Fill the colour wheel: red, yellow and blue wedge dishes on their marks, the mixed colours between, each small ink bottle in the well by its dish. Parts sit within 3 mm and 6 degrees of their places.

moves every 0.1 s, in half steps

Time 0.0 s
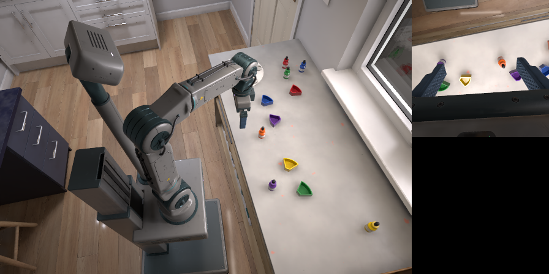C557 R518692396500600500491500600110e455625335

hold
B500500502
B500500506
B500500514
B500500522
B500500529
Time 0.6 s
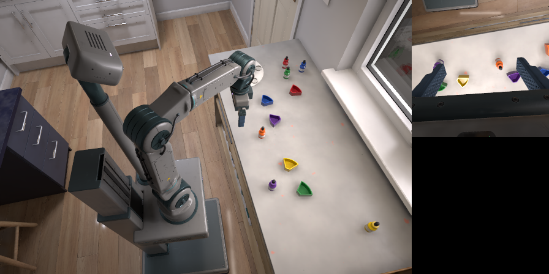C557 R516692398500600500488500599110e454625336

B500500534
B500500540
B500500546
R498500502 B500500552
B500500557
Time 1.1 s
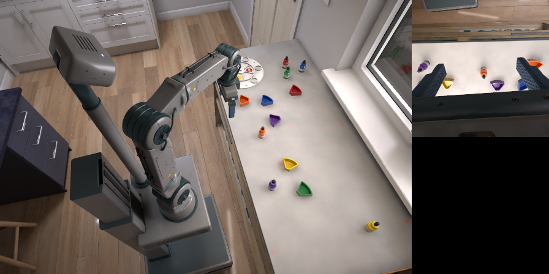C557 R505692410500600500473500596110e454625339

B500500562
B500500567
B500500571
B500500575
B500500579
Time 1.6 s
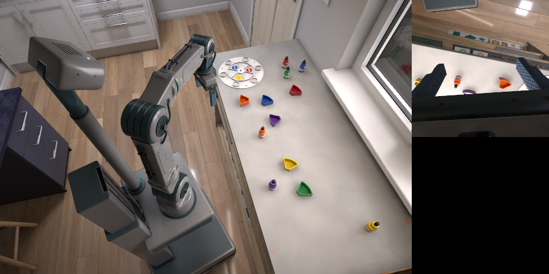C557 R484692424500600500450500587110e452625342

B500500582
B500500585
B500500586
B500500588
B500500589
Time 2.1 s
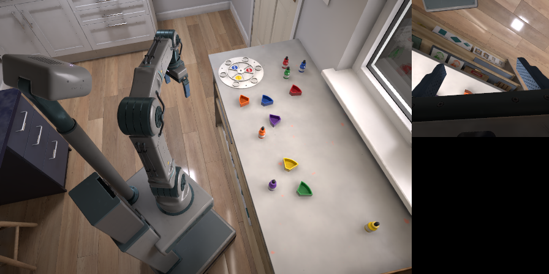C557 R454692434500600500426500568110e448625346

B500500590
B500500589
B500500588
B500500587
B500500585
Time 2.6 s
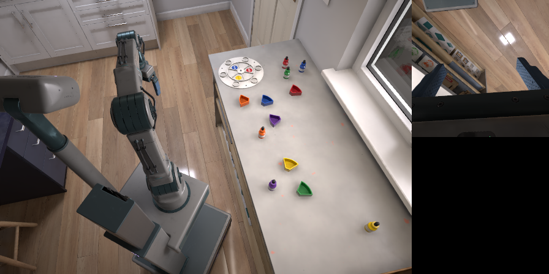C557 R421692434500600500409500541110e443625349

B500500583
B500500580
B500500576
B500500572
B500500568
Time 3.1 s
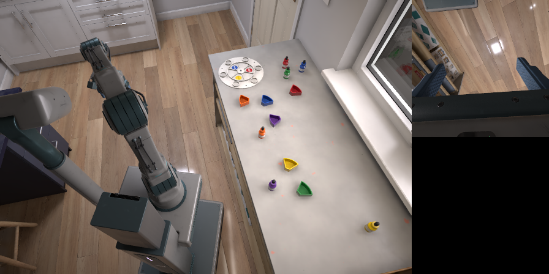C557 R393692425500600500401500513110e438625350

B500500563
B500500558
B500500552
B500500547
B500500541
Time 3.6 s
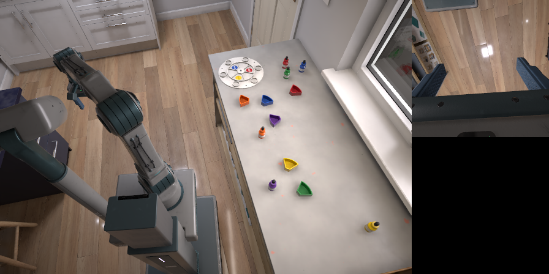C557 R374692414500600500400500493110e434625349

B500500535
R502500500 B500500528
B500500521
B500500514
R500500502 B500500507
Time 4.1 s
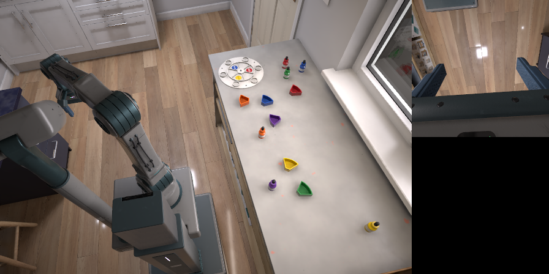C557 R367692407500600500401500483110e432625349

B503500502
B513500500
B528500500
B542500499
B552500499
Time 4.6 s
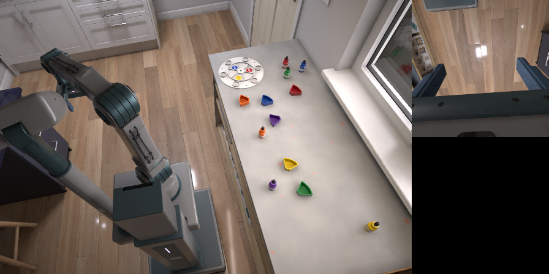C557 R365692417500600501402500482110e431625359

B558500500
B562500500
B561500500
B556500500
R502498498 B546500500
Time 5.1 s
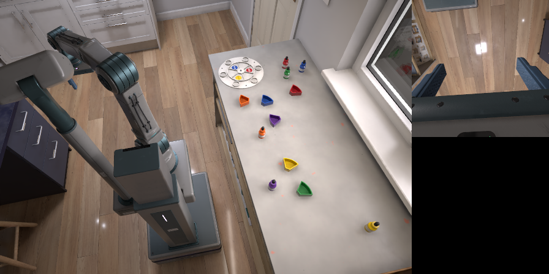C557 R360692448500600500402500483110e425625390

R502498498 B535500500
B521500500
hold
B500500495
B500500488
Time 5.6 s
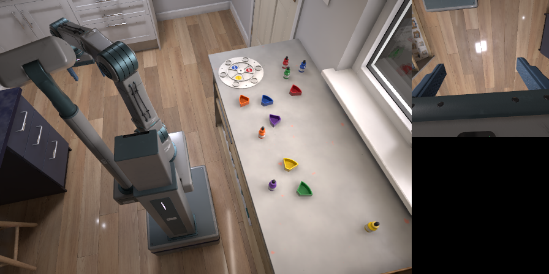C557 R358691458500600500401500483110e424625399

B502500480
B503500472
B503500465
B504500459
R502500502 B505500453
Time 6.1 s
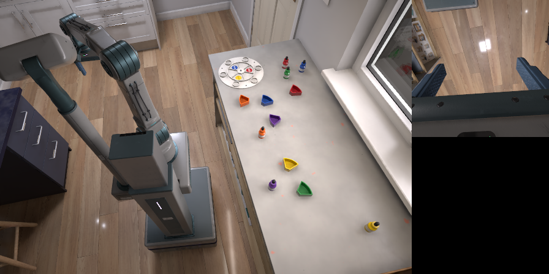C557 R366692466500600500400500493110e425625401

B506500447
B507500442
B507500437
B507500431
B508499426
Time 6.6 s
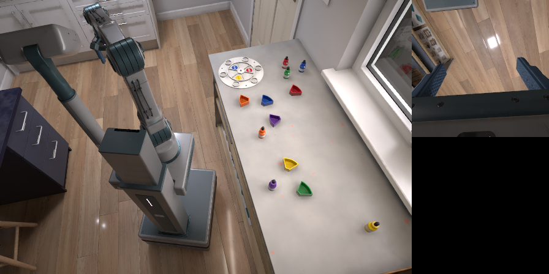C557 R386692481500600500401500515110e429625405

B509499423
B509499420
R502500500 B509499417
B509499414
B509499413
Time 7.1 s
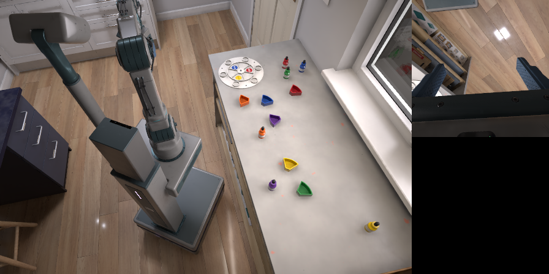C557 R417692494500600500410500543110e436625408

B509499412
B510499412
B510499412
B510499413
B509499414
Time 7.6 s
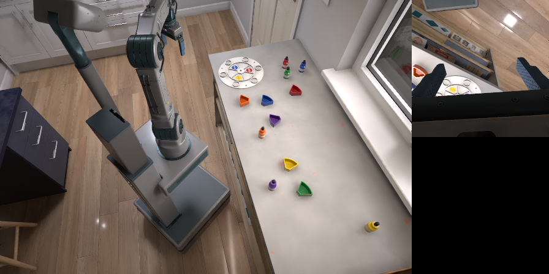C557 R453692497500600500428500569110e444625410

B509499416
B508499419
B508499423
B508499427
B508499431
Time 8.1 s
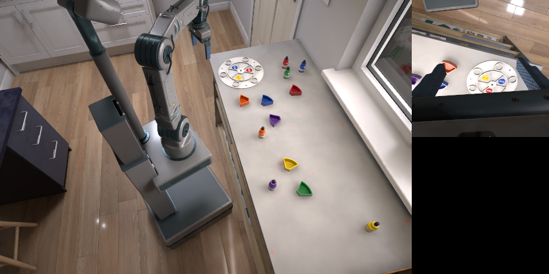C557 R484692490500600500451500587110e451625409

B507499436
B506499442
B506499447
B505499453
R500500502 B504499459
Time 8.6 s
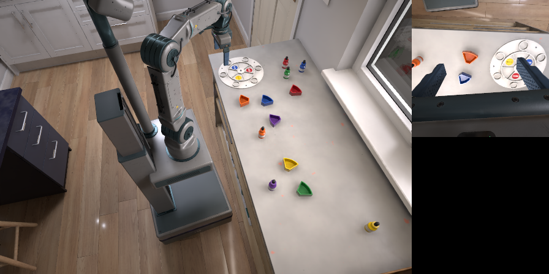C557 R506692479500600500470500595110e456625407

B503499466
B503499473
R498500500 B502499480
B501500487
B501500493
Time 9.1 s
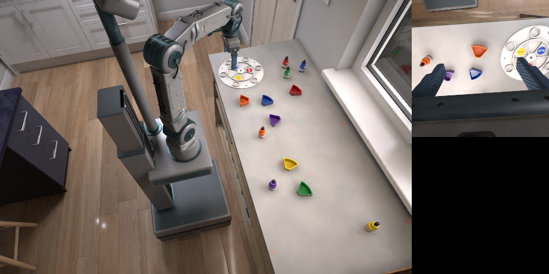C557 R514692474500600500479500598110e458625406

B507500498
B520500500
B531500502
B533500504
B522500504
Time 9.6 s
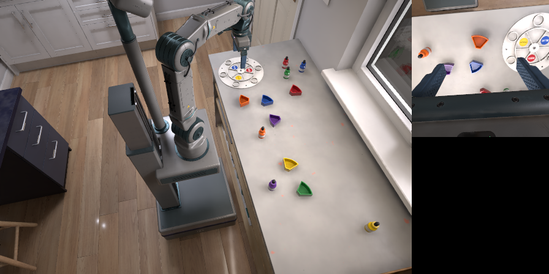C557 R525692475500600500480500598110e468625408

hold
hold
hold
hold
hold
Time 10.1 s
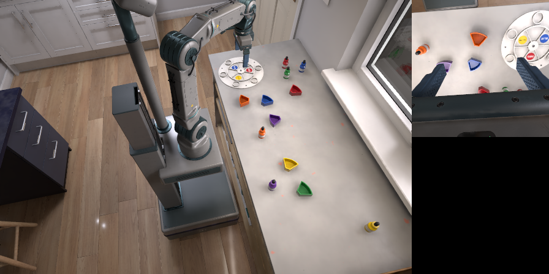C557 R526692476500600500479500598110e470625408

hold
hold
hold
hold
R516486502500508500500
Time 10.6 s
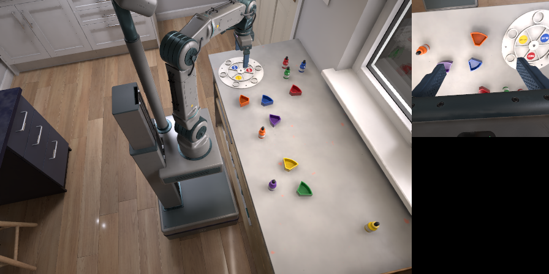C557 R526692476500600500479500598110e470625408

R537476506500518500500
R571486511500532500500
R598506514500544500465
R616536517500552500500
R620562518500556500500
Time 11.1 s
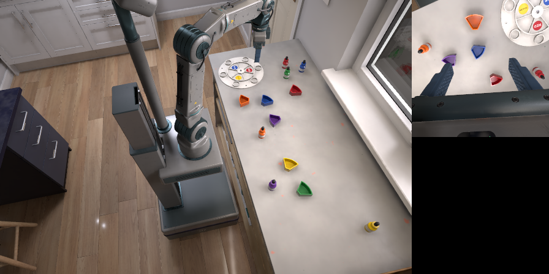C557 R546691479500600500511500599075e482627419

R625578520500558500500
R625586520500558500500
R624590518500558498500
R624590518500558498500
R624588518500556498500
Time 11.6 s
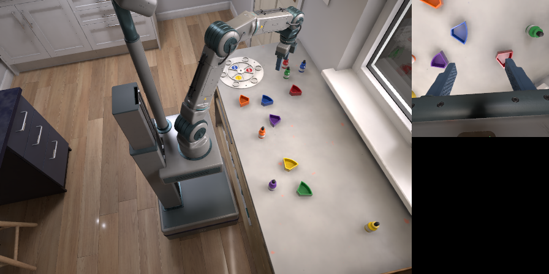C557 R578713484499600499560501580075e506639438

R620588518502554498500
R602590516502548498500
R580590512502538498500
R547588507500522498500
R520586504
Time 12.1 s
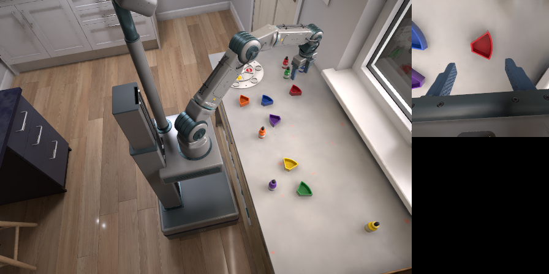C557 R602737488500600499585501553075e526658449

R502584502502502498500
R498580500
R500562500
R500542500
R500518500
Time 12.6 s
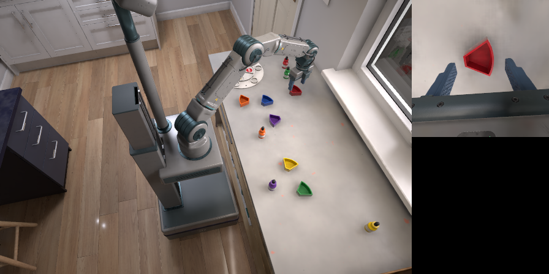C557 R603755488500600500585500552075e529663452

hold
hold
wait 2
R498510498
R498522498500500502500
R498528498
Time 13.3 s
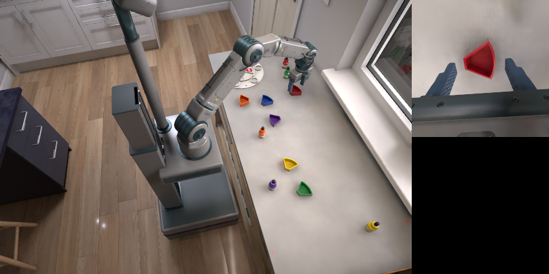C557 R602757488500600500585500552075e530664452

R500526498
R498520498
R500516498500500500486
R500510500
R500504500500500500467
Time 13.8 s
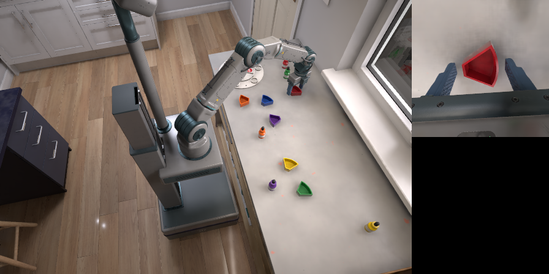C557 R602763487499600500585500552075e531666452

hold
hold
hold
hold
hold
R498496502
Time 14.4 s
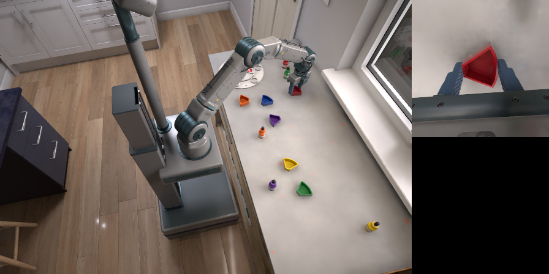C557 R602763488499600500585500552052e531666453

R487480511500502500500
R470462525500504500500
R444448546500510500500
R422444564498514500500
R409462577498516500500
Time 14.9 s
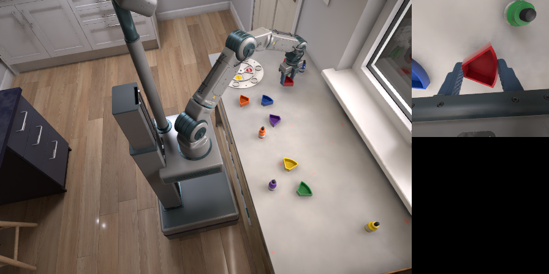C557 R589752499500600500589500545052e522659455

R403486580500518500500
R403500580500518500500
R402498582500518500500
R402500582500518500500
R404500582500518500500
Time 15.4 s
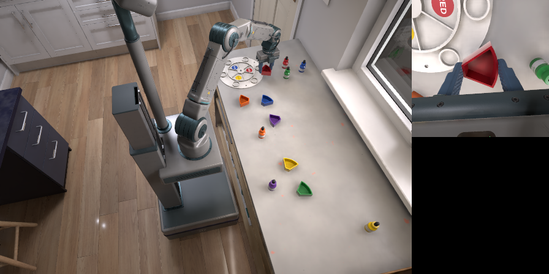C557 R563751520500600500596500530052e507655464

R407502578500516500500
R413508573500514500500
R433518555500512500500
R457522534500508500500
R481516516
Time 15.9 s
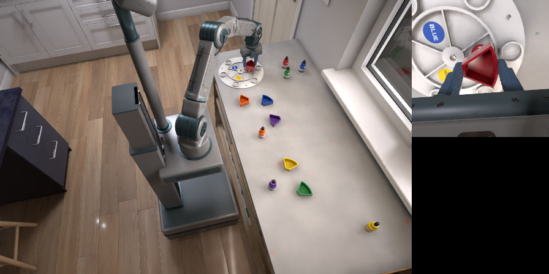C557 R545755534500600499598500519052e496658472

hold
hold
hold
R500508502502500502500
R502516502
R502520502
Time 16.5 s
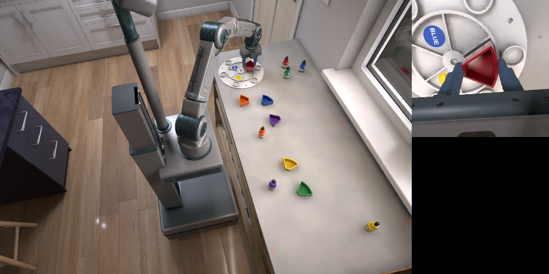C557 R546757535499600501598500519052e497659473

R500516500
R500512500
R502510500
R502510500
R500510500
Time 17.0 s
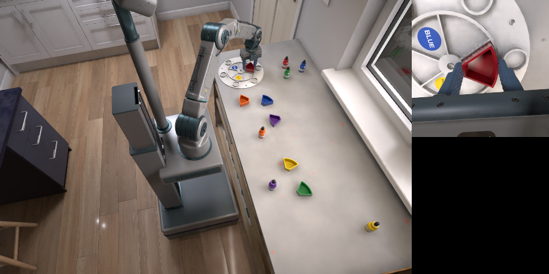C557 R546761535499600501598501519052e498661474

hold
hold
R500502498500500500515
hold
hold
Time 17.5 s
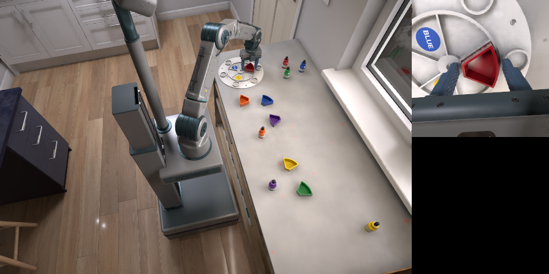C557 R546761535500600501598500519067e498661474

hold
R500496500
R500482500
R500462498
R503444486500498500500
R507436467500496500500
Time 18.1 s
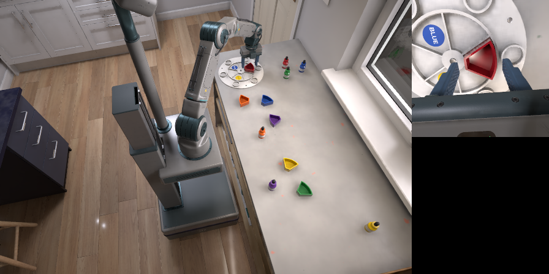C557 R546755534500600501598500520067e497657472

R512454435500490500500
R517478406500486500500
R519494388500482500500
R520498381500480500500
R520500379498480500500
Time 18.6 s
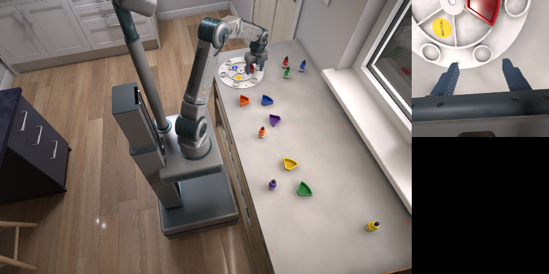C557 R550748510500600501595500533067e497645456

R522500379498482500508
R522498379500482500500
R522498377500482500500
R522500377498480500500
R522500379498480500500
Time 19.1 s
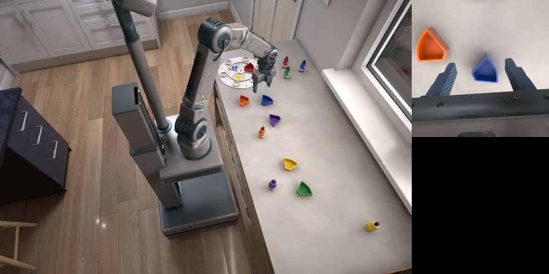C557 R556748478500600501587500548075e498636440

R522500379500482500500
R522498379500482500500
R520500379498482500500
R520500379498482500500
R522500379500482500500
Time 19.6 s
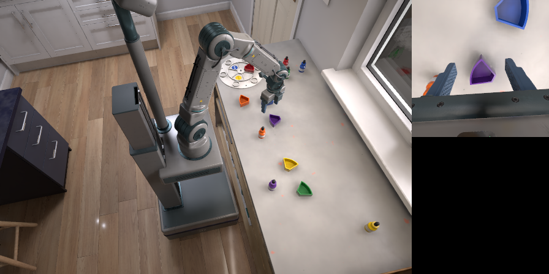C557 R562748446500600500578500563075e499632426

R522500379500480500500
R522500379498480500500
R522498379498482500500
R522498379500482500500
R522500379500480500500
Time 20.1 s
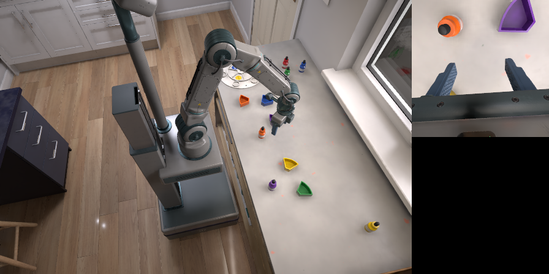C557 R569748414500600500566500575075e502632416

R522500379500480500500
R522504381498482500500
R521516385498482498500
R519528394500484498500
R516532420500488500500
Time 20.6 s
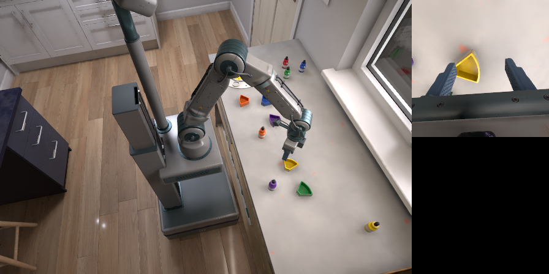C557 R574751383500600500552500585075e511635406

R509530449500492500500
R504518478
hold
hold
hold
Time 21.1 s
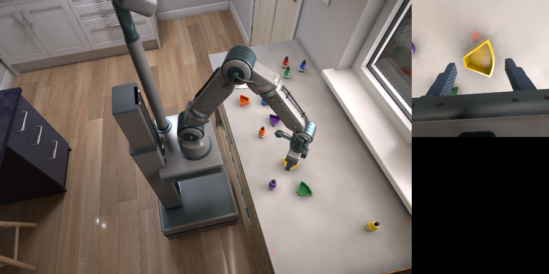C557 R576755377500600500549500587075e516638403

hold
R500510498498498500500
R498520498
R498526498
R498526498
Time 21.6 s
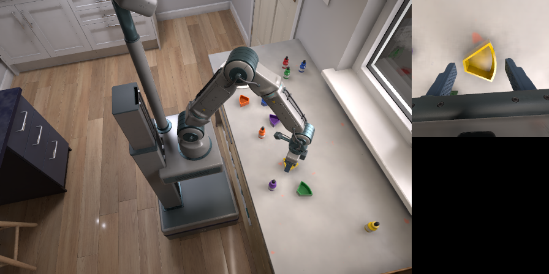C557 R575759376500600499549500587075e518639403

R500522498
R500516500500500500486
R500508500
R500504500500500500481
hold
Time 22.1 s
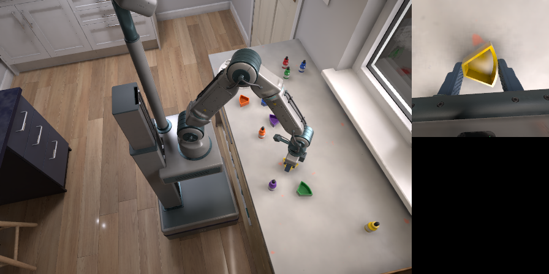C557 R575762376500600499548500587052e520640402

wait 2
R500498504500498500500
R495484515500490500500
R491462531500480500500
R482434560500460500500
R474414585500444500500
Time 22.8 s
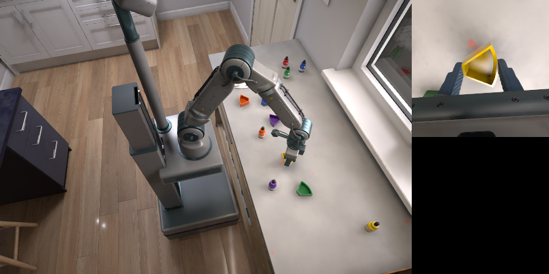C557 R573755383500600500534500594052e512636404

R468408602500434500500
R465418608500430500500
R467446612500426502500
R465472612500426502500
R467490612502428502500
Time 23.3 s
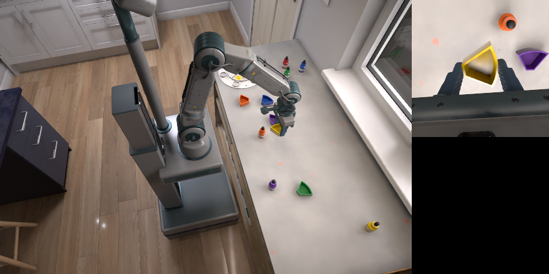C557 R564738411501600499471501596052e492628409

R465498610502428502500
R467500610500426500500
R467500612500426500500
R467500612502428500500
R467500610502428502500
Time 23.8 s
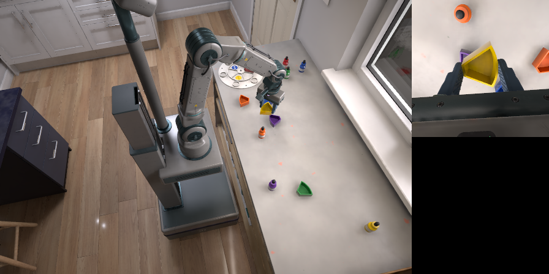C557 R555737440501600499418501557052e489628413

R467500610500428502500
R467500612500428500500
R467500612502428500500
R467500610502428500500
R467500610502428500500
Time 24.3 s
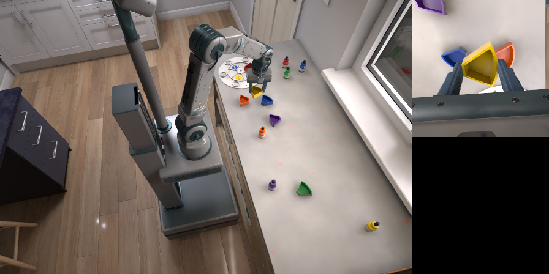C557 R546738470500600500400500494052e492629421

R467500612500428500500
R467502612500428500500
R467510612502428502500e529524553
R465530610502428502500e536532563
R465550610500428500500
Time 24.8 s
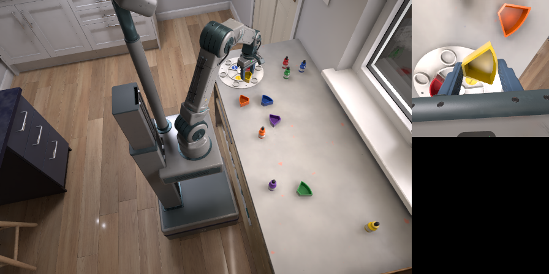C557 R537740499500600500426500433052e500635434

R468568606502430500500
R471574595502436500500
R479560570502454500500
R486538546502472500500
R494518521502486500500
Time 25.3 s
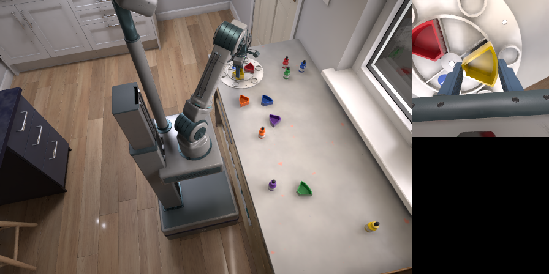C557 R530756521500600500466500406052e510648451

hold
hold
hold
hold
R502502498500502500500
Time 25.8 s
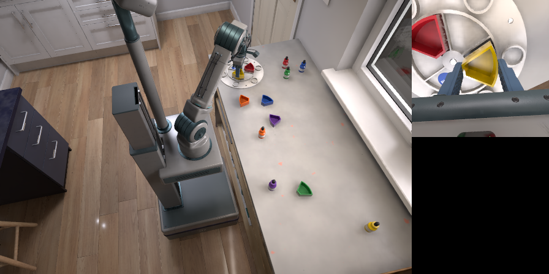C557 R530757521500600500468500405052e511648451

R502506498
R500510498
R500512500
R500512500
R500512500
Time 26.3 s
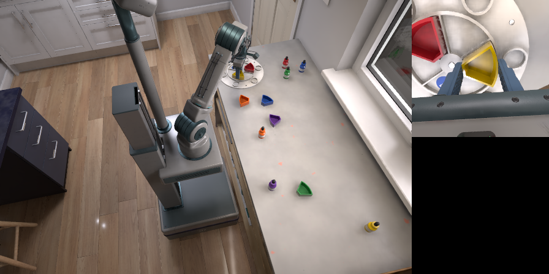C557 R530760521500600500467500406052e511649452

R500510498
R500510500
hold
R500502500
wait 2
R500502500500500500515
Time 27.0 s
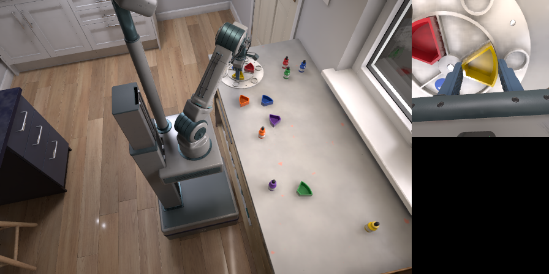C557 R530761521500600500467500406052e512650453

hold
hold
hold
R500490500
R500472500
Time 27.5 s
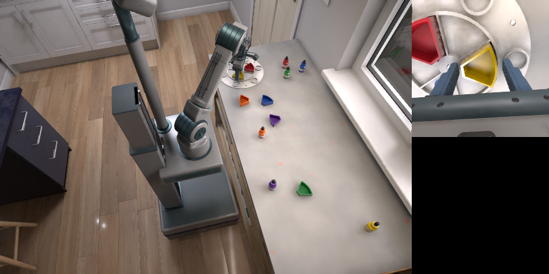C557 R530761521500600500467500406067e512650453

R502458498500504500500
R503452494500514500500
R509462485500528500500
R514480477500546500500
R519494470500562500500
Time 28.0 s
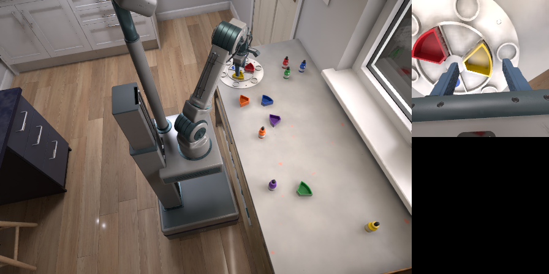C557 R532751518500600500449501414067e508645448

R523500468500570500500
R522500464500572500500
R522500464498572500500
R521500466498572500508
R521500466500572500500
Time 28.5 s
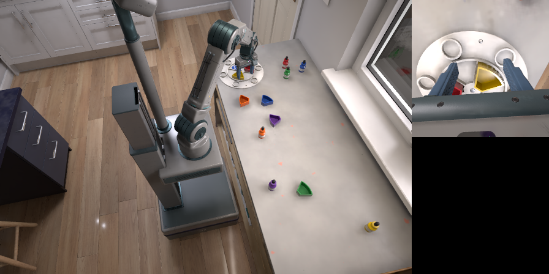C557 R538751510500600500407500463075e505642445

R522500464500574500500
R522500464500574500500
R523500466498572500500
R523498466498572500500
R522500464500572500500
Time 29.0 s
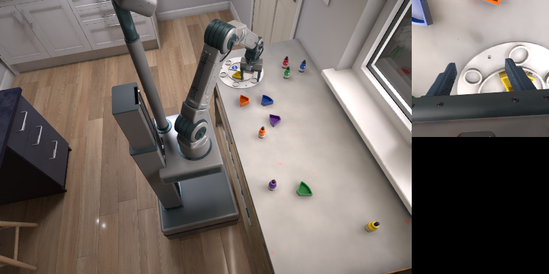C557 R543751500500600499404500529075e502640443

R522500464500572500500
R523500466500572500500
R521500466500574500500
R523500466500574500500
R523498466500572500500
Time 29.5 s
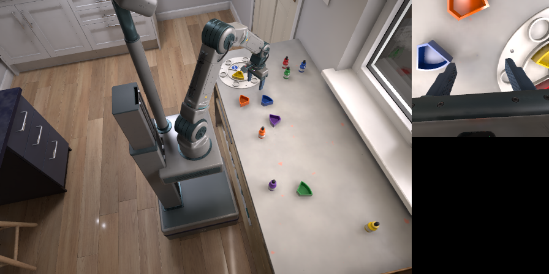C557 R549751491500600500443500582075e501638442

R523500466498572500500
R522500464498572500500
R520500464500572500500
R522500464500572498500
R523500466500574498500
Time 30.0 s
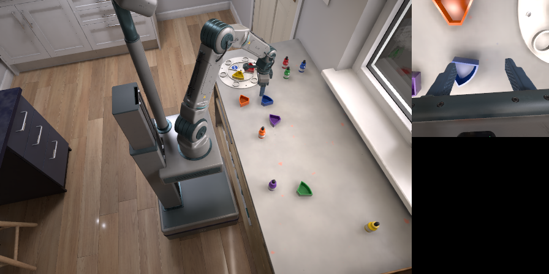C557 R555751482500600500506500600075e500638441

R523500466500574500500e495500509
R521502466500570500500
R519506468500566500500
R518514474500556500500
R512520481500538500500
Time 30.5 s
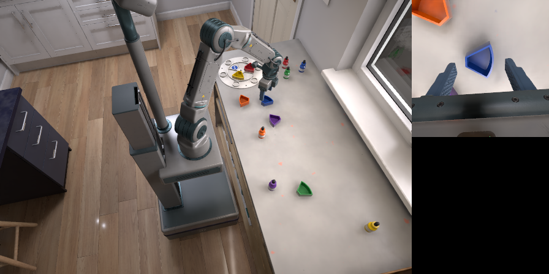C557 R561753474500600500563500578075e500638443

R507520489500520500500
R503510494500508500500
hold
hold
hold
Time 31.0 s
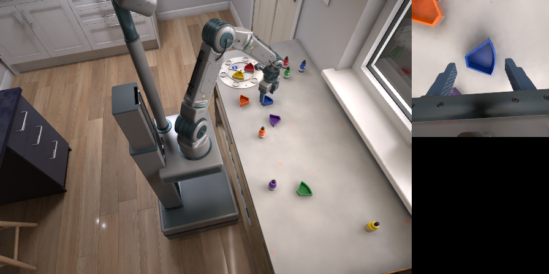C557 R562755472500600500570500572075e501639444

R500510502
R500520502
R500528502
R500526500
R500522500
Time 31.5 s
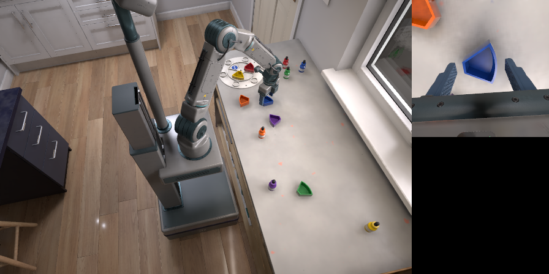C557 R562761472500600500569500572075e503641446

R498516500500498500486
R498510500
R500506500500500500469
hold
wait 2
R498498502500498498500
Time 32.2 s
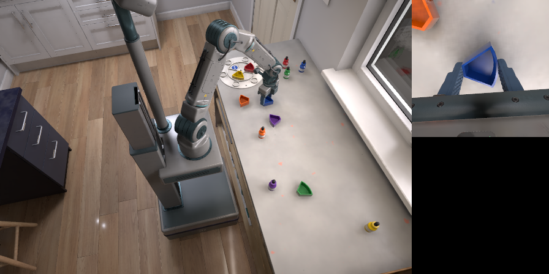C557 R562763473500600500569500572052e504642447

R493482513500490498500
R483464532500480500500
R468444561500464500500
R457436589500448500500
R448452604498436500500
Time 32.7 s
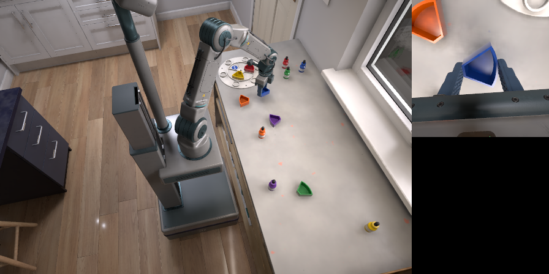C557 R556752485501600500549499587052e498639446

R447480610500434502500
R445498612500432502500
R445500610500432500500
R443500610502432500500
R445500610502434500500
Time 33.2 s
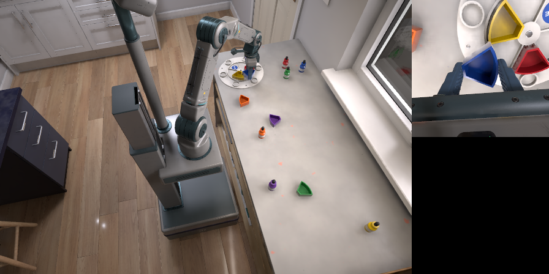C557 R541750514500600500488500599052e495643455

R445500612500434502500
R444502608500434502500
R451514595502442500500
R461526574502454500500
R476532545500472500500
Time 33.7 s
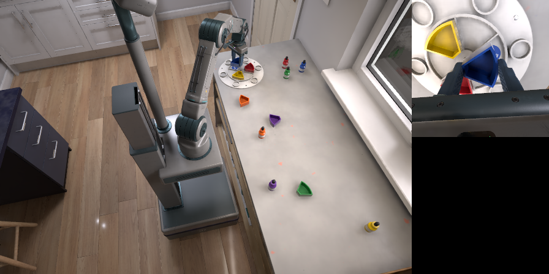C557 R527752539500600500439500579052e496653468

R490530521500488500500
R498518504502496500500
hold
hold
hold
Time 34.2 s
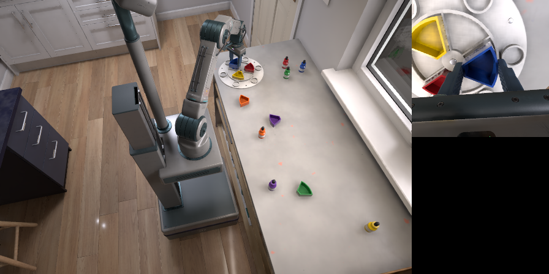C557 R526757542500600500434500575052e496656470

R500504498
R498506498500500498500
R498510498
R500510500
R502512500
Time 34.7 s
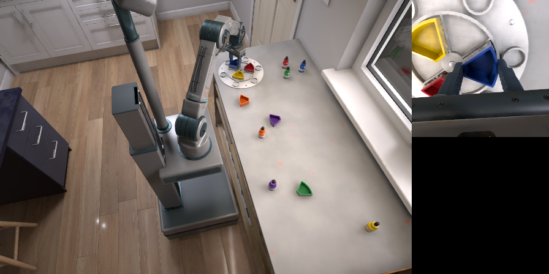C557 R526759542501600500434501575052e496656471

R500512500
R500512498
R500510500
hold
R500502500
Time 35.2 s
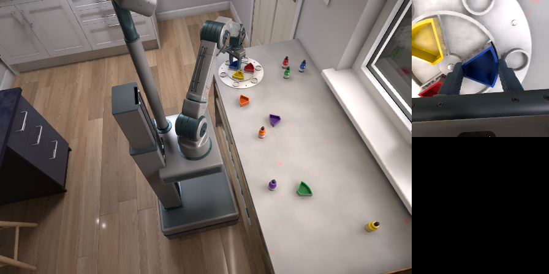C557 R526761542501600500434501575052e497657472

hold
hold
R500502500500502500515
hold
R500502500500500498500
hold
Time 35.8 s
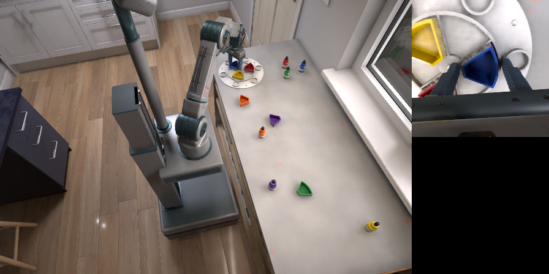C557 R526761542501600500434501575067e497658472

R500488500
R500470500
R501456494500506500500
R500452484500516500500
R503462470500532500500
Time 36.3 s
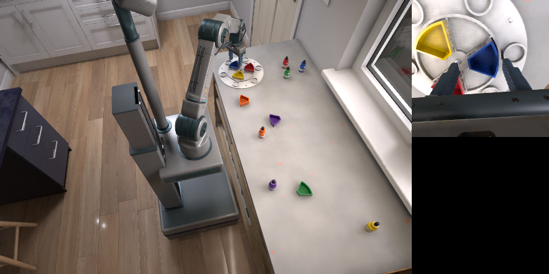C557 R526753540501600500441501580067e495654469

R505482449500550500500
R507496433498566502500
R507500427500574502500
R507498425500576500508
R508500423500576500500
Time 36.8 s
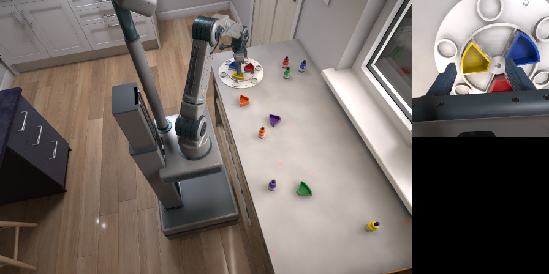C557 R528751522501600500499500600075e490645460

R508500423498576500500
R508500423498576500500
R507498425500576500500e475478470
R507498425500576500500
R507500425500576500500
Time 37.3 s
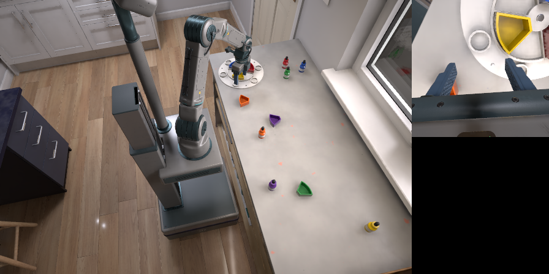C557 R530751502500600500564500577075e485638451

R509500425500576500500
R509500425498576500500
R509498425498576500500
R509502425500574498500
R507506429500572498500
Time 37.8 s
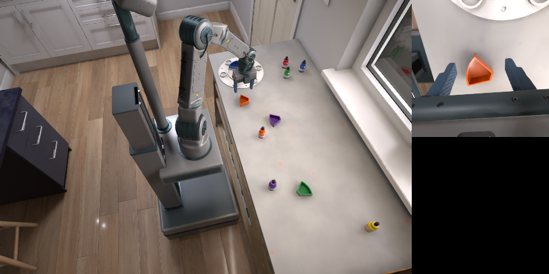C557 R533752482500600500598500518075e482634443

R504512441500560500500
R504520459498540500500
R504520476498522500500
R501512490500510500500
hold
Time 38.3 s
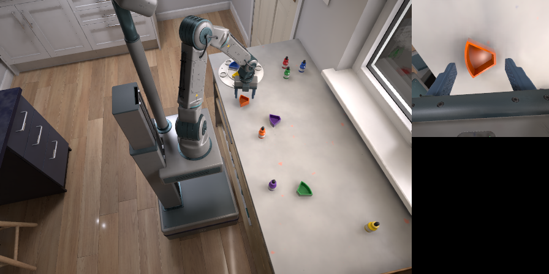C557 R533755474500600500600500491075e482633441

hold
hold
R500510502498498500500
R500520502
R500528502500498500500
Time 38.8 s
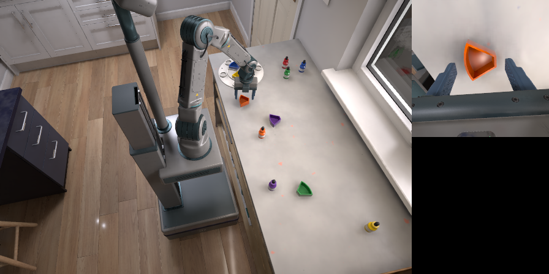C557 R533758475500600499600500492075e483634443

R500526500
R500522500500498500500
R500516502500498500486
R500508502
R500504500500500500481
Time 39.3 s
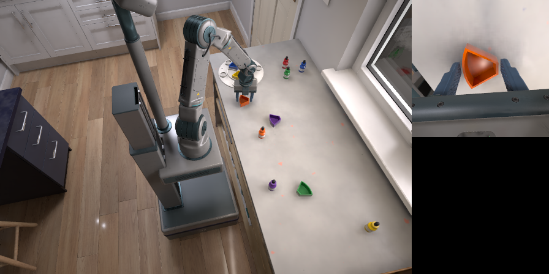C557 R533762475500600500600500493052e485636447

hold
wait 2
R500498500
R501482506500490500500
R504462516500478500500
R505442530500458500500
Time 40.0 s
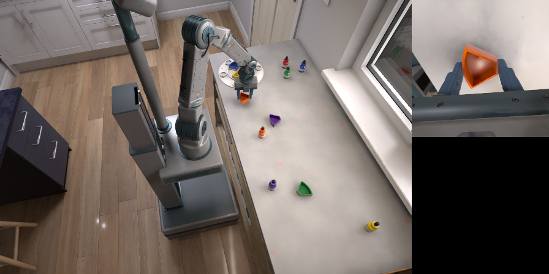C557 R534757477500600500600500504052e484635445

R508434543500440500500
R509452551500430500500
R511478553500426500500
R512496555500424502500
R512500555502424502500
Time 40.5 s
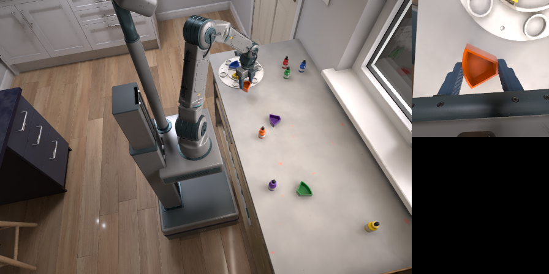C557 R536749491500600499576501565052e485635444

R509500553502424500500
R509500553502424500500
R510500555500426500500
R512500555500426500500
R510500555500424500500
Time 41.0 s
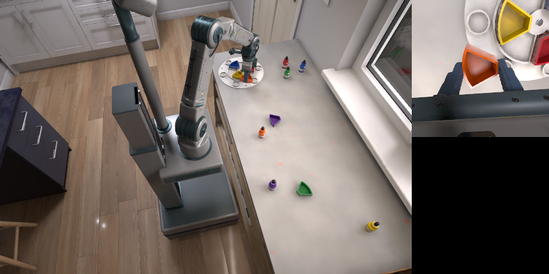C557 R539749505500600500518500598052e491639450

R509500553500424500500
R509500553502424500500
R509502553502424502500
R511504551500426502500e523526526
R509508547500434500500
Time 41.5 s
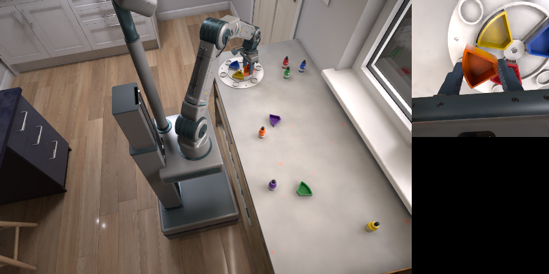C557 R541750519500600499451500587052e498645456

R506516538500450500500
R504522522500468500500
R503516510502484500500
hold
R500498500
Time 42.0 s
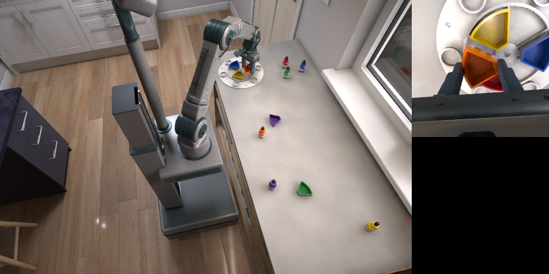C557 R542753524500600500434500575052e501649460

hold
hold
hold
R498506498
R498516496500498498500
R498520496
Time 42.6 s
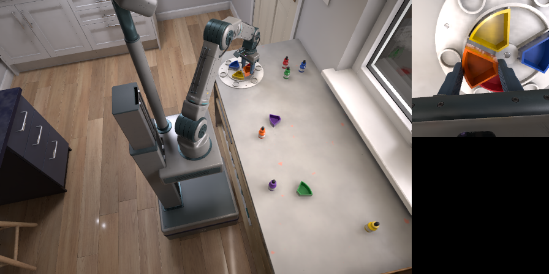C557 R542755524501600500434500575052e501650460

R498520498
R500518500
R500516500
R500512498
R500510498
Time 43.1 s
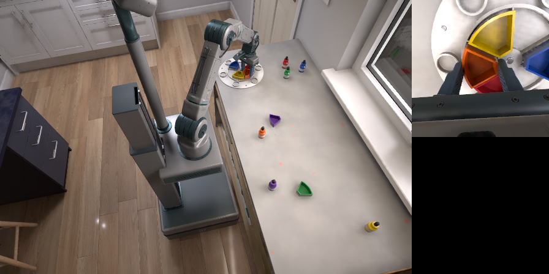C557 R541759523501600500434501575052e502651462

R500510500
R500510500
hold
hold
R500502500500500500515
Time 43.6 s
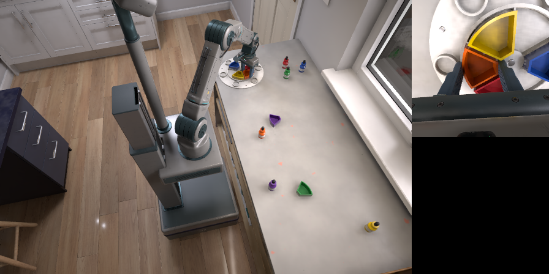C557 R541761523501600500434501575052e502652462

hold
hold
hold
R500496498
R500480498
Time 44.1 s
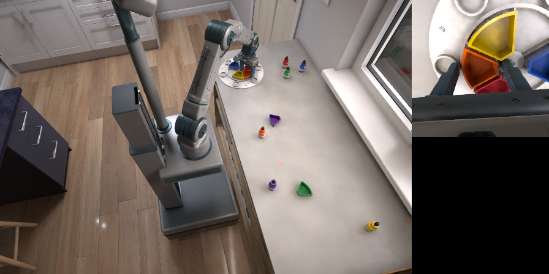C557 R541761523501600500434501575067e502652462

R502462496
R504452483500506500500
R508458463500512500500
R517474430500520500500
R524490399500528500500
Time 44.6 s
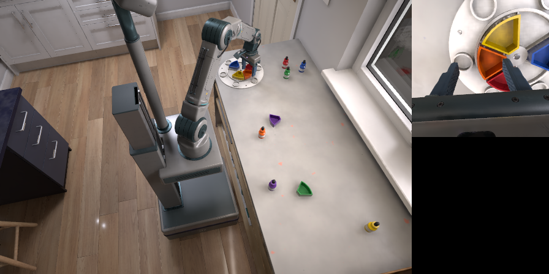C557 R543752515501600500440501580067e500645455

R528498383500534500500
R528498377500536500500
R528500375500536502500
R528500375498536502508
R528500377498536500500
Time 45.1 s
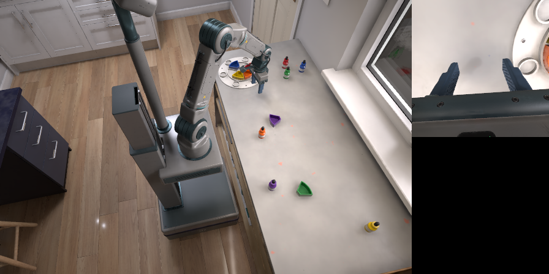C557 R551752483500600500468500595069e499637440

R530498376498536500500
R528498375500536500500
R528500377500538500500
R528500377500538500500
R530500376498536500500
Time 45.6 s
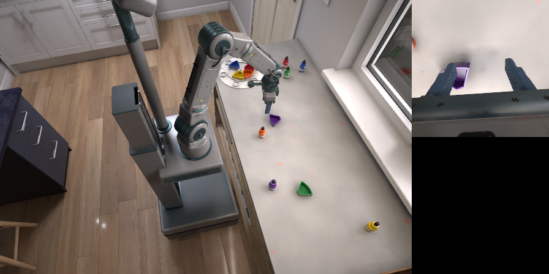C557 R559751451501600500502500600075e498633427

R530500374498536500500
R528500377500536500500
R530500376500536500500
R530500376498536500500
R530500376498536500500
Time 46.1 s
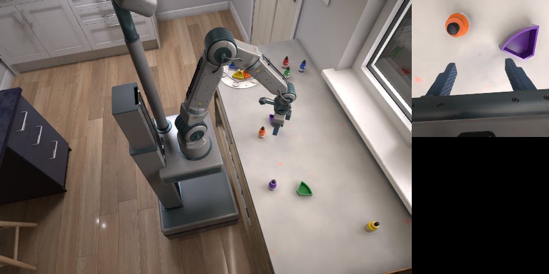C557 R567751418500600500534500594075e502633419

R528500377500536500500e532510479
R528500375500536500500
R530500376500536500500
R530500376500536500500
R530500376498536500500
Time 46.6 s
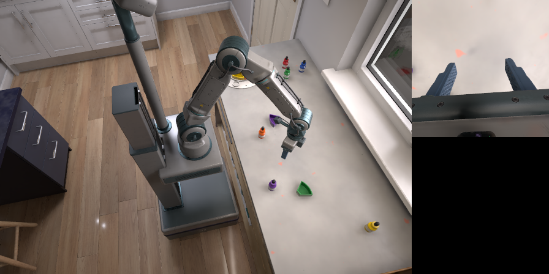C557 R575751385500600501563500578075e513636412

R528500375498536500500
R528500377500536500500
R528504379500536500500
R527510389500532498500
R520518416500524498500
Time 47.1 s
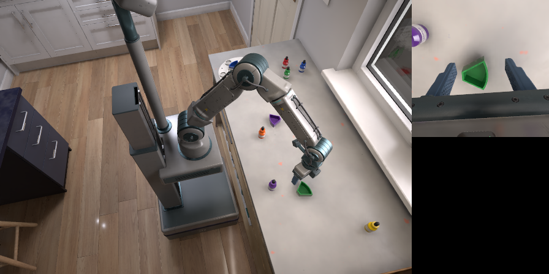C557 R583752353500600500584500554075e526645400

R513522446498516500500
R506516475498508500500
hold
hold
hold
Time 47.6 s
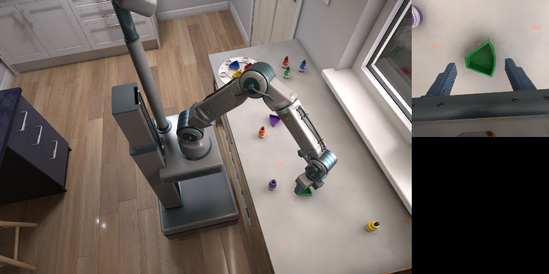C557 R584755346500600500588500547075e530649397

hold
hold
R500510500
R500520500500498500500
R500526498
R500526500
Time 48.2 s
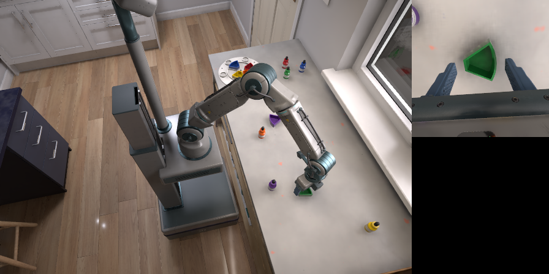C557 R584759346500600500588500548075e532650396

R500522500
R500516500500500500486
R500510500
R500506500500500500469
hold
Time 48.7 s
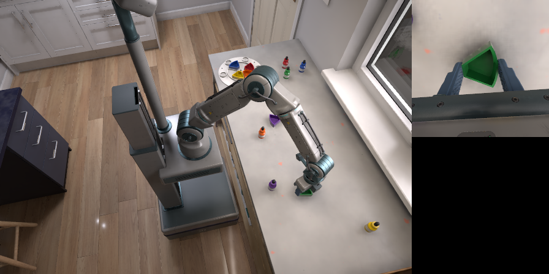C557 R584763346500600500588500548052e533652396

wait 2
R498498502500498500500
R495482515500492500500
R489460535500484500500
R479432566500472500500
R469412594500460500500
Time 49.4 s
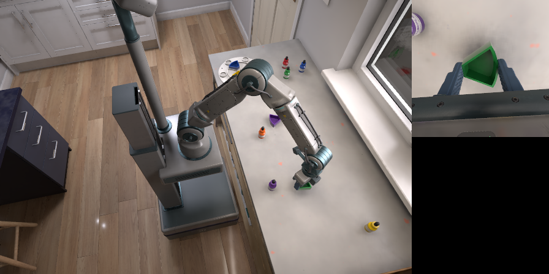C557 R582755353500600500582500558052e527645400

R465410610500452500500
R461422616502450500500
R461450616502448502500
R462476618500448502500
R462494618500448502500
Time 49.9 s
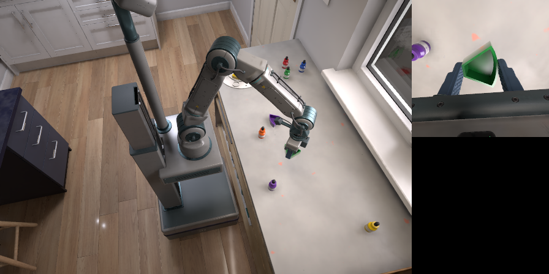C557 R572739383500600500548500588052e503632409

R462500618500448500500
R461500616500448500500
R461500616500448500500
R461498616502448502500
R461500616502448502500
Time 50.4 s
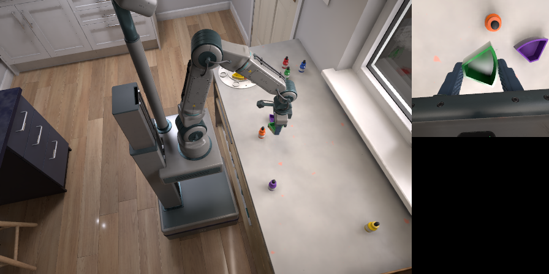C557 R561738414500600500502500600052e490628412

R462500618500450500500
R462500618500450500500
R461498616502448500500
R461500614502448502500
R461500616500448502500
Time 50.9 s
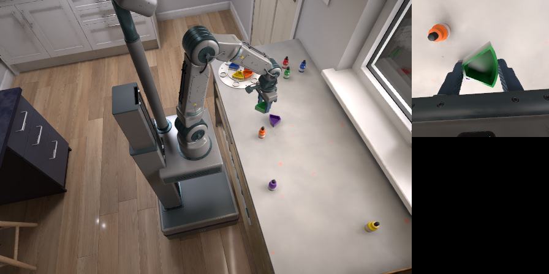C557 R551738445500600500456500590052e486627416

R464500618500448500500
R463500616502450500500
R461500616502450500500
R461500616502448500500
R461500616500448500500e513514551
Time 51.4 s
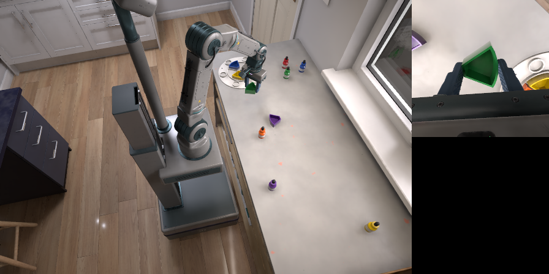C557 R540739476500600500420500560052e489629425

R463500616500448500500e514518557
R464500618500450500500
R461500616502450502500
R461502616502448502500
R461512616502448500500
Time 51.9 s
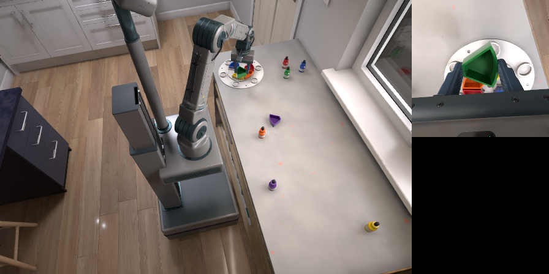C557 R530739507500600500401500517052e493635441

R463526614502450500500
R468548600502458500500
R476564579500466500500
R485558548500478500500
R494538521502490500500
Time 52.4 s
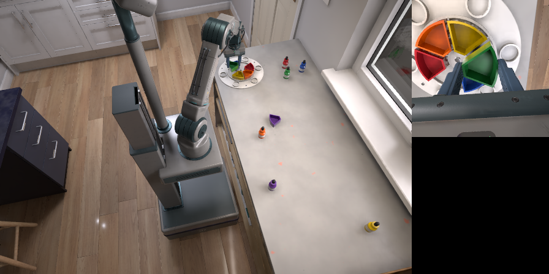C557 R522751530500600499402500482052e499647458

R498516502
R500506500
hold
hold
R500506498
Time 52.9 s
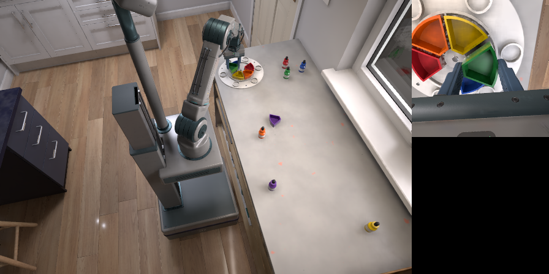C557 R522753531500600500402500481052e500648459

R500514498500502498500
R500520498
R500522500
R500518500
R500514500
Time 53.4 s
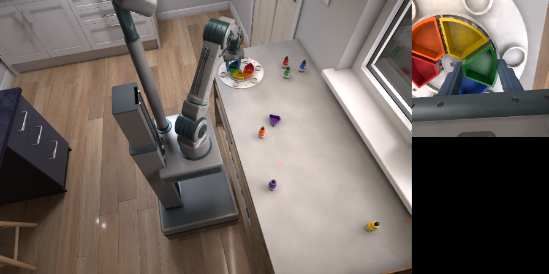C557 R522758530501600500402501482052e500650461

R500512498
R500512498
R500512500
R500510500
hold
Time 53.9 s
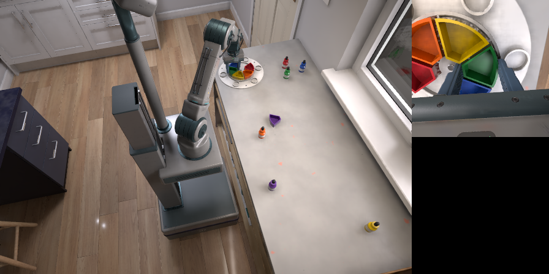C557 R522761530501600500402501482052e501651462

hold
R500502498500500500515
hold
R500500500
hold
R500496500
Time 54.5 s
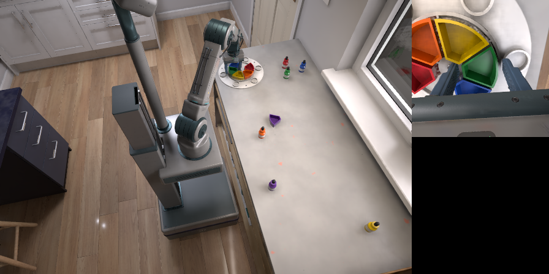C557 R522761530501600500402501482067e501651462

R500480500
R502462498
R508452483
R519456464
R534472434
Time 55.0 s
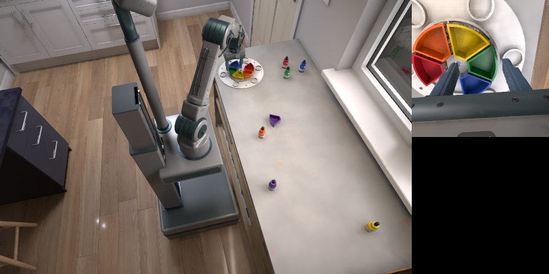C557 R524753527501600500402501482067e499646457

R547490409500500500508
R556498392
R557498388
R557498388
R557500386
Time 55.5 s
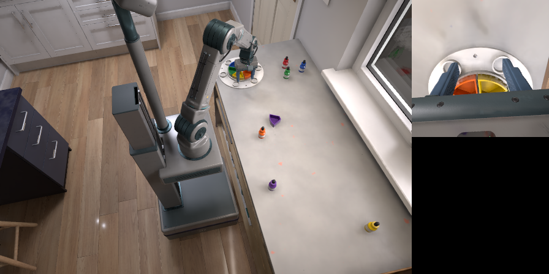C557 R538751500501600500402501482069e502638440

R559500386
R559500386
R557500386
R557500386500498502500
R557500386e508494461
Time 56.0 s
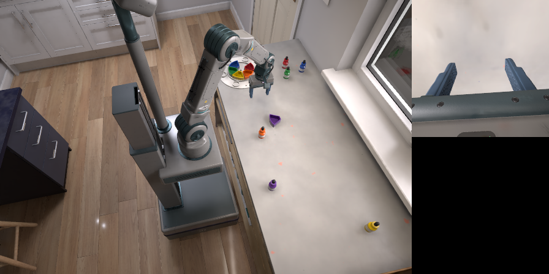C557 R553751470500600500402500481075e504634426

R559500388
R556502392
R552508398
R540518422
R525522449
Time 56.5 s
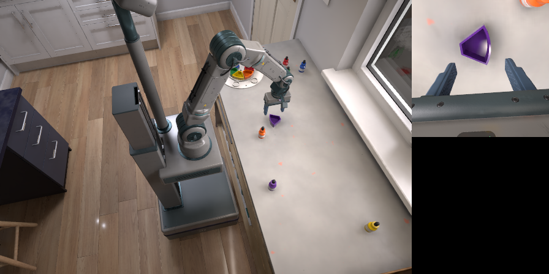C557 R567753443500600501402500481075e508635418

R512516477
hold
hold
hold
R500500500
R500502500
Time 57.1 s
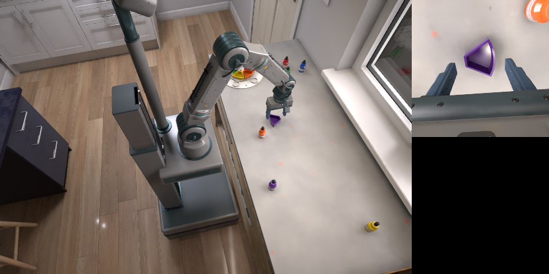C557 R569755440500600500402500481075e510635417

R500510500
R502520498
R502526498
R502528498
R500522500
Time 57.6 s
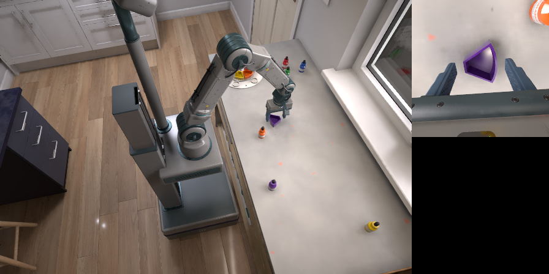C557 R569760440500600500402500481075e513637418

R500516500498500500486
R500510500
R500506500500500500479
hold
R500500500
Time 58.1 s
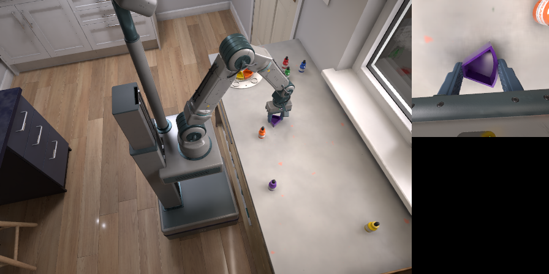C557 R569763440500600500402500481052e515638419

hold
R500496504
R496480517500510498500
R490460537500522498500
R479442570500540500500
R472434597500556502500
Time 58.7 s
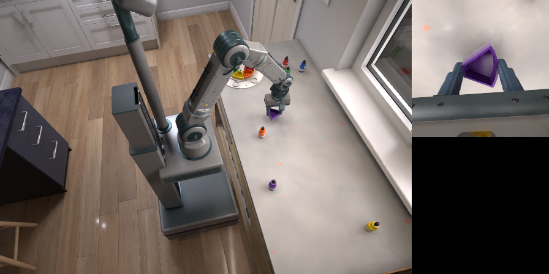C557 R567755448501600500400501497052e509636421

R465452616500566502500
R464478622500570500500
R464498622500572500500
R464500622500572500500
R464500622500572500500
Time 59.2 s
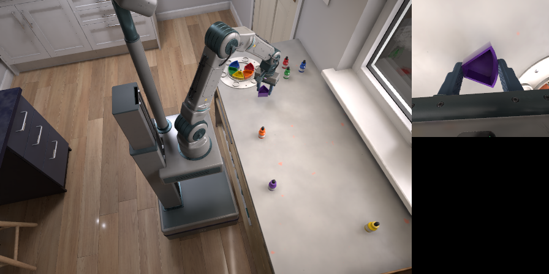C557 R557749479500600499417501556052e503637435

R464500624500572500500
R464500624502572500500
R464500622502572500500
R464500622500572500500
R466502624500572498500
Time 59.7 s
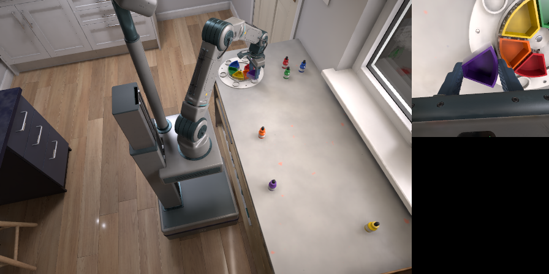C557 R548749512500600499469501595052e500645454

R466502624500572498500e472548581
R466500620502570500500
R468502606502562500500
R476508585502550500500
R485518554500532500500
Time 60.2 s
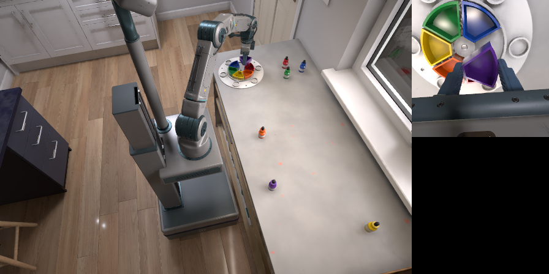C557 R539750541500600500526500597052e494658473

R494524525500516500500
R499516506
hold
hold
R498508498502500498500
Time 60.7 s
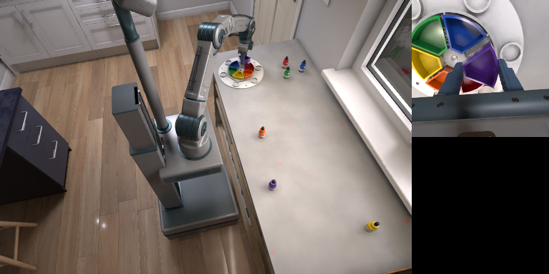C557 R538753544500600500533500595052e494661476

R496516498504500498500
R496520498
R500520500
R500520500
R500516500
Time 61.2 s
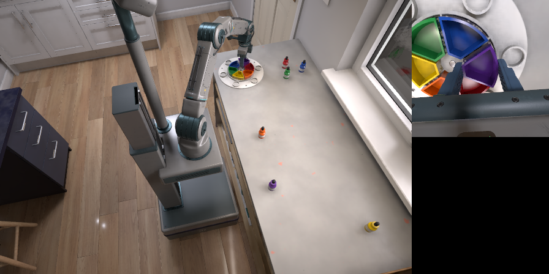C557 R537758544501600501533499595052e494662477

R500512500
R500510500
R500510500
R500508498
hold
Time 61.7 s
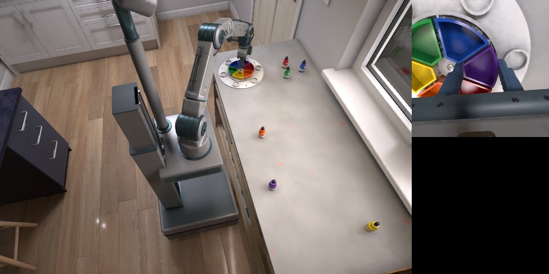C557 R537761544501600501533499595052e494663477

R502502500
hold
hold
R500502500500500500515
hold
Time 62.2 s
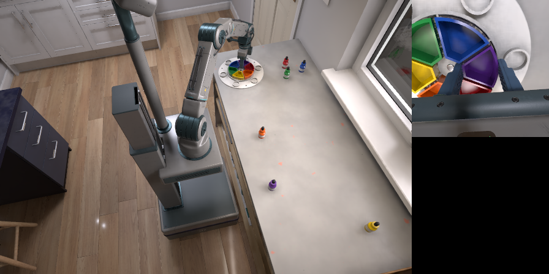C557 R537761544500600501533499595057e494663477

hold
hold
R500496500
R500482500
R500462500
R502434500500498500500
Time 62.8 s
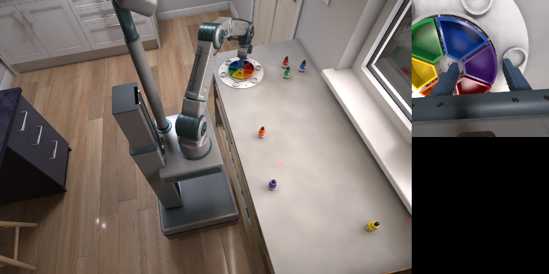C557 R537758544500600501533499595067e494662476

R510416499500496498500
R534416495498488496500
R560430494497480494480
R590458491497468492500
R607482489497460488500
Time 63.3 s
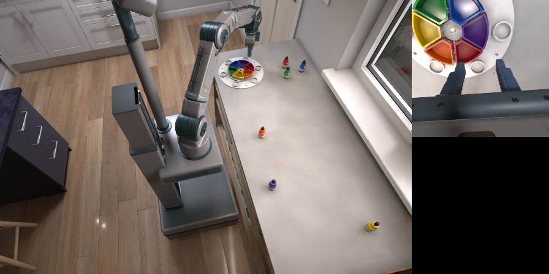C557 R549739543505600500518499598047e498659473

R619498488499456486500
R622500490501456486500
R621500488501456486500
R619502488501456486500
R616506490503458488500
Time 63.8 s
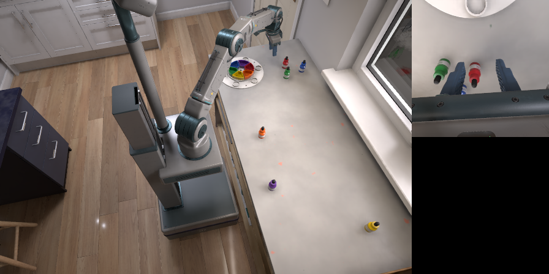C557 R581739540516599504478500598047e514670472

R608508491505462487500
R580516492503472490500
R548520495503482494500
R522516498
hold
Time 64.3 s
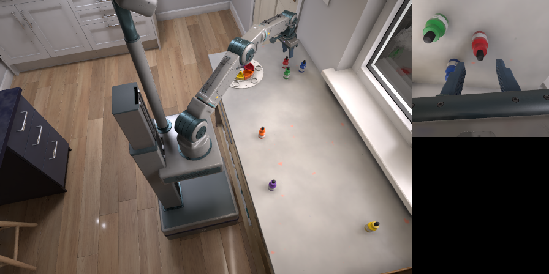C557 R599743539521597510457500590047e525679470

R500500500500500500500
hold
hold
R498514500
R498530500500500498500
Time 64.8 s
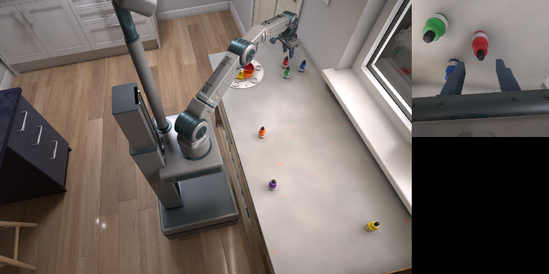C557 R599744539521597510457500590047e525679470

R498540500
R498538500
R500532498
R500524498500500500486
R500514500
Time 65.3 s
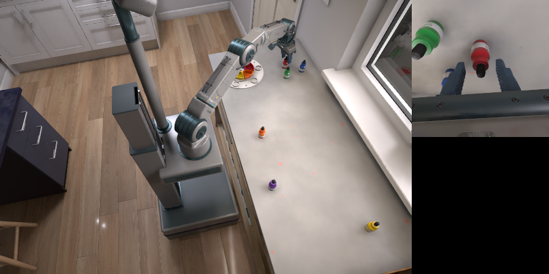C557 R599753539522597510457500590042e525680471

hold
R500502500
R500500498500500500481
hold
hold
hold
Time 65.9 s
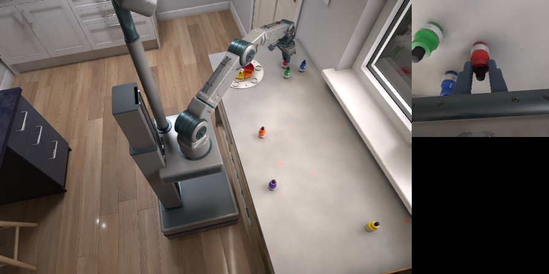C557 R599754539522597510457500590023e525681471

R498496500
R486484499
R470470499
R444454500
R417450498
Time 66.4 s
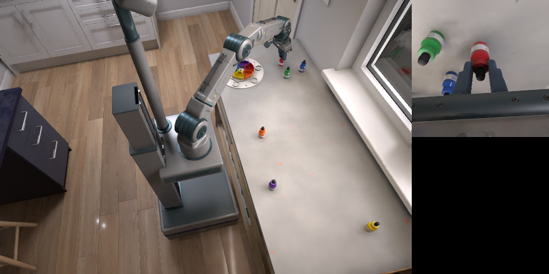C557 R590747539522597510457500590023e520673470

R397464498
R391484497
R397502498
R407510497e441460496
R429518497e458476500
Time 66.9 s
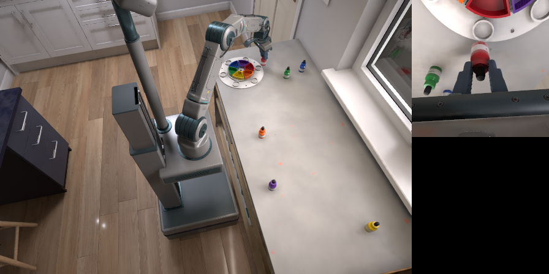C557 R564745538522597510457500590023e503656467

R456520498e476490502
R482514498e490498503
hold
hold
R500498500
R500500500
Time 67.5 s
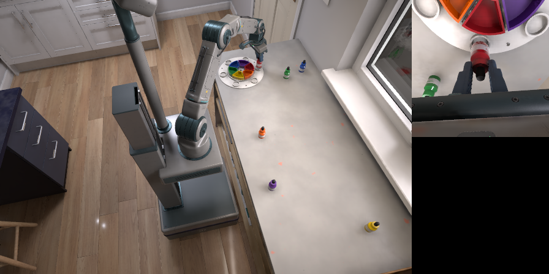C557 R560748538522597510457500590023e499655467

R500502500
R500508498498498502500
R500510498
R500512500500500500500
R498512500
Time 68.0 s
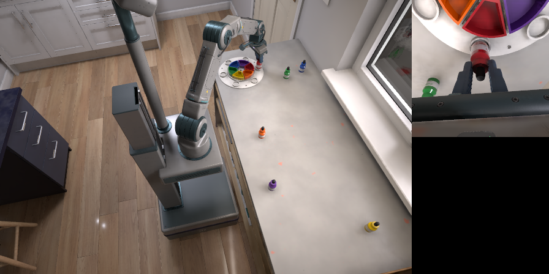C557 R560750538521597510456501590023e500656468

R500512500
R500510498
R500510498
hold
R500502500
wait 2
R500502500500500500518
hold
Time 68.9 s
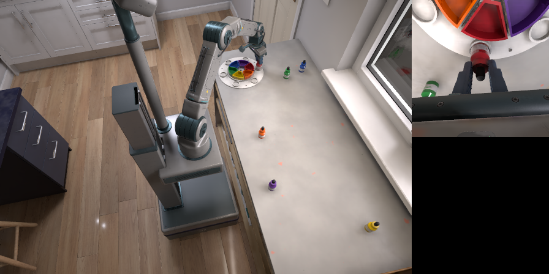C557 R560752538521597510456501590023e500656469

hold
hold
hold
hold
R500490500
R500474500
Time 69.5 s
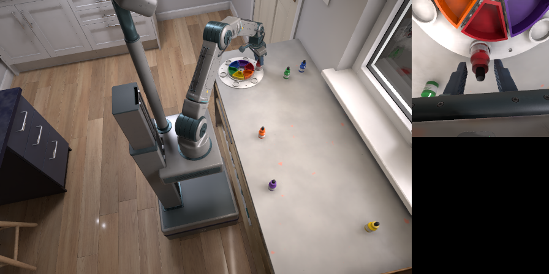C557 R560752538521597510456501590041e500656469

R499452492
R498434480500502502500
R497440454
R492464422498504504500
R490486399497506506500
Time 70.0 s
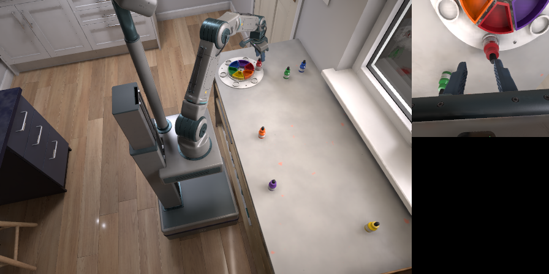C557 R559740528520598509458500591041e497647460

R489496387497508506500
R488500381497508506506
R488500379497508506500
R490498378497508508500
R490498380497508508500
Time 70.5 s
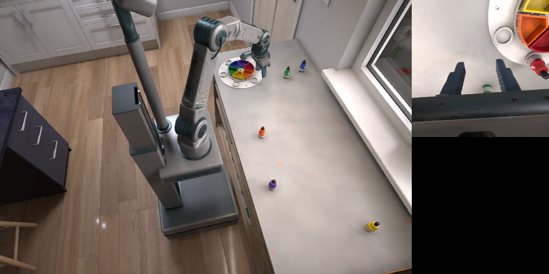C557 R557739497515599506464500593047e494636442

R488500381497508506500
R488500379497508506500
R488500379497506506500
R488500381497506508500
R488500381497508508500
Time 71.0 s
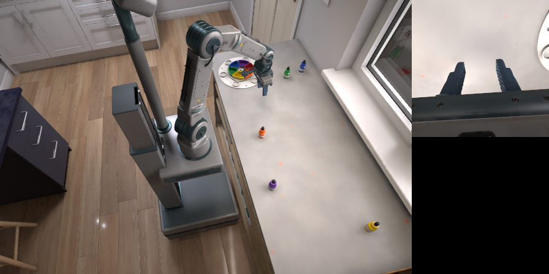C557 R554739466509600503470500595047e488629425

R488498381497508506500
R488498381497508506500
R488500381499508508500
R490504384499508508500
R489506389497506506500
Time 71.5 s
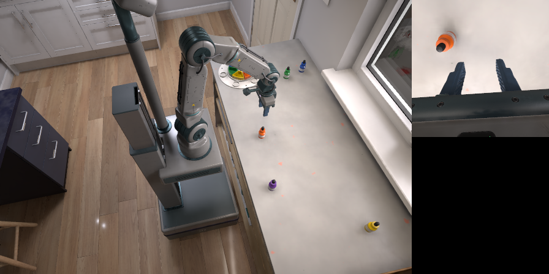C557 R551739434503600502477499597047e483627413

R491512408496504504500
R494520436498504504500
R496520464
R501510486
hold
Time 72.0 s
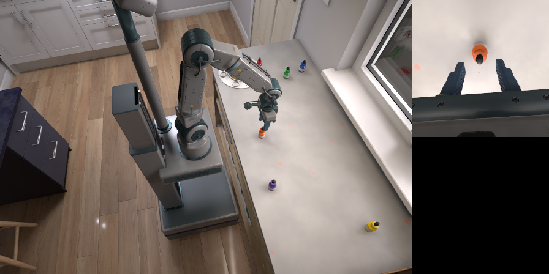C557 R550743419500600500480500598047e484627411

R500500500
hold
R500508500
R500524500
R500536500
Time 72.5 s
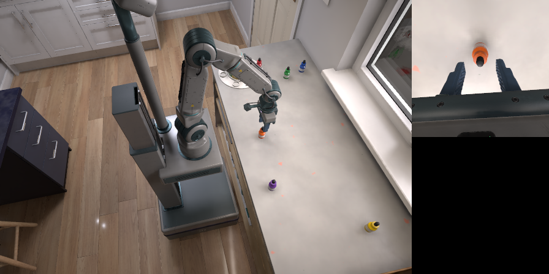C557 R550746419500600500480500598047e485627412

R500540500
R500536498
R500530498
R500520500500502498486
R500510500
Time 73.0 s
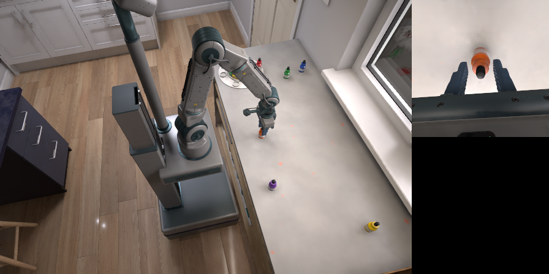C557 R550754419500600500480500598033e492629416

R502504500500500500475
hold
R500500500
hold
R501492508
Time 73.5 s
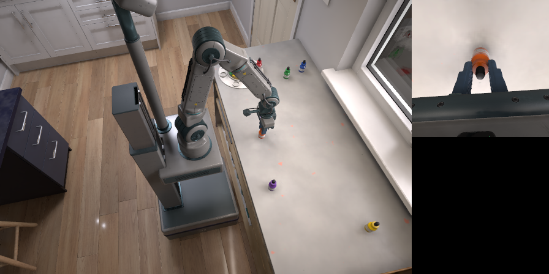C557 R550754419500600500480500598023e492629416

R500474524
R501458550
R502450578
R504458602
R503478614
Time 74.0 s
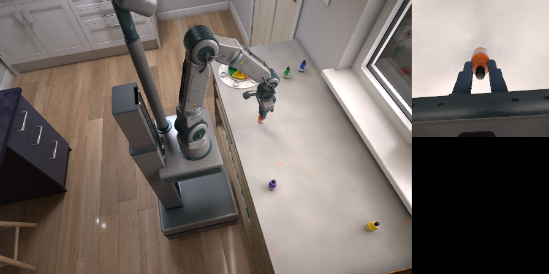C557 R550744438500600500480500598023e487628416

R502496620e515510549
R502502620
R502500620
R504498618
R504500618
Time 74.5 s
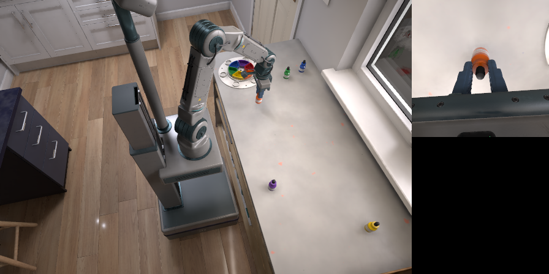C557 R551744469500600500480500598023e491631430

R504500620
R504500620
R504500618
R504504616
R503508610
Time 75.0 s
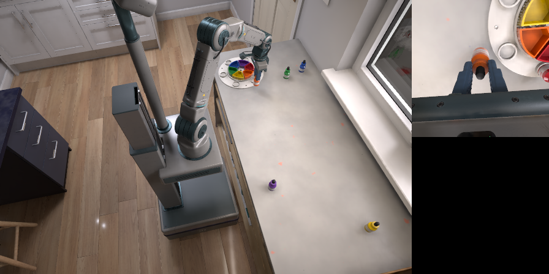C557 R551744501500600500480500598023e497639447

R501514592
R500520564
R501518534
hold
R500502502
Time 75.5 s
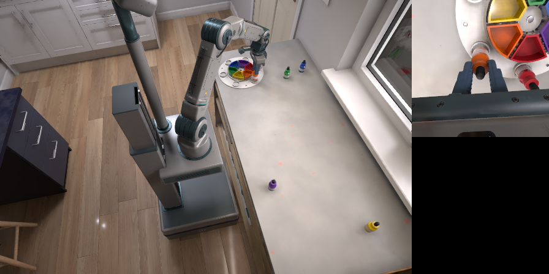C557 R551748513500600500480500598023e499646456

hold
hold
R498502498498500500500
R496506496e493504509
R498510498e495504511
R500512498
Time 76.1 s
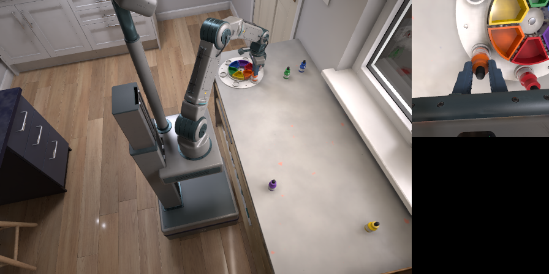C557 R551750513500600499480501598023e499646458

R500512498
R500512500
R500512500
R500510500
R500506500
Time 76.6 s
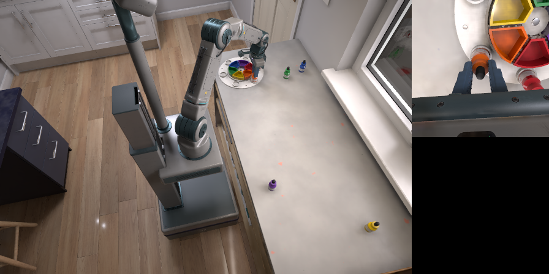C557 R551753512500600499480501598023e499647459

R500502500
hold
hold
R500500500
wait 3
R500500500500500500518
hold
hold
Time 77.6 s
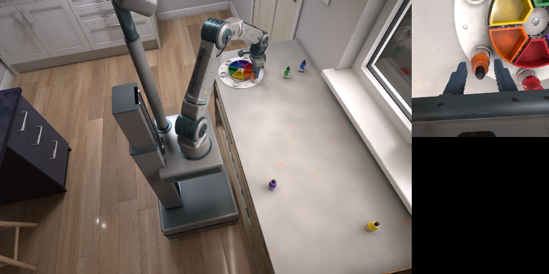C557 R551753513500600499480501598041e499647459

hold
R500492500
R500476500
R501452494
R508428479500500498500
R519424454
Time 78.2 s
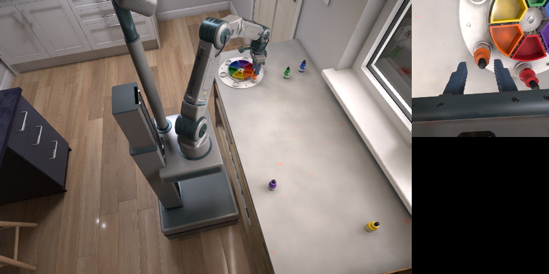C557 R551743511501600499480501598041e497644455

R532446422502502496500
R544472397501504494500
R549490385501504492500
R551498382501504492500
R551500382501504492500
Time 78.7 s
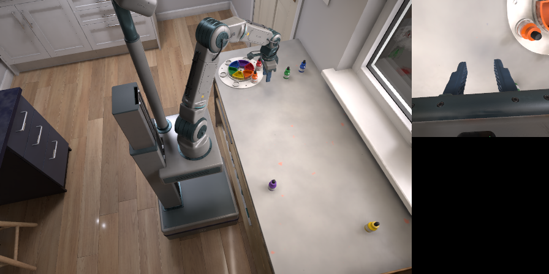C557 R563736485507600501483500599041e496636440

R549500383499504492500
R550500380499504492500
R550500380501504492506
R550498380501504492500
R549498383501506492500
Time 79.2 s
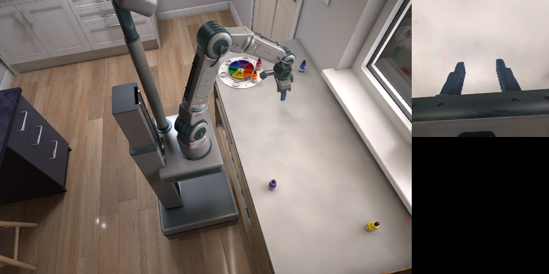C557 R576736454514599501487500599047e497632428

R551500382501506492500
R551500382499504492500
R551500382499504492500
R551500382501504492500
R550500380501504492500e530508477
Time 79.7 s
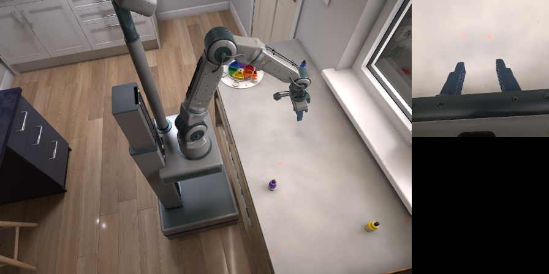C557 R590736423521598502491500600047e503632419

R550500380499504492500
R551498384499504492500
R551500382501504492500
R550500380501506492500
R550500380499506492500
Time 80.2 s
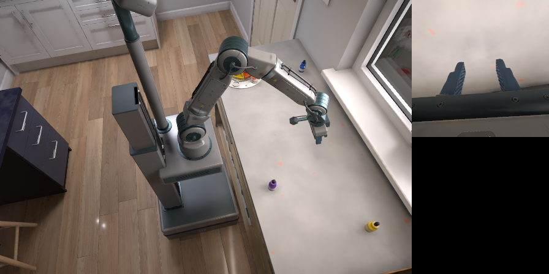C557 R603736391527596502494500600047e513636411

R551500382499504490500
R551500382501504490500
R551500382501504490500
R551500382499504492500
R550498380499504492500
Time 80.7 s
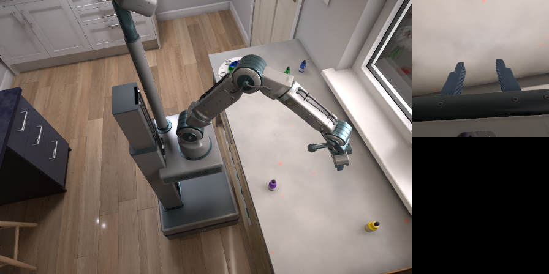C557 R617736360534594500498500600047e525645397

R550498380499504492500
R550500380499506490500
R551500382499506490500
R551500382501504490500
R551504382501504490500
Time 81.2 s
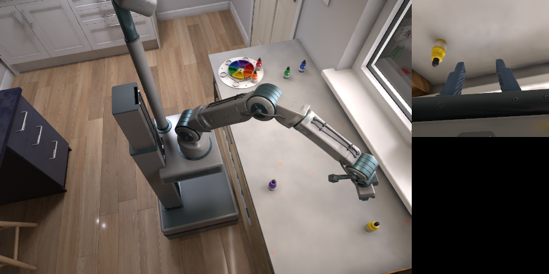C557 R631735329541591499502500600047e536660378

R547518385499504492500
R542528401499504492500
R531534429
R518528456500502496500
R508514481
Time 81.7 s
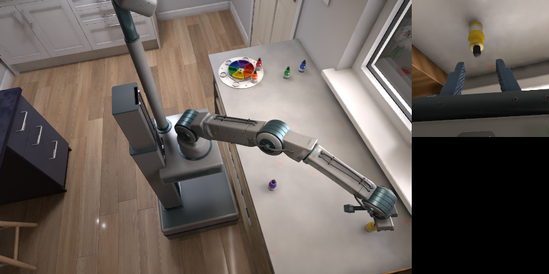C557 R640742307545589498505500600047e543682361

R504504496
hold
hold
R500514500500500498500
R498530500
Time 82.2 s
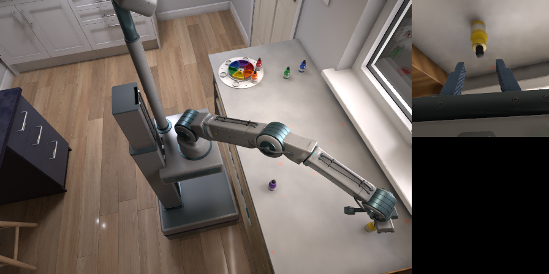C557 R640743306546589498505500600047e544683361

R498540500
R498538500
R498532500
R498524500500500500486e507506507
R500514500e507506507
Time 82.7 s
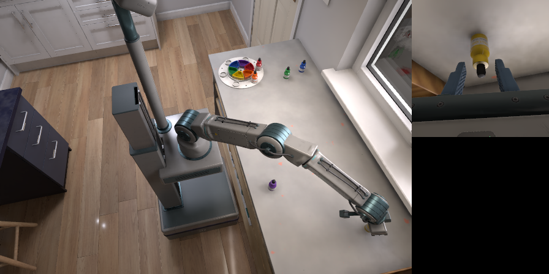C557 R640752306546589498505500600033e544685361

R502508502500500500481e500504504
hold
hold
hold
R498498502
R491482515500498500500
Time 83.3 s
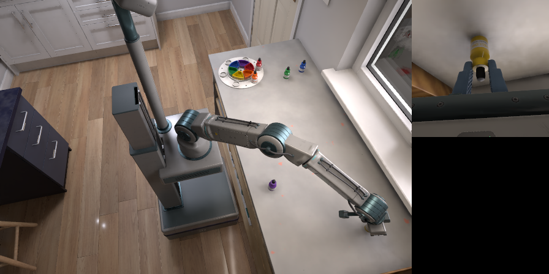C557 R640753306547588498505500600023e545685362

R483464534500496500500
R466448564500494500500
R453450589500492500500
R444466604500488500500
R441488610500488502500
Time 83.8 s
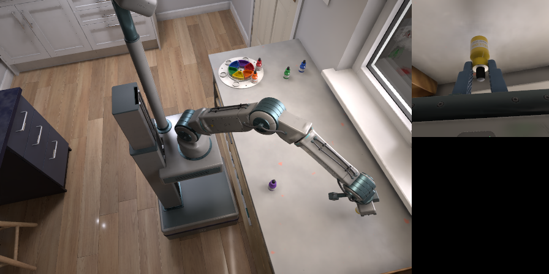C557 R630743324548588500498500600023e536662373

R441500612500488502500
R441500612500488502500
R439500611500488502500
R441500610500486502500
R441500610500488502500
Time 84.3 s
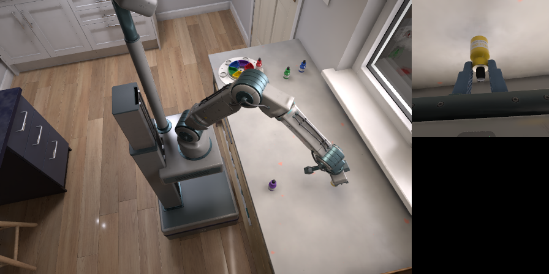C557 R614743353547588505487501599023e522644386

R441500612500488500500
R441500612500488500500
R439498611500488502500
R441500608502488502500
R441500610502488502500
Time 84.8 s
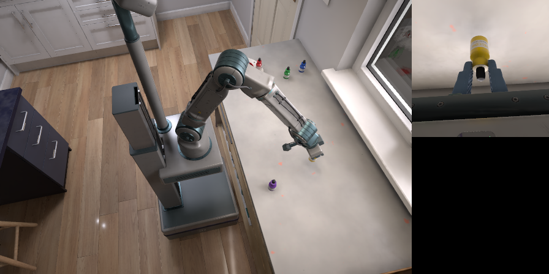C557 R598743382546588510477501597023e507634396

R441500610500488500500
R441500610500488500500
R441500608500488502500
R441500608500488502500
R439500611500488500500
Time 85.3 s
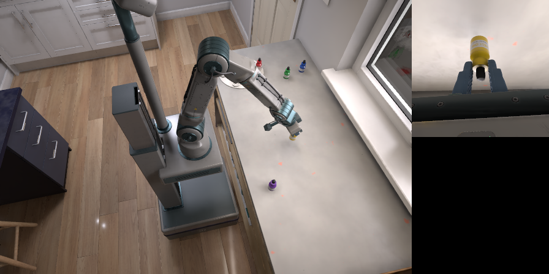C557 R583743411544589515467501594023e495629404

R439498611500488500500
R441498608500488500500
R441500608502488502500
R439500609502488502500
R439500609500488500500
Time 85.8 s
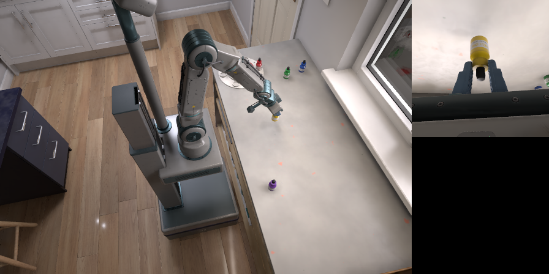C557 R566743440542589520457500590023e485627411

R437498609500488500500
R437498611500488500500
R437500609500488500500
R437500609502488502500
R435500609502490502500
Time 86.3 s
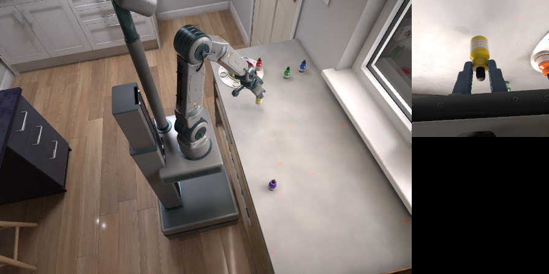C557 R550743468539589524447501585023e480626417

R435500609500490500500
R435502609500488500500
R436500607502488500500
R438504603502488502500e489510553
R441508594500490500500e490512557
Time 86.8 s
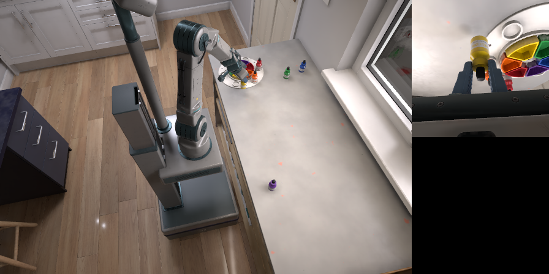C557 R532743497537589528439500579023e478628429

R455518573500492500500e493514551
R472522545500494500500
R488516521
hold
hold
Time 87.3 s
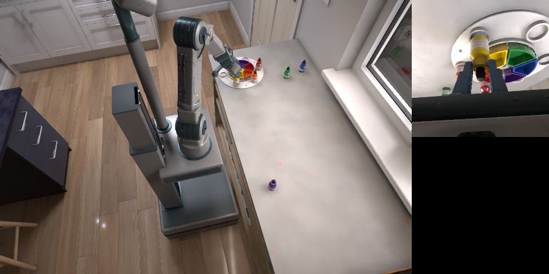C557 R525747508536589529435501576023e477631437

hold
hold
R500502500502500500500
R498506502
R498510500
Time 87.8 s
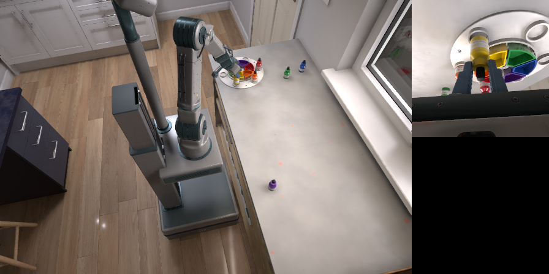C557 R525748508536588530435500576023e477631438

R500512500
R500514500
R500514500
R500512498
R500508498
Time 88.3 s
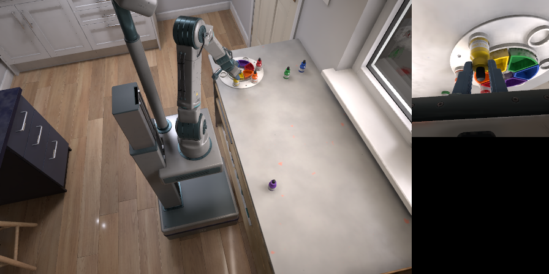C557 R525752508536588530435500576023e476632441

R500504500
hold
hold
R500502500500500500518
hold
hold
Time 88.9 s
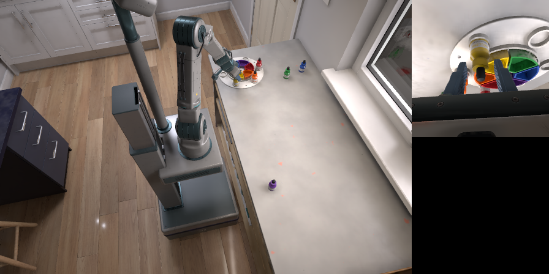C557 R525752508536588530435500576041e476632442

hold
R502490500
R502472500
R510452501
R524436502496500502500
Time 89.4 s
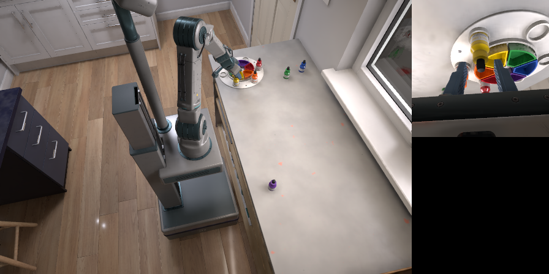C557 R526747508536588530435500576041e477631437

R551444507493500509500
R584470512489500513500
R610492515488500517506
R620500516486500520500
R624500516486500520500
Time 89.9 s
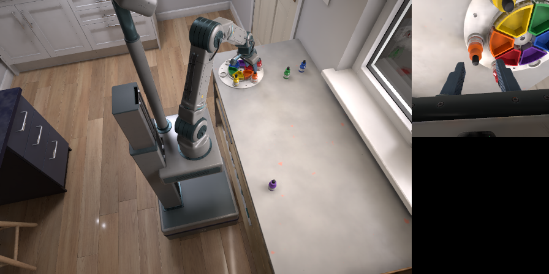C557 R548739511525595521436500577047e493634439

R624502518484500518500
R624502518484500518500
R624500516486500518500
R622502514488500517500
R614504515487500515500
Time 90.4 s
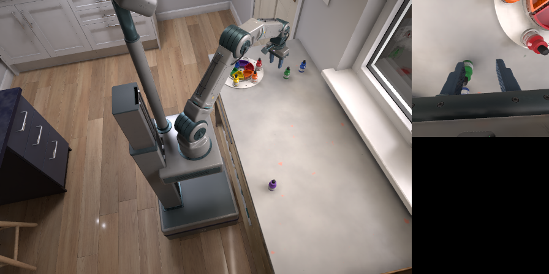C557 R581739516508599507436500577047e519653451

R598510514489500513500
R569520511491500509500
R543522506494500505500
R519512504
hold
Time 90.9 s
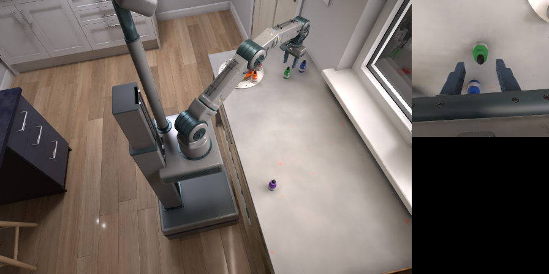C557 R597743518499600500436500576047e533675459

R500498500
hold
R500504500
R500518500
R500532500
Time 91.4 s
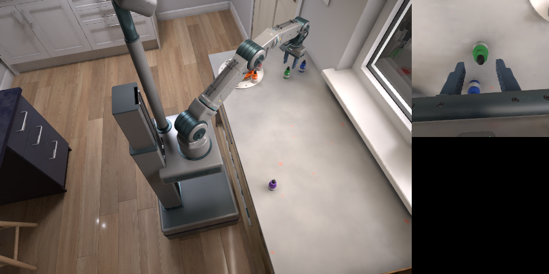C557 R597745518500600500436500576047e533675459

R500540500
R500538498
R500530498
R500520498500500500486
R500512500
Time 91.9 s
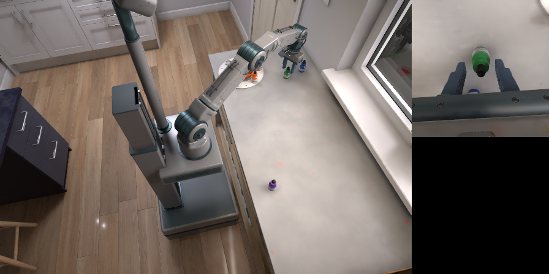C557 R597753518500600500436500576033e533676460

R500506500500500500481
hold
hold
hold
R492492501
R476474502
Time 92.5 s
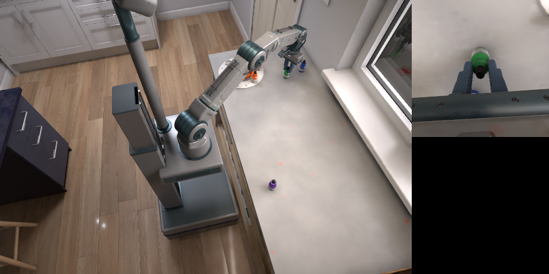C557 R596753518500600500436500577023e533676460

R450448507
R417418510
R389410513
R373426515
R371456515
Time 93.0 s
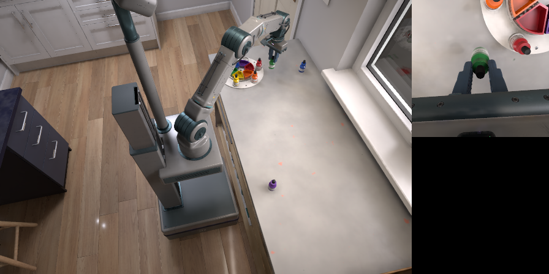C557 R570735521501600500436500577023e518656455

R371480515
R369494513
R369500513
R371500515
R371498515
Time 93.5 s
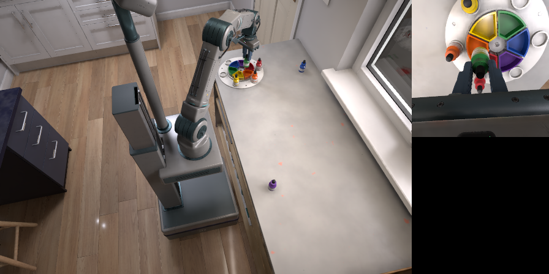C557 R536734524500600500436500577023e500643452

R373502515
R377512514
R391528511
R420552508
R452564505
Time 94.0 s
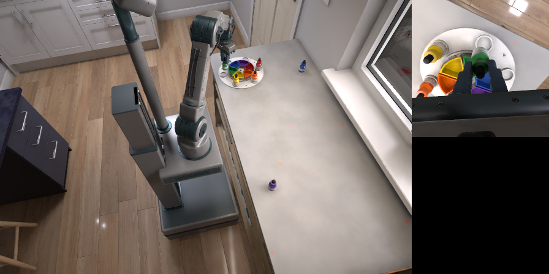C557 R509742527500600500436500577023e489640452

R480556502
R494534501
R500514498
hold
R500498500
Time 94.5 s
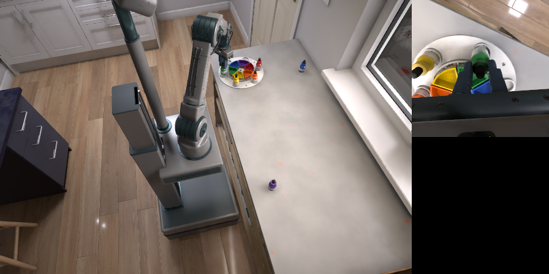C557 R508748527500600500436500577023e490642455

hold
R500502502
R500504502
R500508504
R500510502
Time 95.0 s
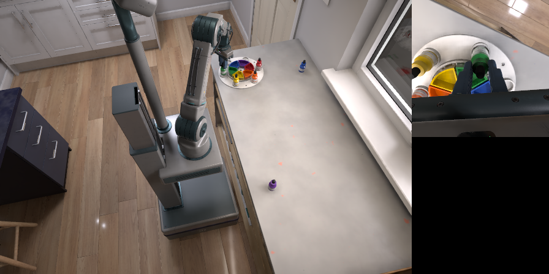C557 R508749528500600500436500577023e490642456

R500512500
R500512498
R500512498
R500510500
R500508500
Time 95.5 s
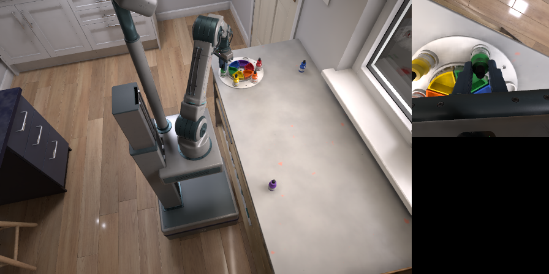C557 R508752528500600500436500577023e490643458

R500504500
hold
hold
R500502500500498500518
hold
R500502500500500500500
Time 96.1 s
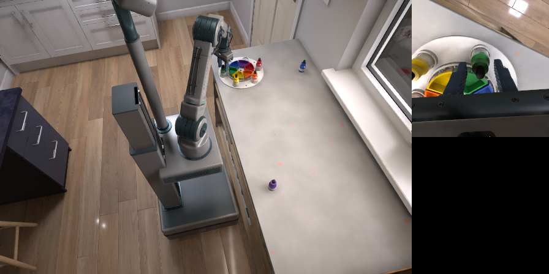C557 R508753528500600500435500576041e491644458

hold
R500492498
R500476498
R506454499
R522434502
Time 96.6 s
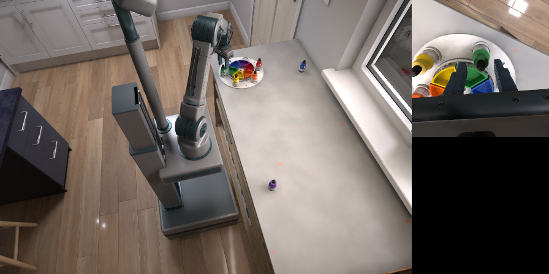C557 R509746528500600500435500576041e490642456

R548436501502500498500
R580460500505500493500
R606484499507500491500
R623496502507500491500
R629500501507500491506
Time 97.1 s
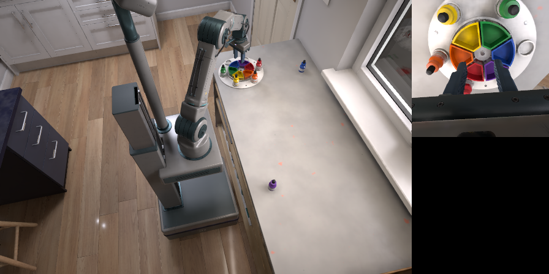C557 R533739528506600505435500576041e496642453

R629500501507500491500
R627500499507500491500
R627500499507500491500
R627500501509500489500
R627500501509500489500
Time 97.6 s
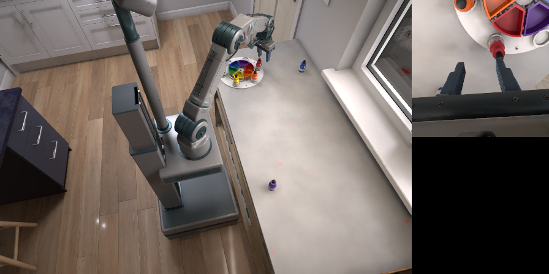C557 R567739529514598512435500576047e509650455

R627500499509500489500
R627500499507502491500
R627500501507502491500
R627500501509500491500
R627502501509500489500
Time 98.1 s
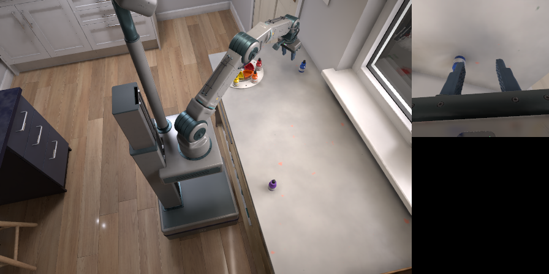C557 R600739529521596518435500576047e525664457

R623504500509500489500
R607512501507500491500
R576520500505500493500
R544522502
R518512502
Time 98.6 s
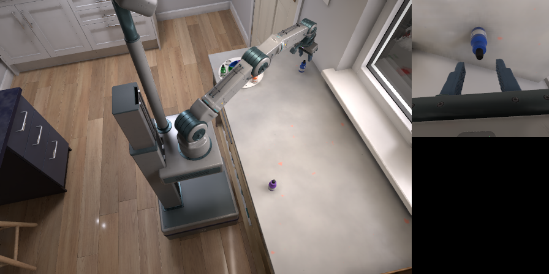C557 R621743529526594522435500576047e538684459

hold
hold
R500498500
R500504500
R500518500
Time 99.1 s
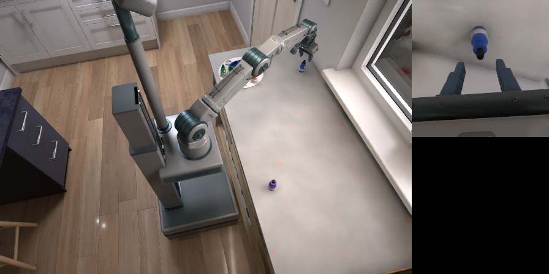C557 R621743530527594523435500576047e538685460

R500532498502500498500
R498540498
R498536498
R500530500
R500522500500500500486
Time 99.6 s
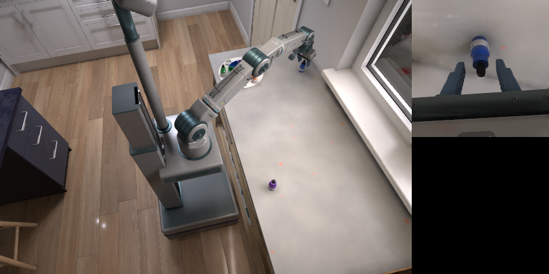C557 R621752530527593523435500576047e539685459

R500512500
R500504500500500500475
hold
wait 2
R494492501
R478474504
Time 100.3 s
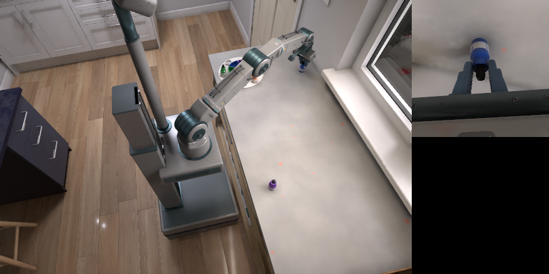C557 R621753530527593523435500576023e539685459

R453448511
R419422518
R394406525
R378408528
R376428528
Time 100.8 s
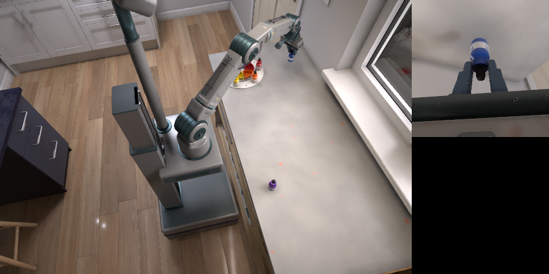C557 R599734535528593524435500576023e524663458

R374458529498500502500
R374484529
R376498528
R376500528
R376498528
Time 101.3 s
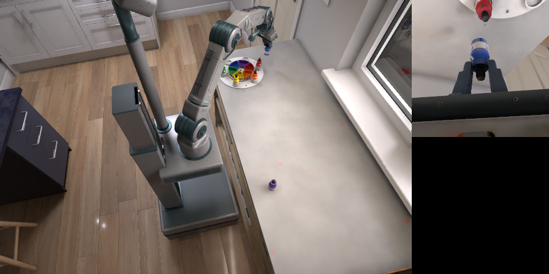C557 R567729542527593523435500576023e505649457

R376500528
R376502528
R376512528
R376532528
R382554526
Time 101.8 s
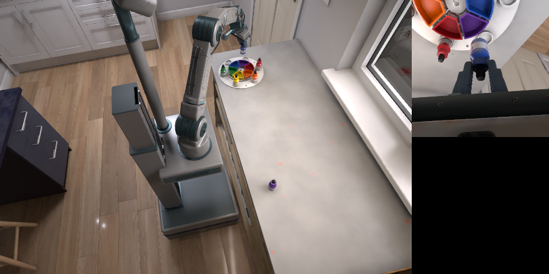C557 R534732549527593523435500576023e489644459

R398572522
R423574516
R457556508
R482534504
R496514500
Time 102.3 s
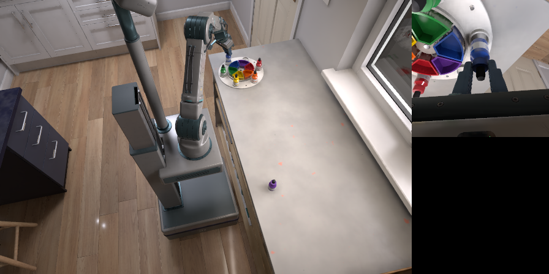C557 R517747553527593523435500576023e482648466

hold
hold
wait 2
R500502500
R502506502
R502510502
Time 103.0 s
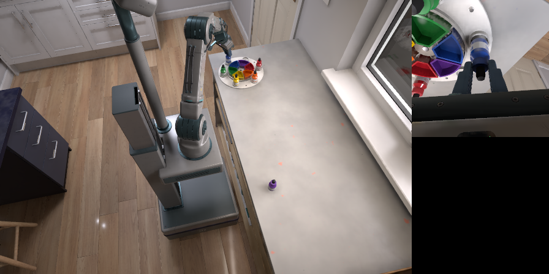C557 R517748553527593523435500576023e482648466

R502512500
R500512498
R500512500
R500510500
R500510500
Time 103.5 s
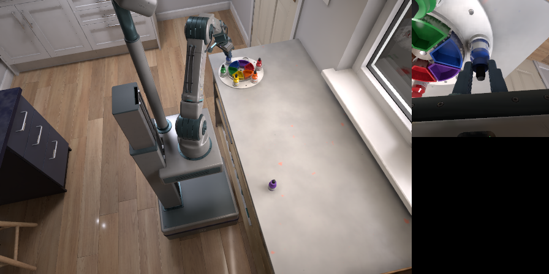C557 R517751553527593523435500576023e482649468

hold
hold
R500502500498500500518
hold
hold
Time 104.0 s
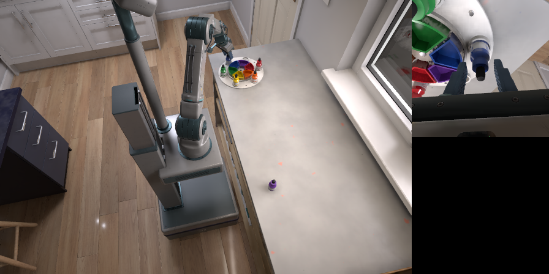C557 R517752553527594522435501576041e482650468

hold
R500496498
R500480500
R500460496
R504436483
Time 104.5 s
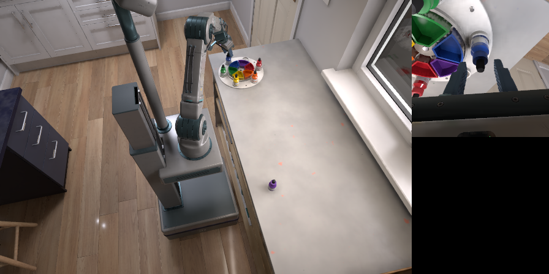C557 R517747553527594522435500576041e482648467

R509426465498502502500
R518442434498504504500
R525470405496504504500
R531488384494504505500
R532496380495506507500
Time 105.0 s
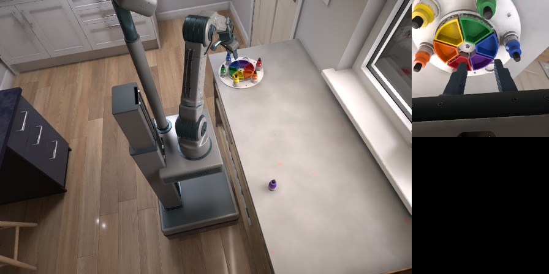C557 R523736531525595519438500578041e483637450

R532500378495506507500
R532500378495506507500
R530500376
R532500376496504504506
R532500378495506507500
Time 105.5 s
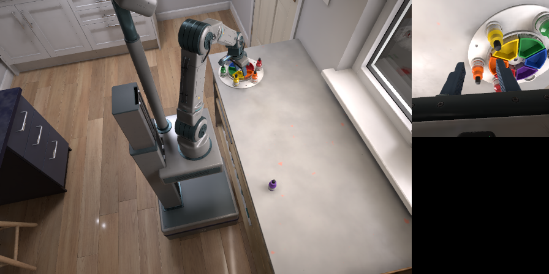C557 R532736498521597515441500581047e482629430

R532500378495506507500
R530500378494504505500
R530498378496504504500
R530500378497504506500
R528500379495504507500
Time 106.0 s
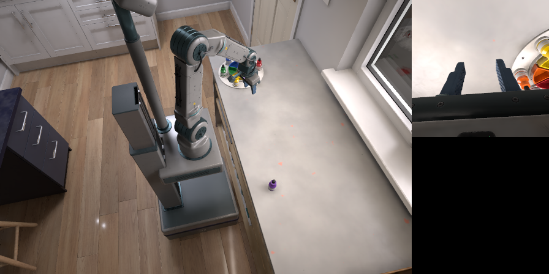C557 R540736466516598511444499583047e478626415

R526500377494504505500
R526500377496504504500
R524500377496506504500
R522500377494504505500
R520500377494504505500
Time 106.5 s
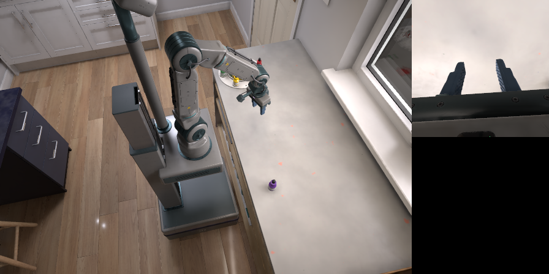C557 R546736434512599508447500585047e473625407

R518500376496504504500
R516500376496504504500
R514498374496504504500
R514500374495504507500
R510500374495506507500
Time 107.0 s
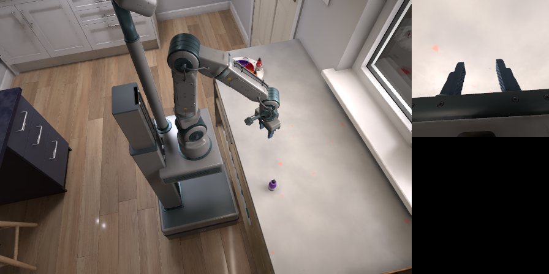C557 R550736401508600505451500587047e474625404

R508500377496506504500
R508500375496504504500
R507500373495504507500
R506504375495504507500e567510505
R504514379495504507500
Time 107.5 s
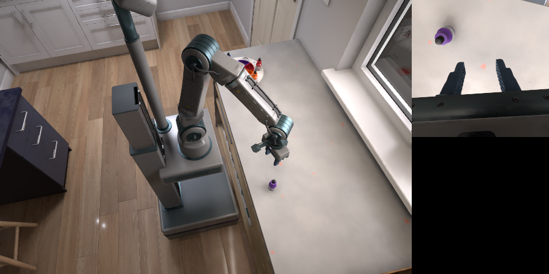C557 R551737368503600502454500589047e487627404

R505526389496504504500
R503534413496504504500
R500532444
R502518476
hold
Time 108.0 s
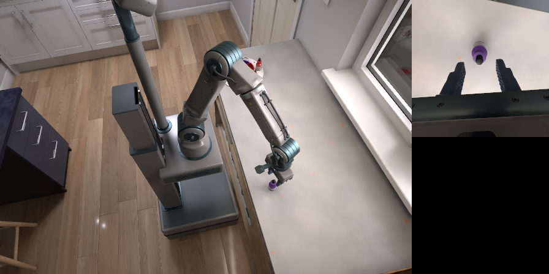C557 R552743351500600500456500590047e503632402

hold
R500500502
hold
hold
R500516500500502500500
R500532498
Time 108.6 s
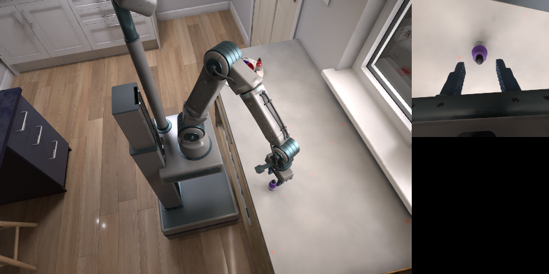C557 R552744352500600500456500590047e504632402

R502540498
R500538498
R500532498
R500524500500500500486
R500514500
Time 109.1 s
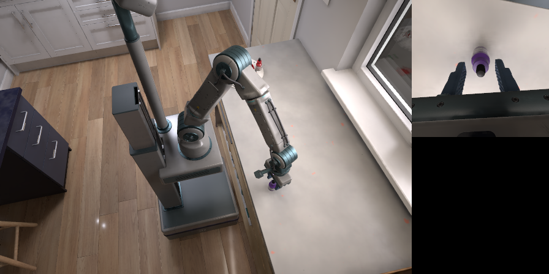C557 R552753351500600500457500590033e510635400

R500506500500500500481
hold
hold
hold
R500498502
R500484516
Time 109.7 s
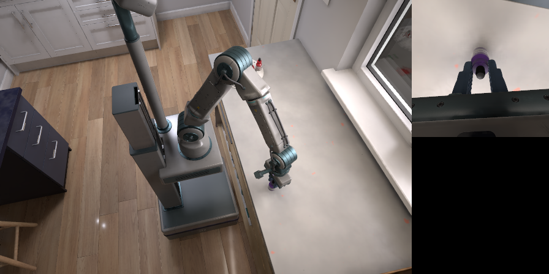C557 R552754352500600500457500590023e511635400

R498462536
R497432569500498500500
R496412597500496500500
R495408615500494502500
R494418621
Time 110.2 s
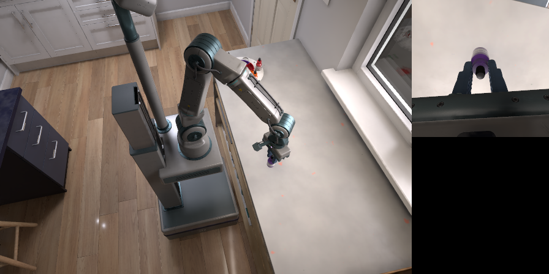C557 R551734374500600499454501589023e488627405

R494446623500496502500
R494472623500496500500
R496490623502494500500
R494498623
R494500623502496500500
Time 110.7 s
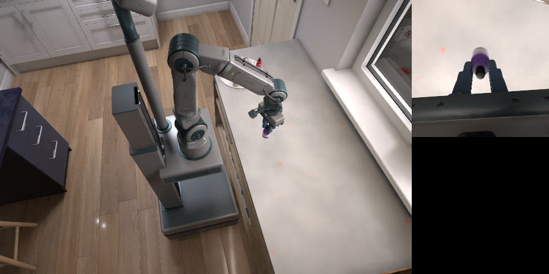C557 R550729406500600500451500587023e474625404

R496500623500496500500
R496500623500496500500
R496500623502496500500
R494500623502494500500
R494500623
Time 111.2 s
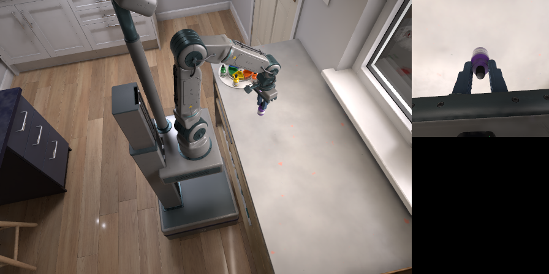C557 R548729439500600499447501585023e477625409

R496500625502496502500
R496500623502496502500
R496500623500494500500
R496500623
R496502623502496500500e524518564
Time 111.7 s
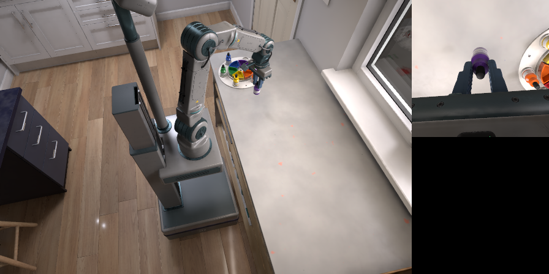C557 R547729471500600499444501583023e485628422

R496502621502496500500
R494500623502494500500
R496498623
R496500621500496500500
R494500623500496500500
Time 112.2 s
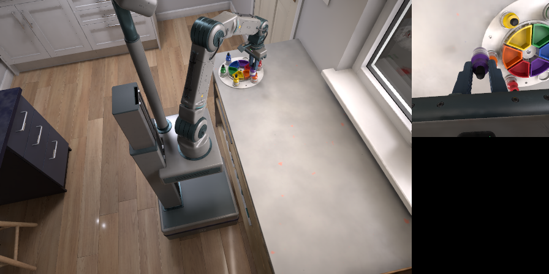C557 R545729504500600499441501581023e492635441

R494500623502496500500
R496502623502496500500
R496504621502494500500
R496510623
R496528623502496500500
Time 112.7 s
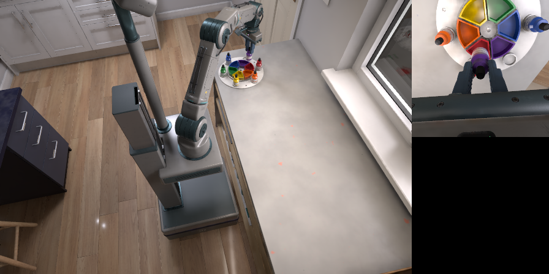C557 R543730536500600500438500578023e498649462

R496552619500496500500
R496570603500496500500
R498574583502496498500
R499560550
R500540522
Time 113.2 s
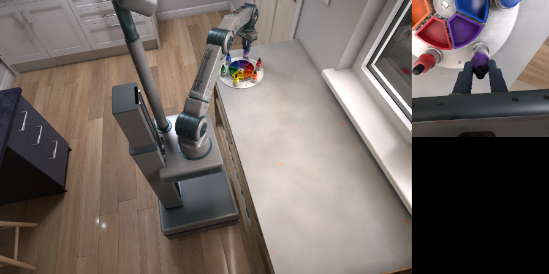C557 R542747558500600499435501576023e502672481

R500518504
hold
hold
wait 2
R502502498500500502500
R502504496
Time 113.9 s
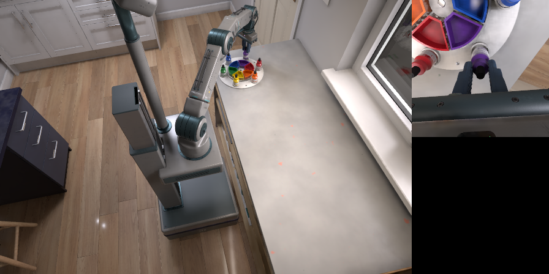C557 R542748558500600500435500576023e503673481

R502508496
R500510498
R500512500
R500514500
R498512500
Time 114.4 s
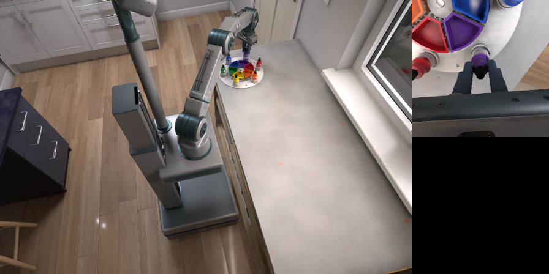C557 R542751558499600500435500576023e503674481

R500510500
R500506500
hold
hold
R500500498500500500518
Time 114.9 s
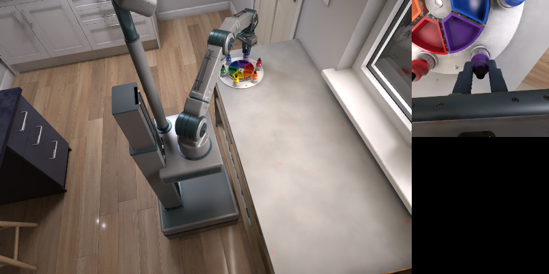C557 R542752558500600500435500576023e503674481

hold
R500500500
hold
R500492500
R500476500
R497452494
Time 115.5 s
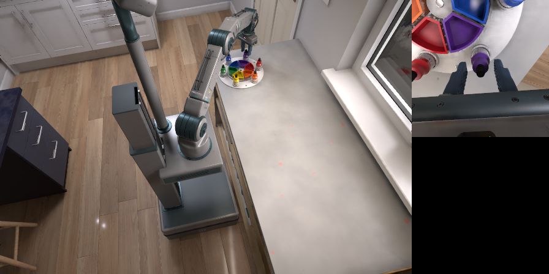C557 R542751558500600500435500576041e503673481

R492428485
R479410466500500500540
R462406441500498500540e458408446
R450406421500498500540
R445404409500498500529
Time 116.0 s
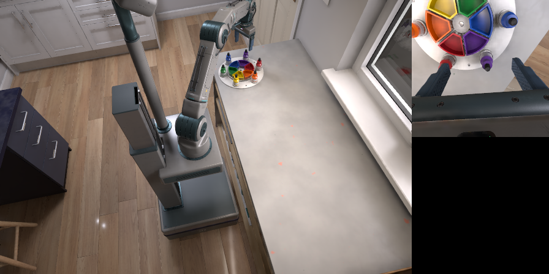C557 R535729546500600501435499576099e495654469

R444412405
R447424411498498500500
R457450430
R471482455498498500500
R486508477
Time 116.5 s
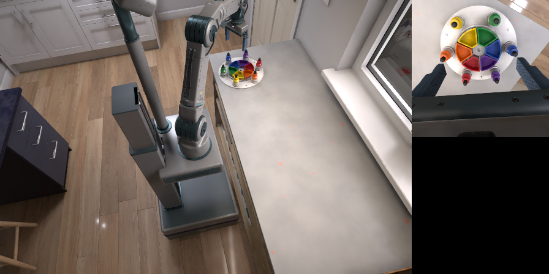C557 R524713526500600501434499575110e485637449

R495520490
R500518498
hold
hold
hold
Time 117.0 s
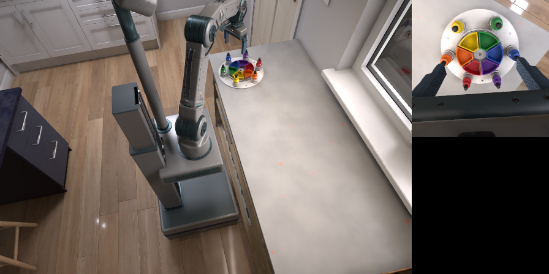C557 R523716525500600500434500575110e485637449

hold
hold
hold
hold
hold
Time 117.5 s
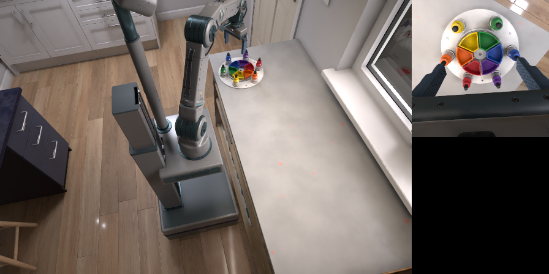C557 R523716525500600500434500575110e485637449

hold
hold
hold
hold
hold
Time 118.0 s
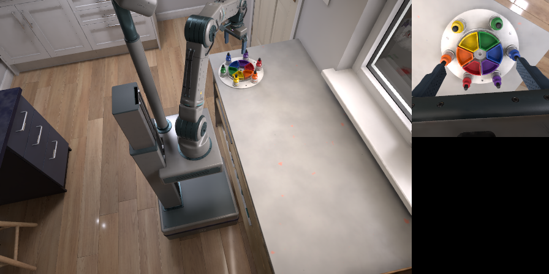C557 R523716525500600500434500575110e485637449

done
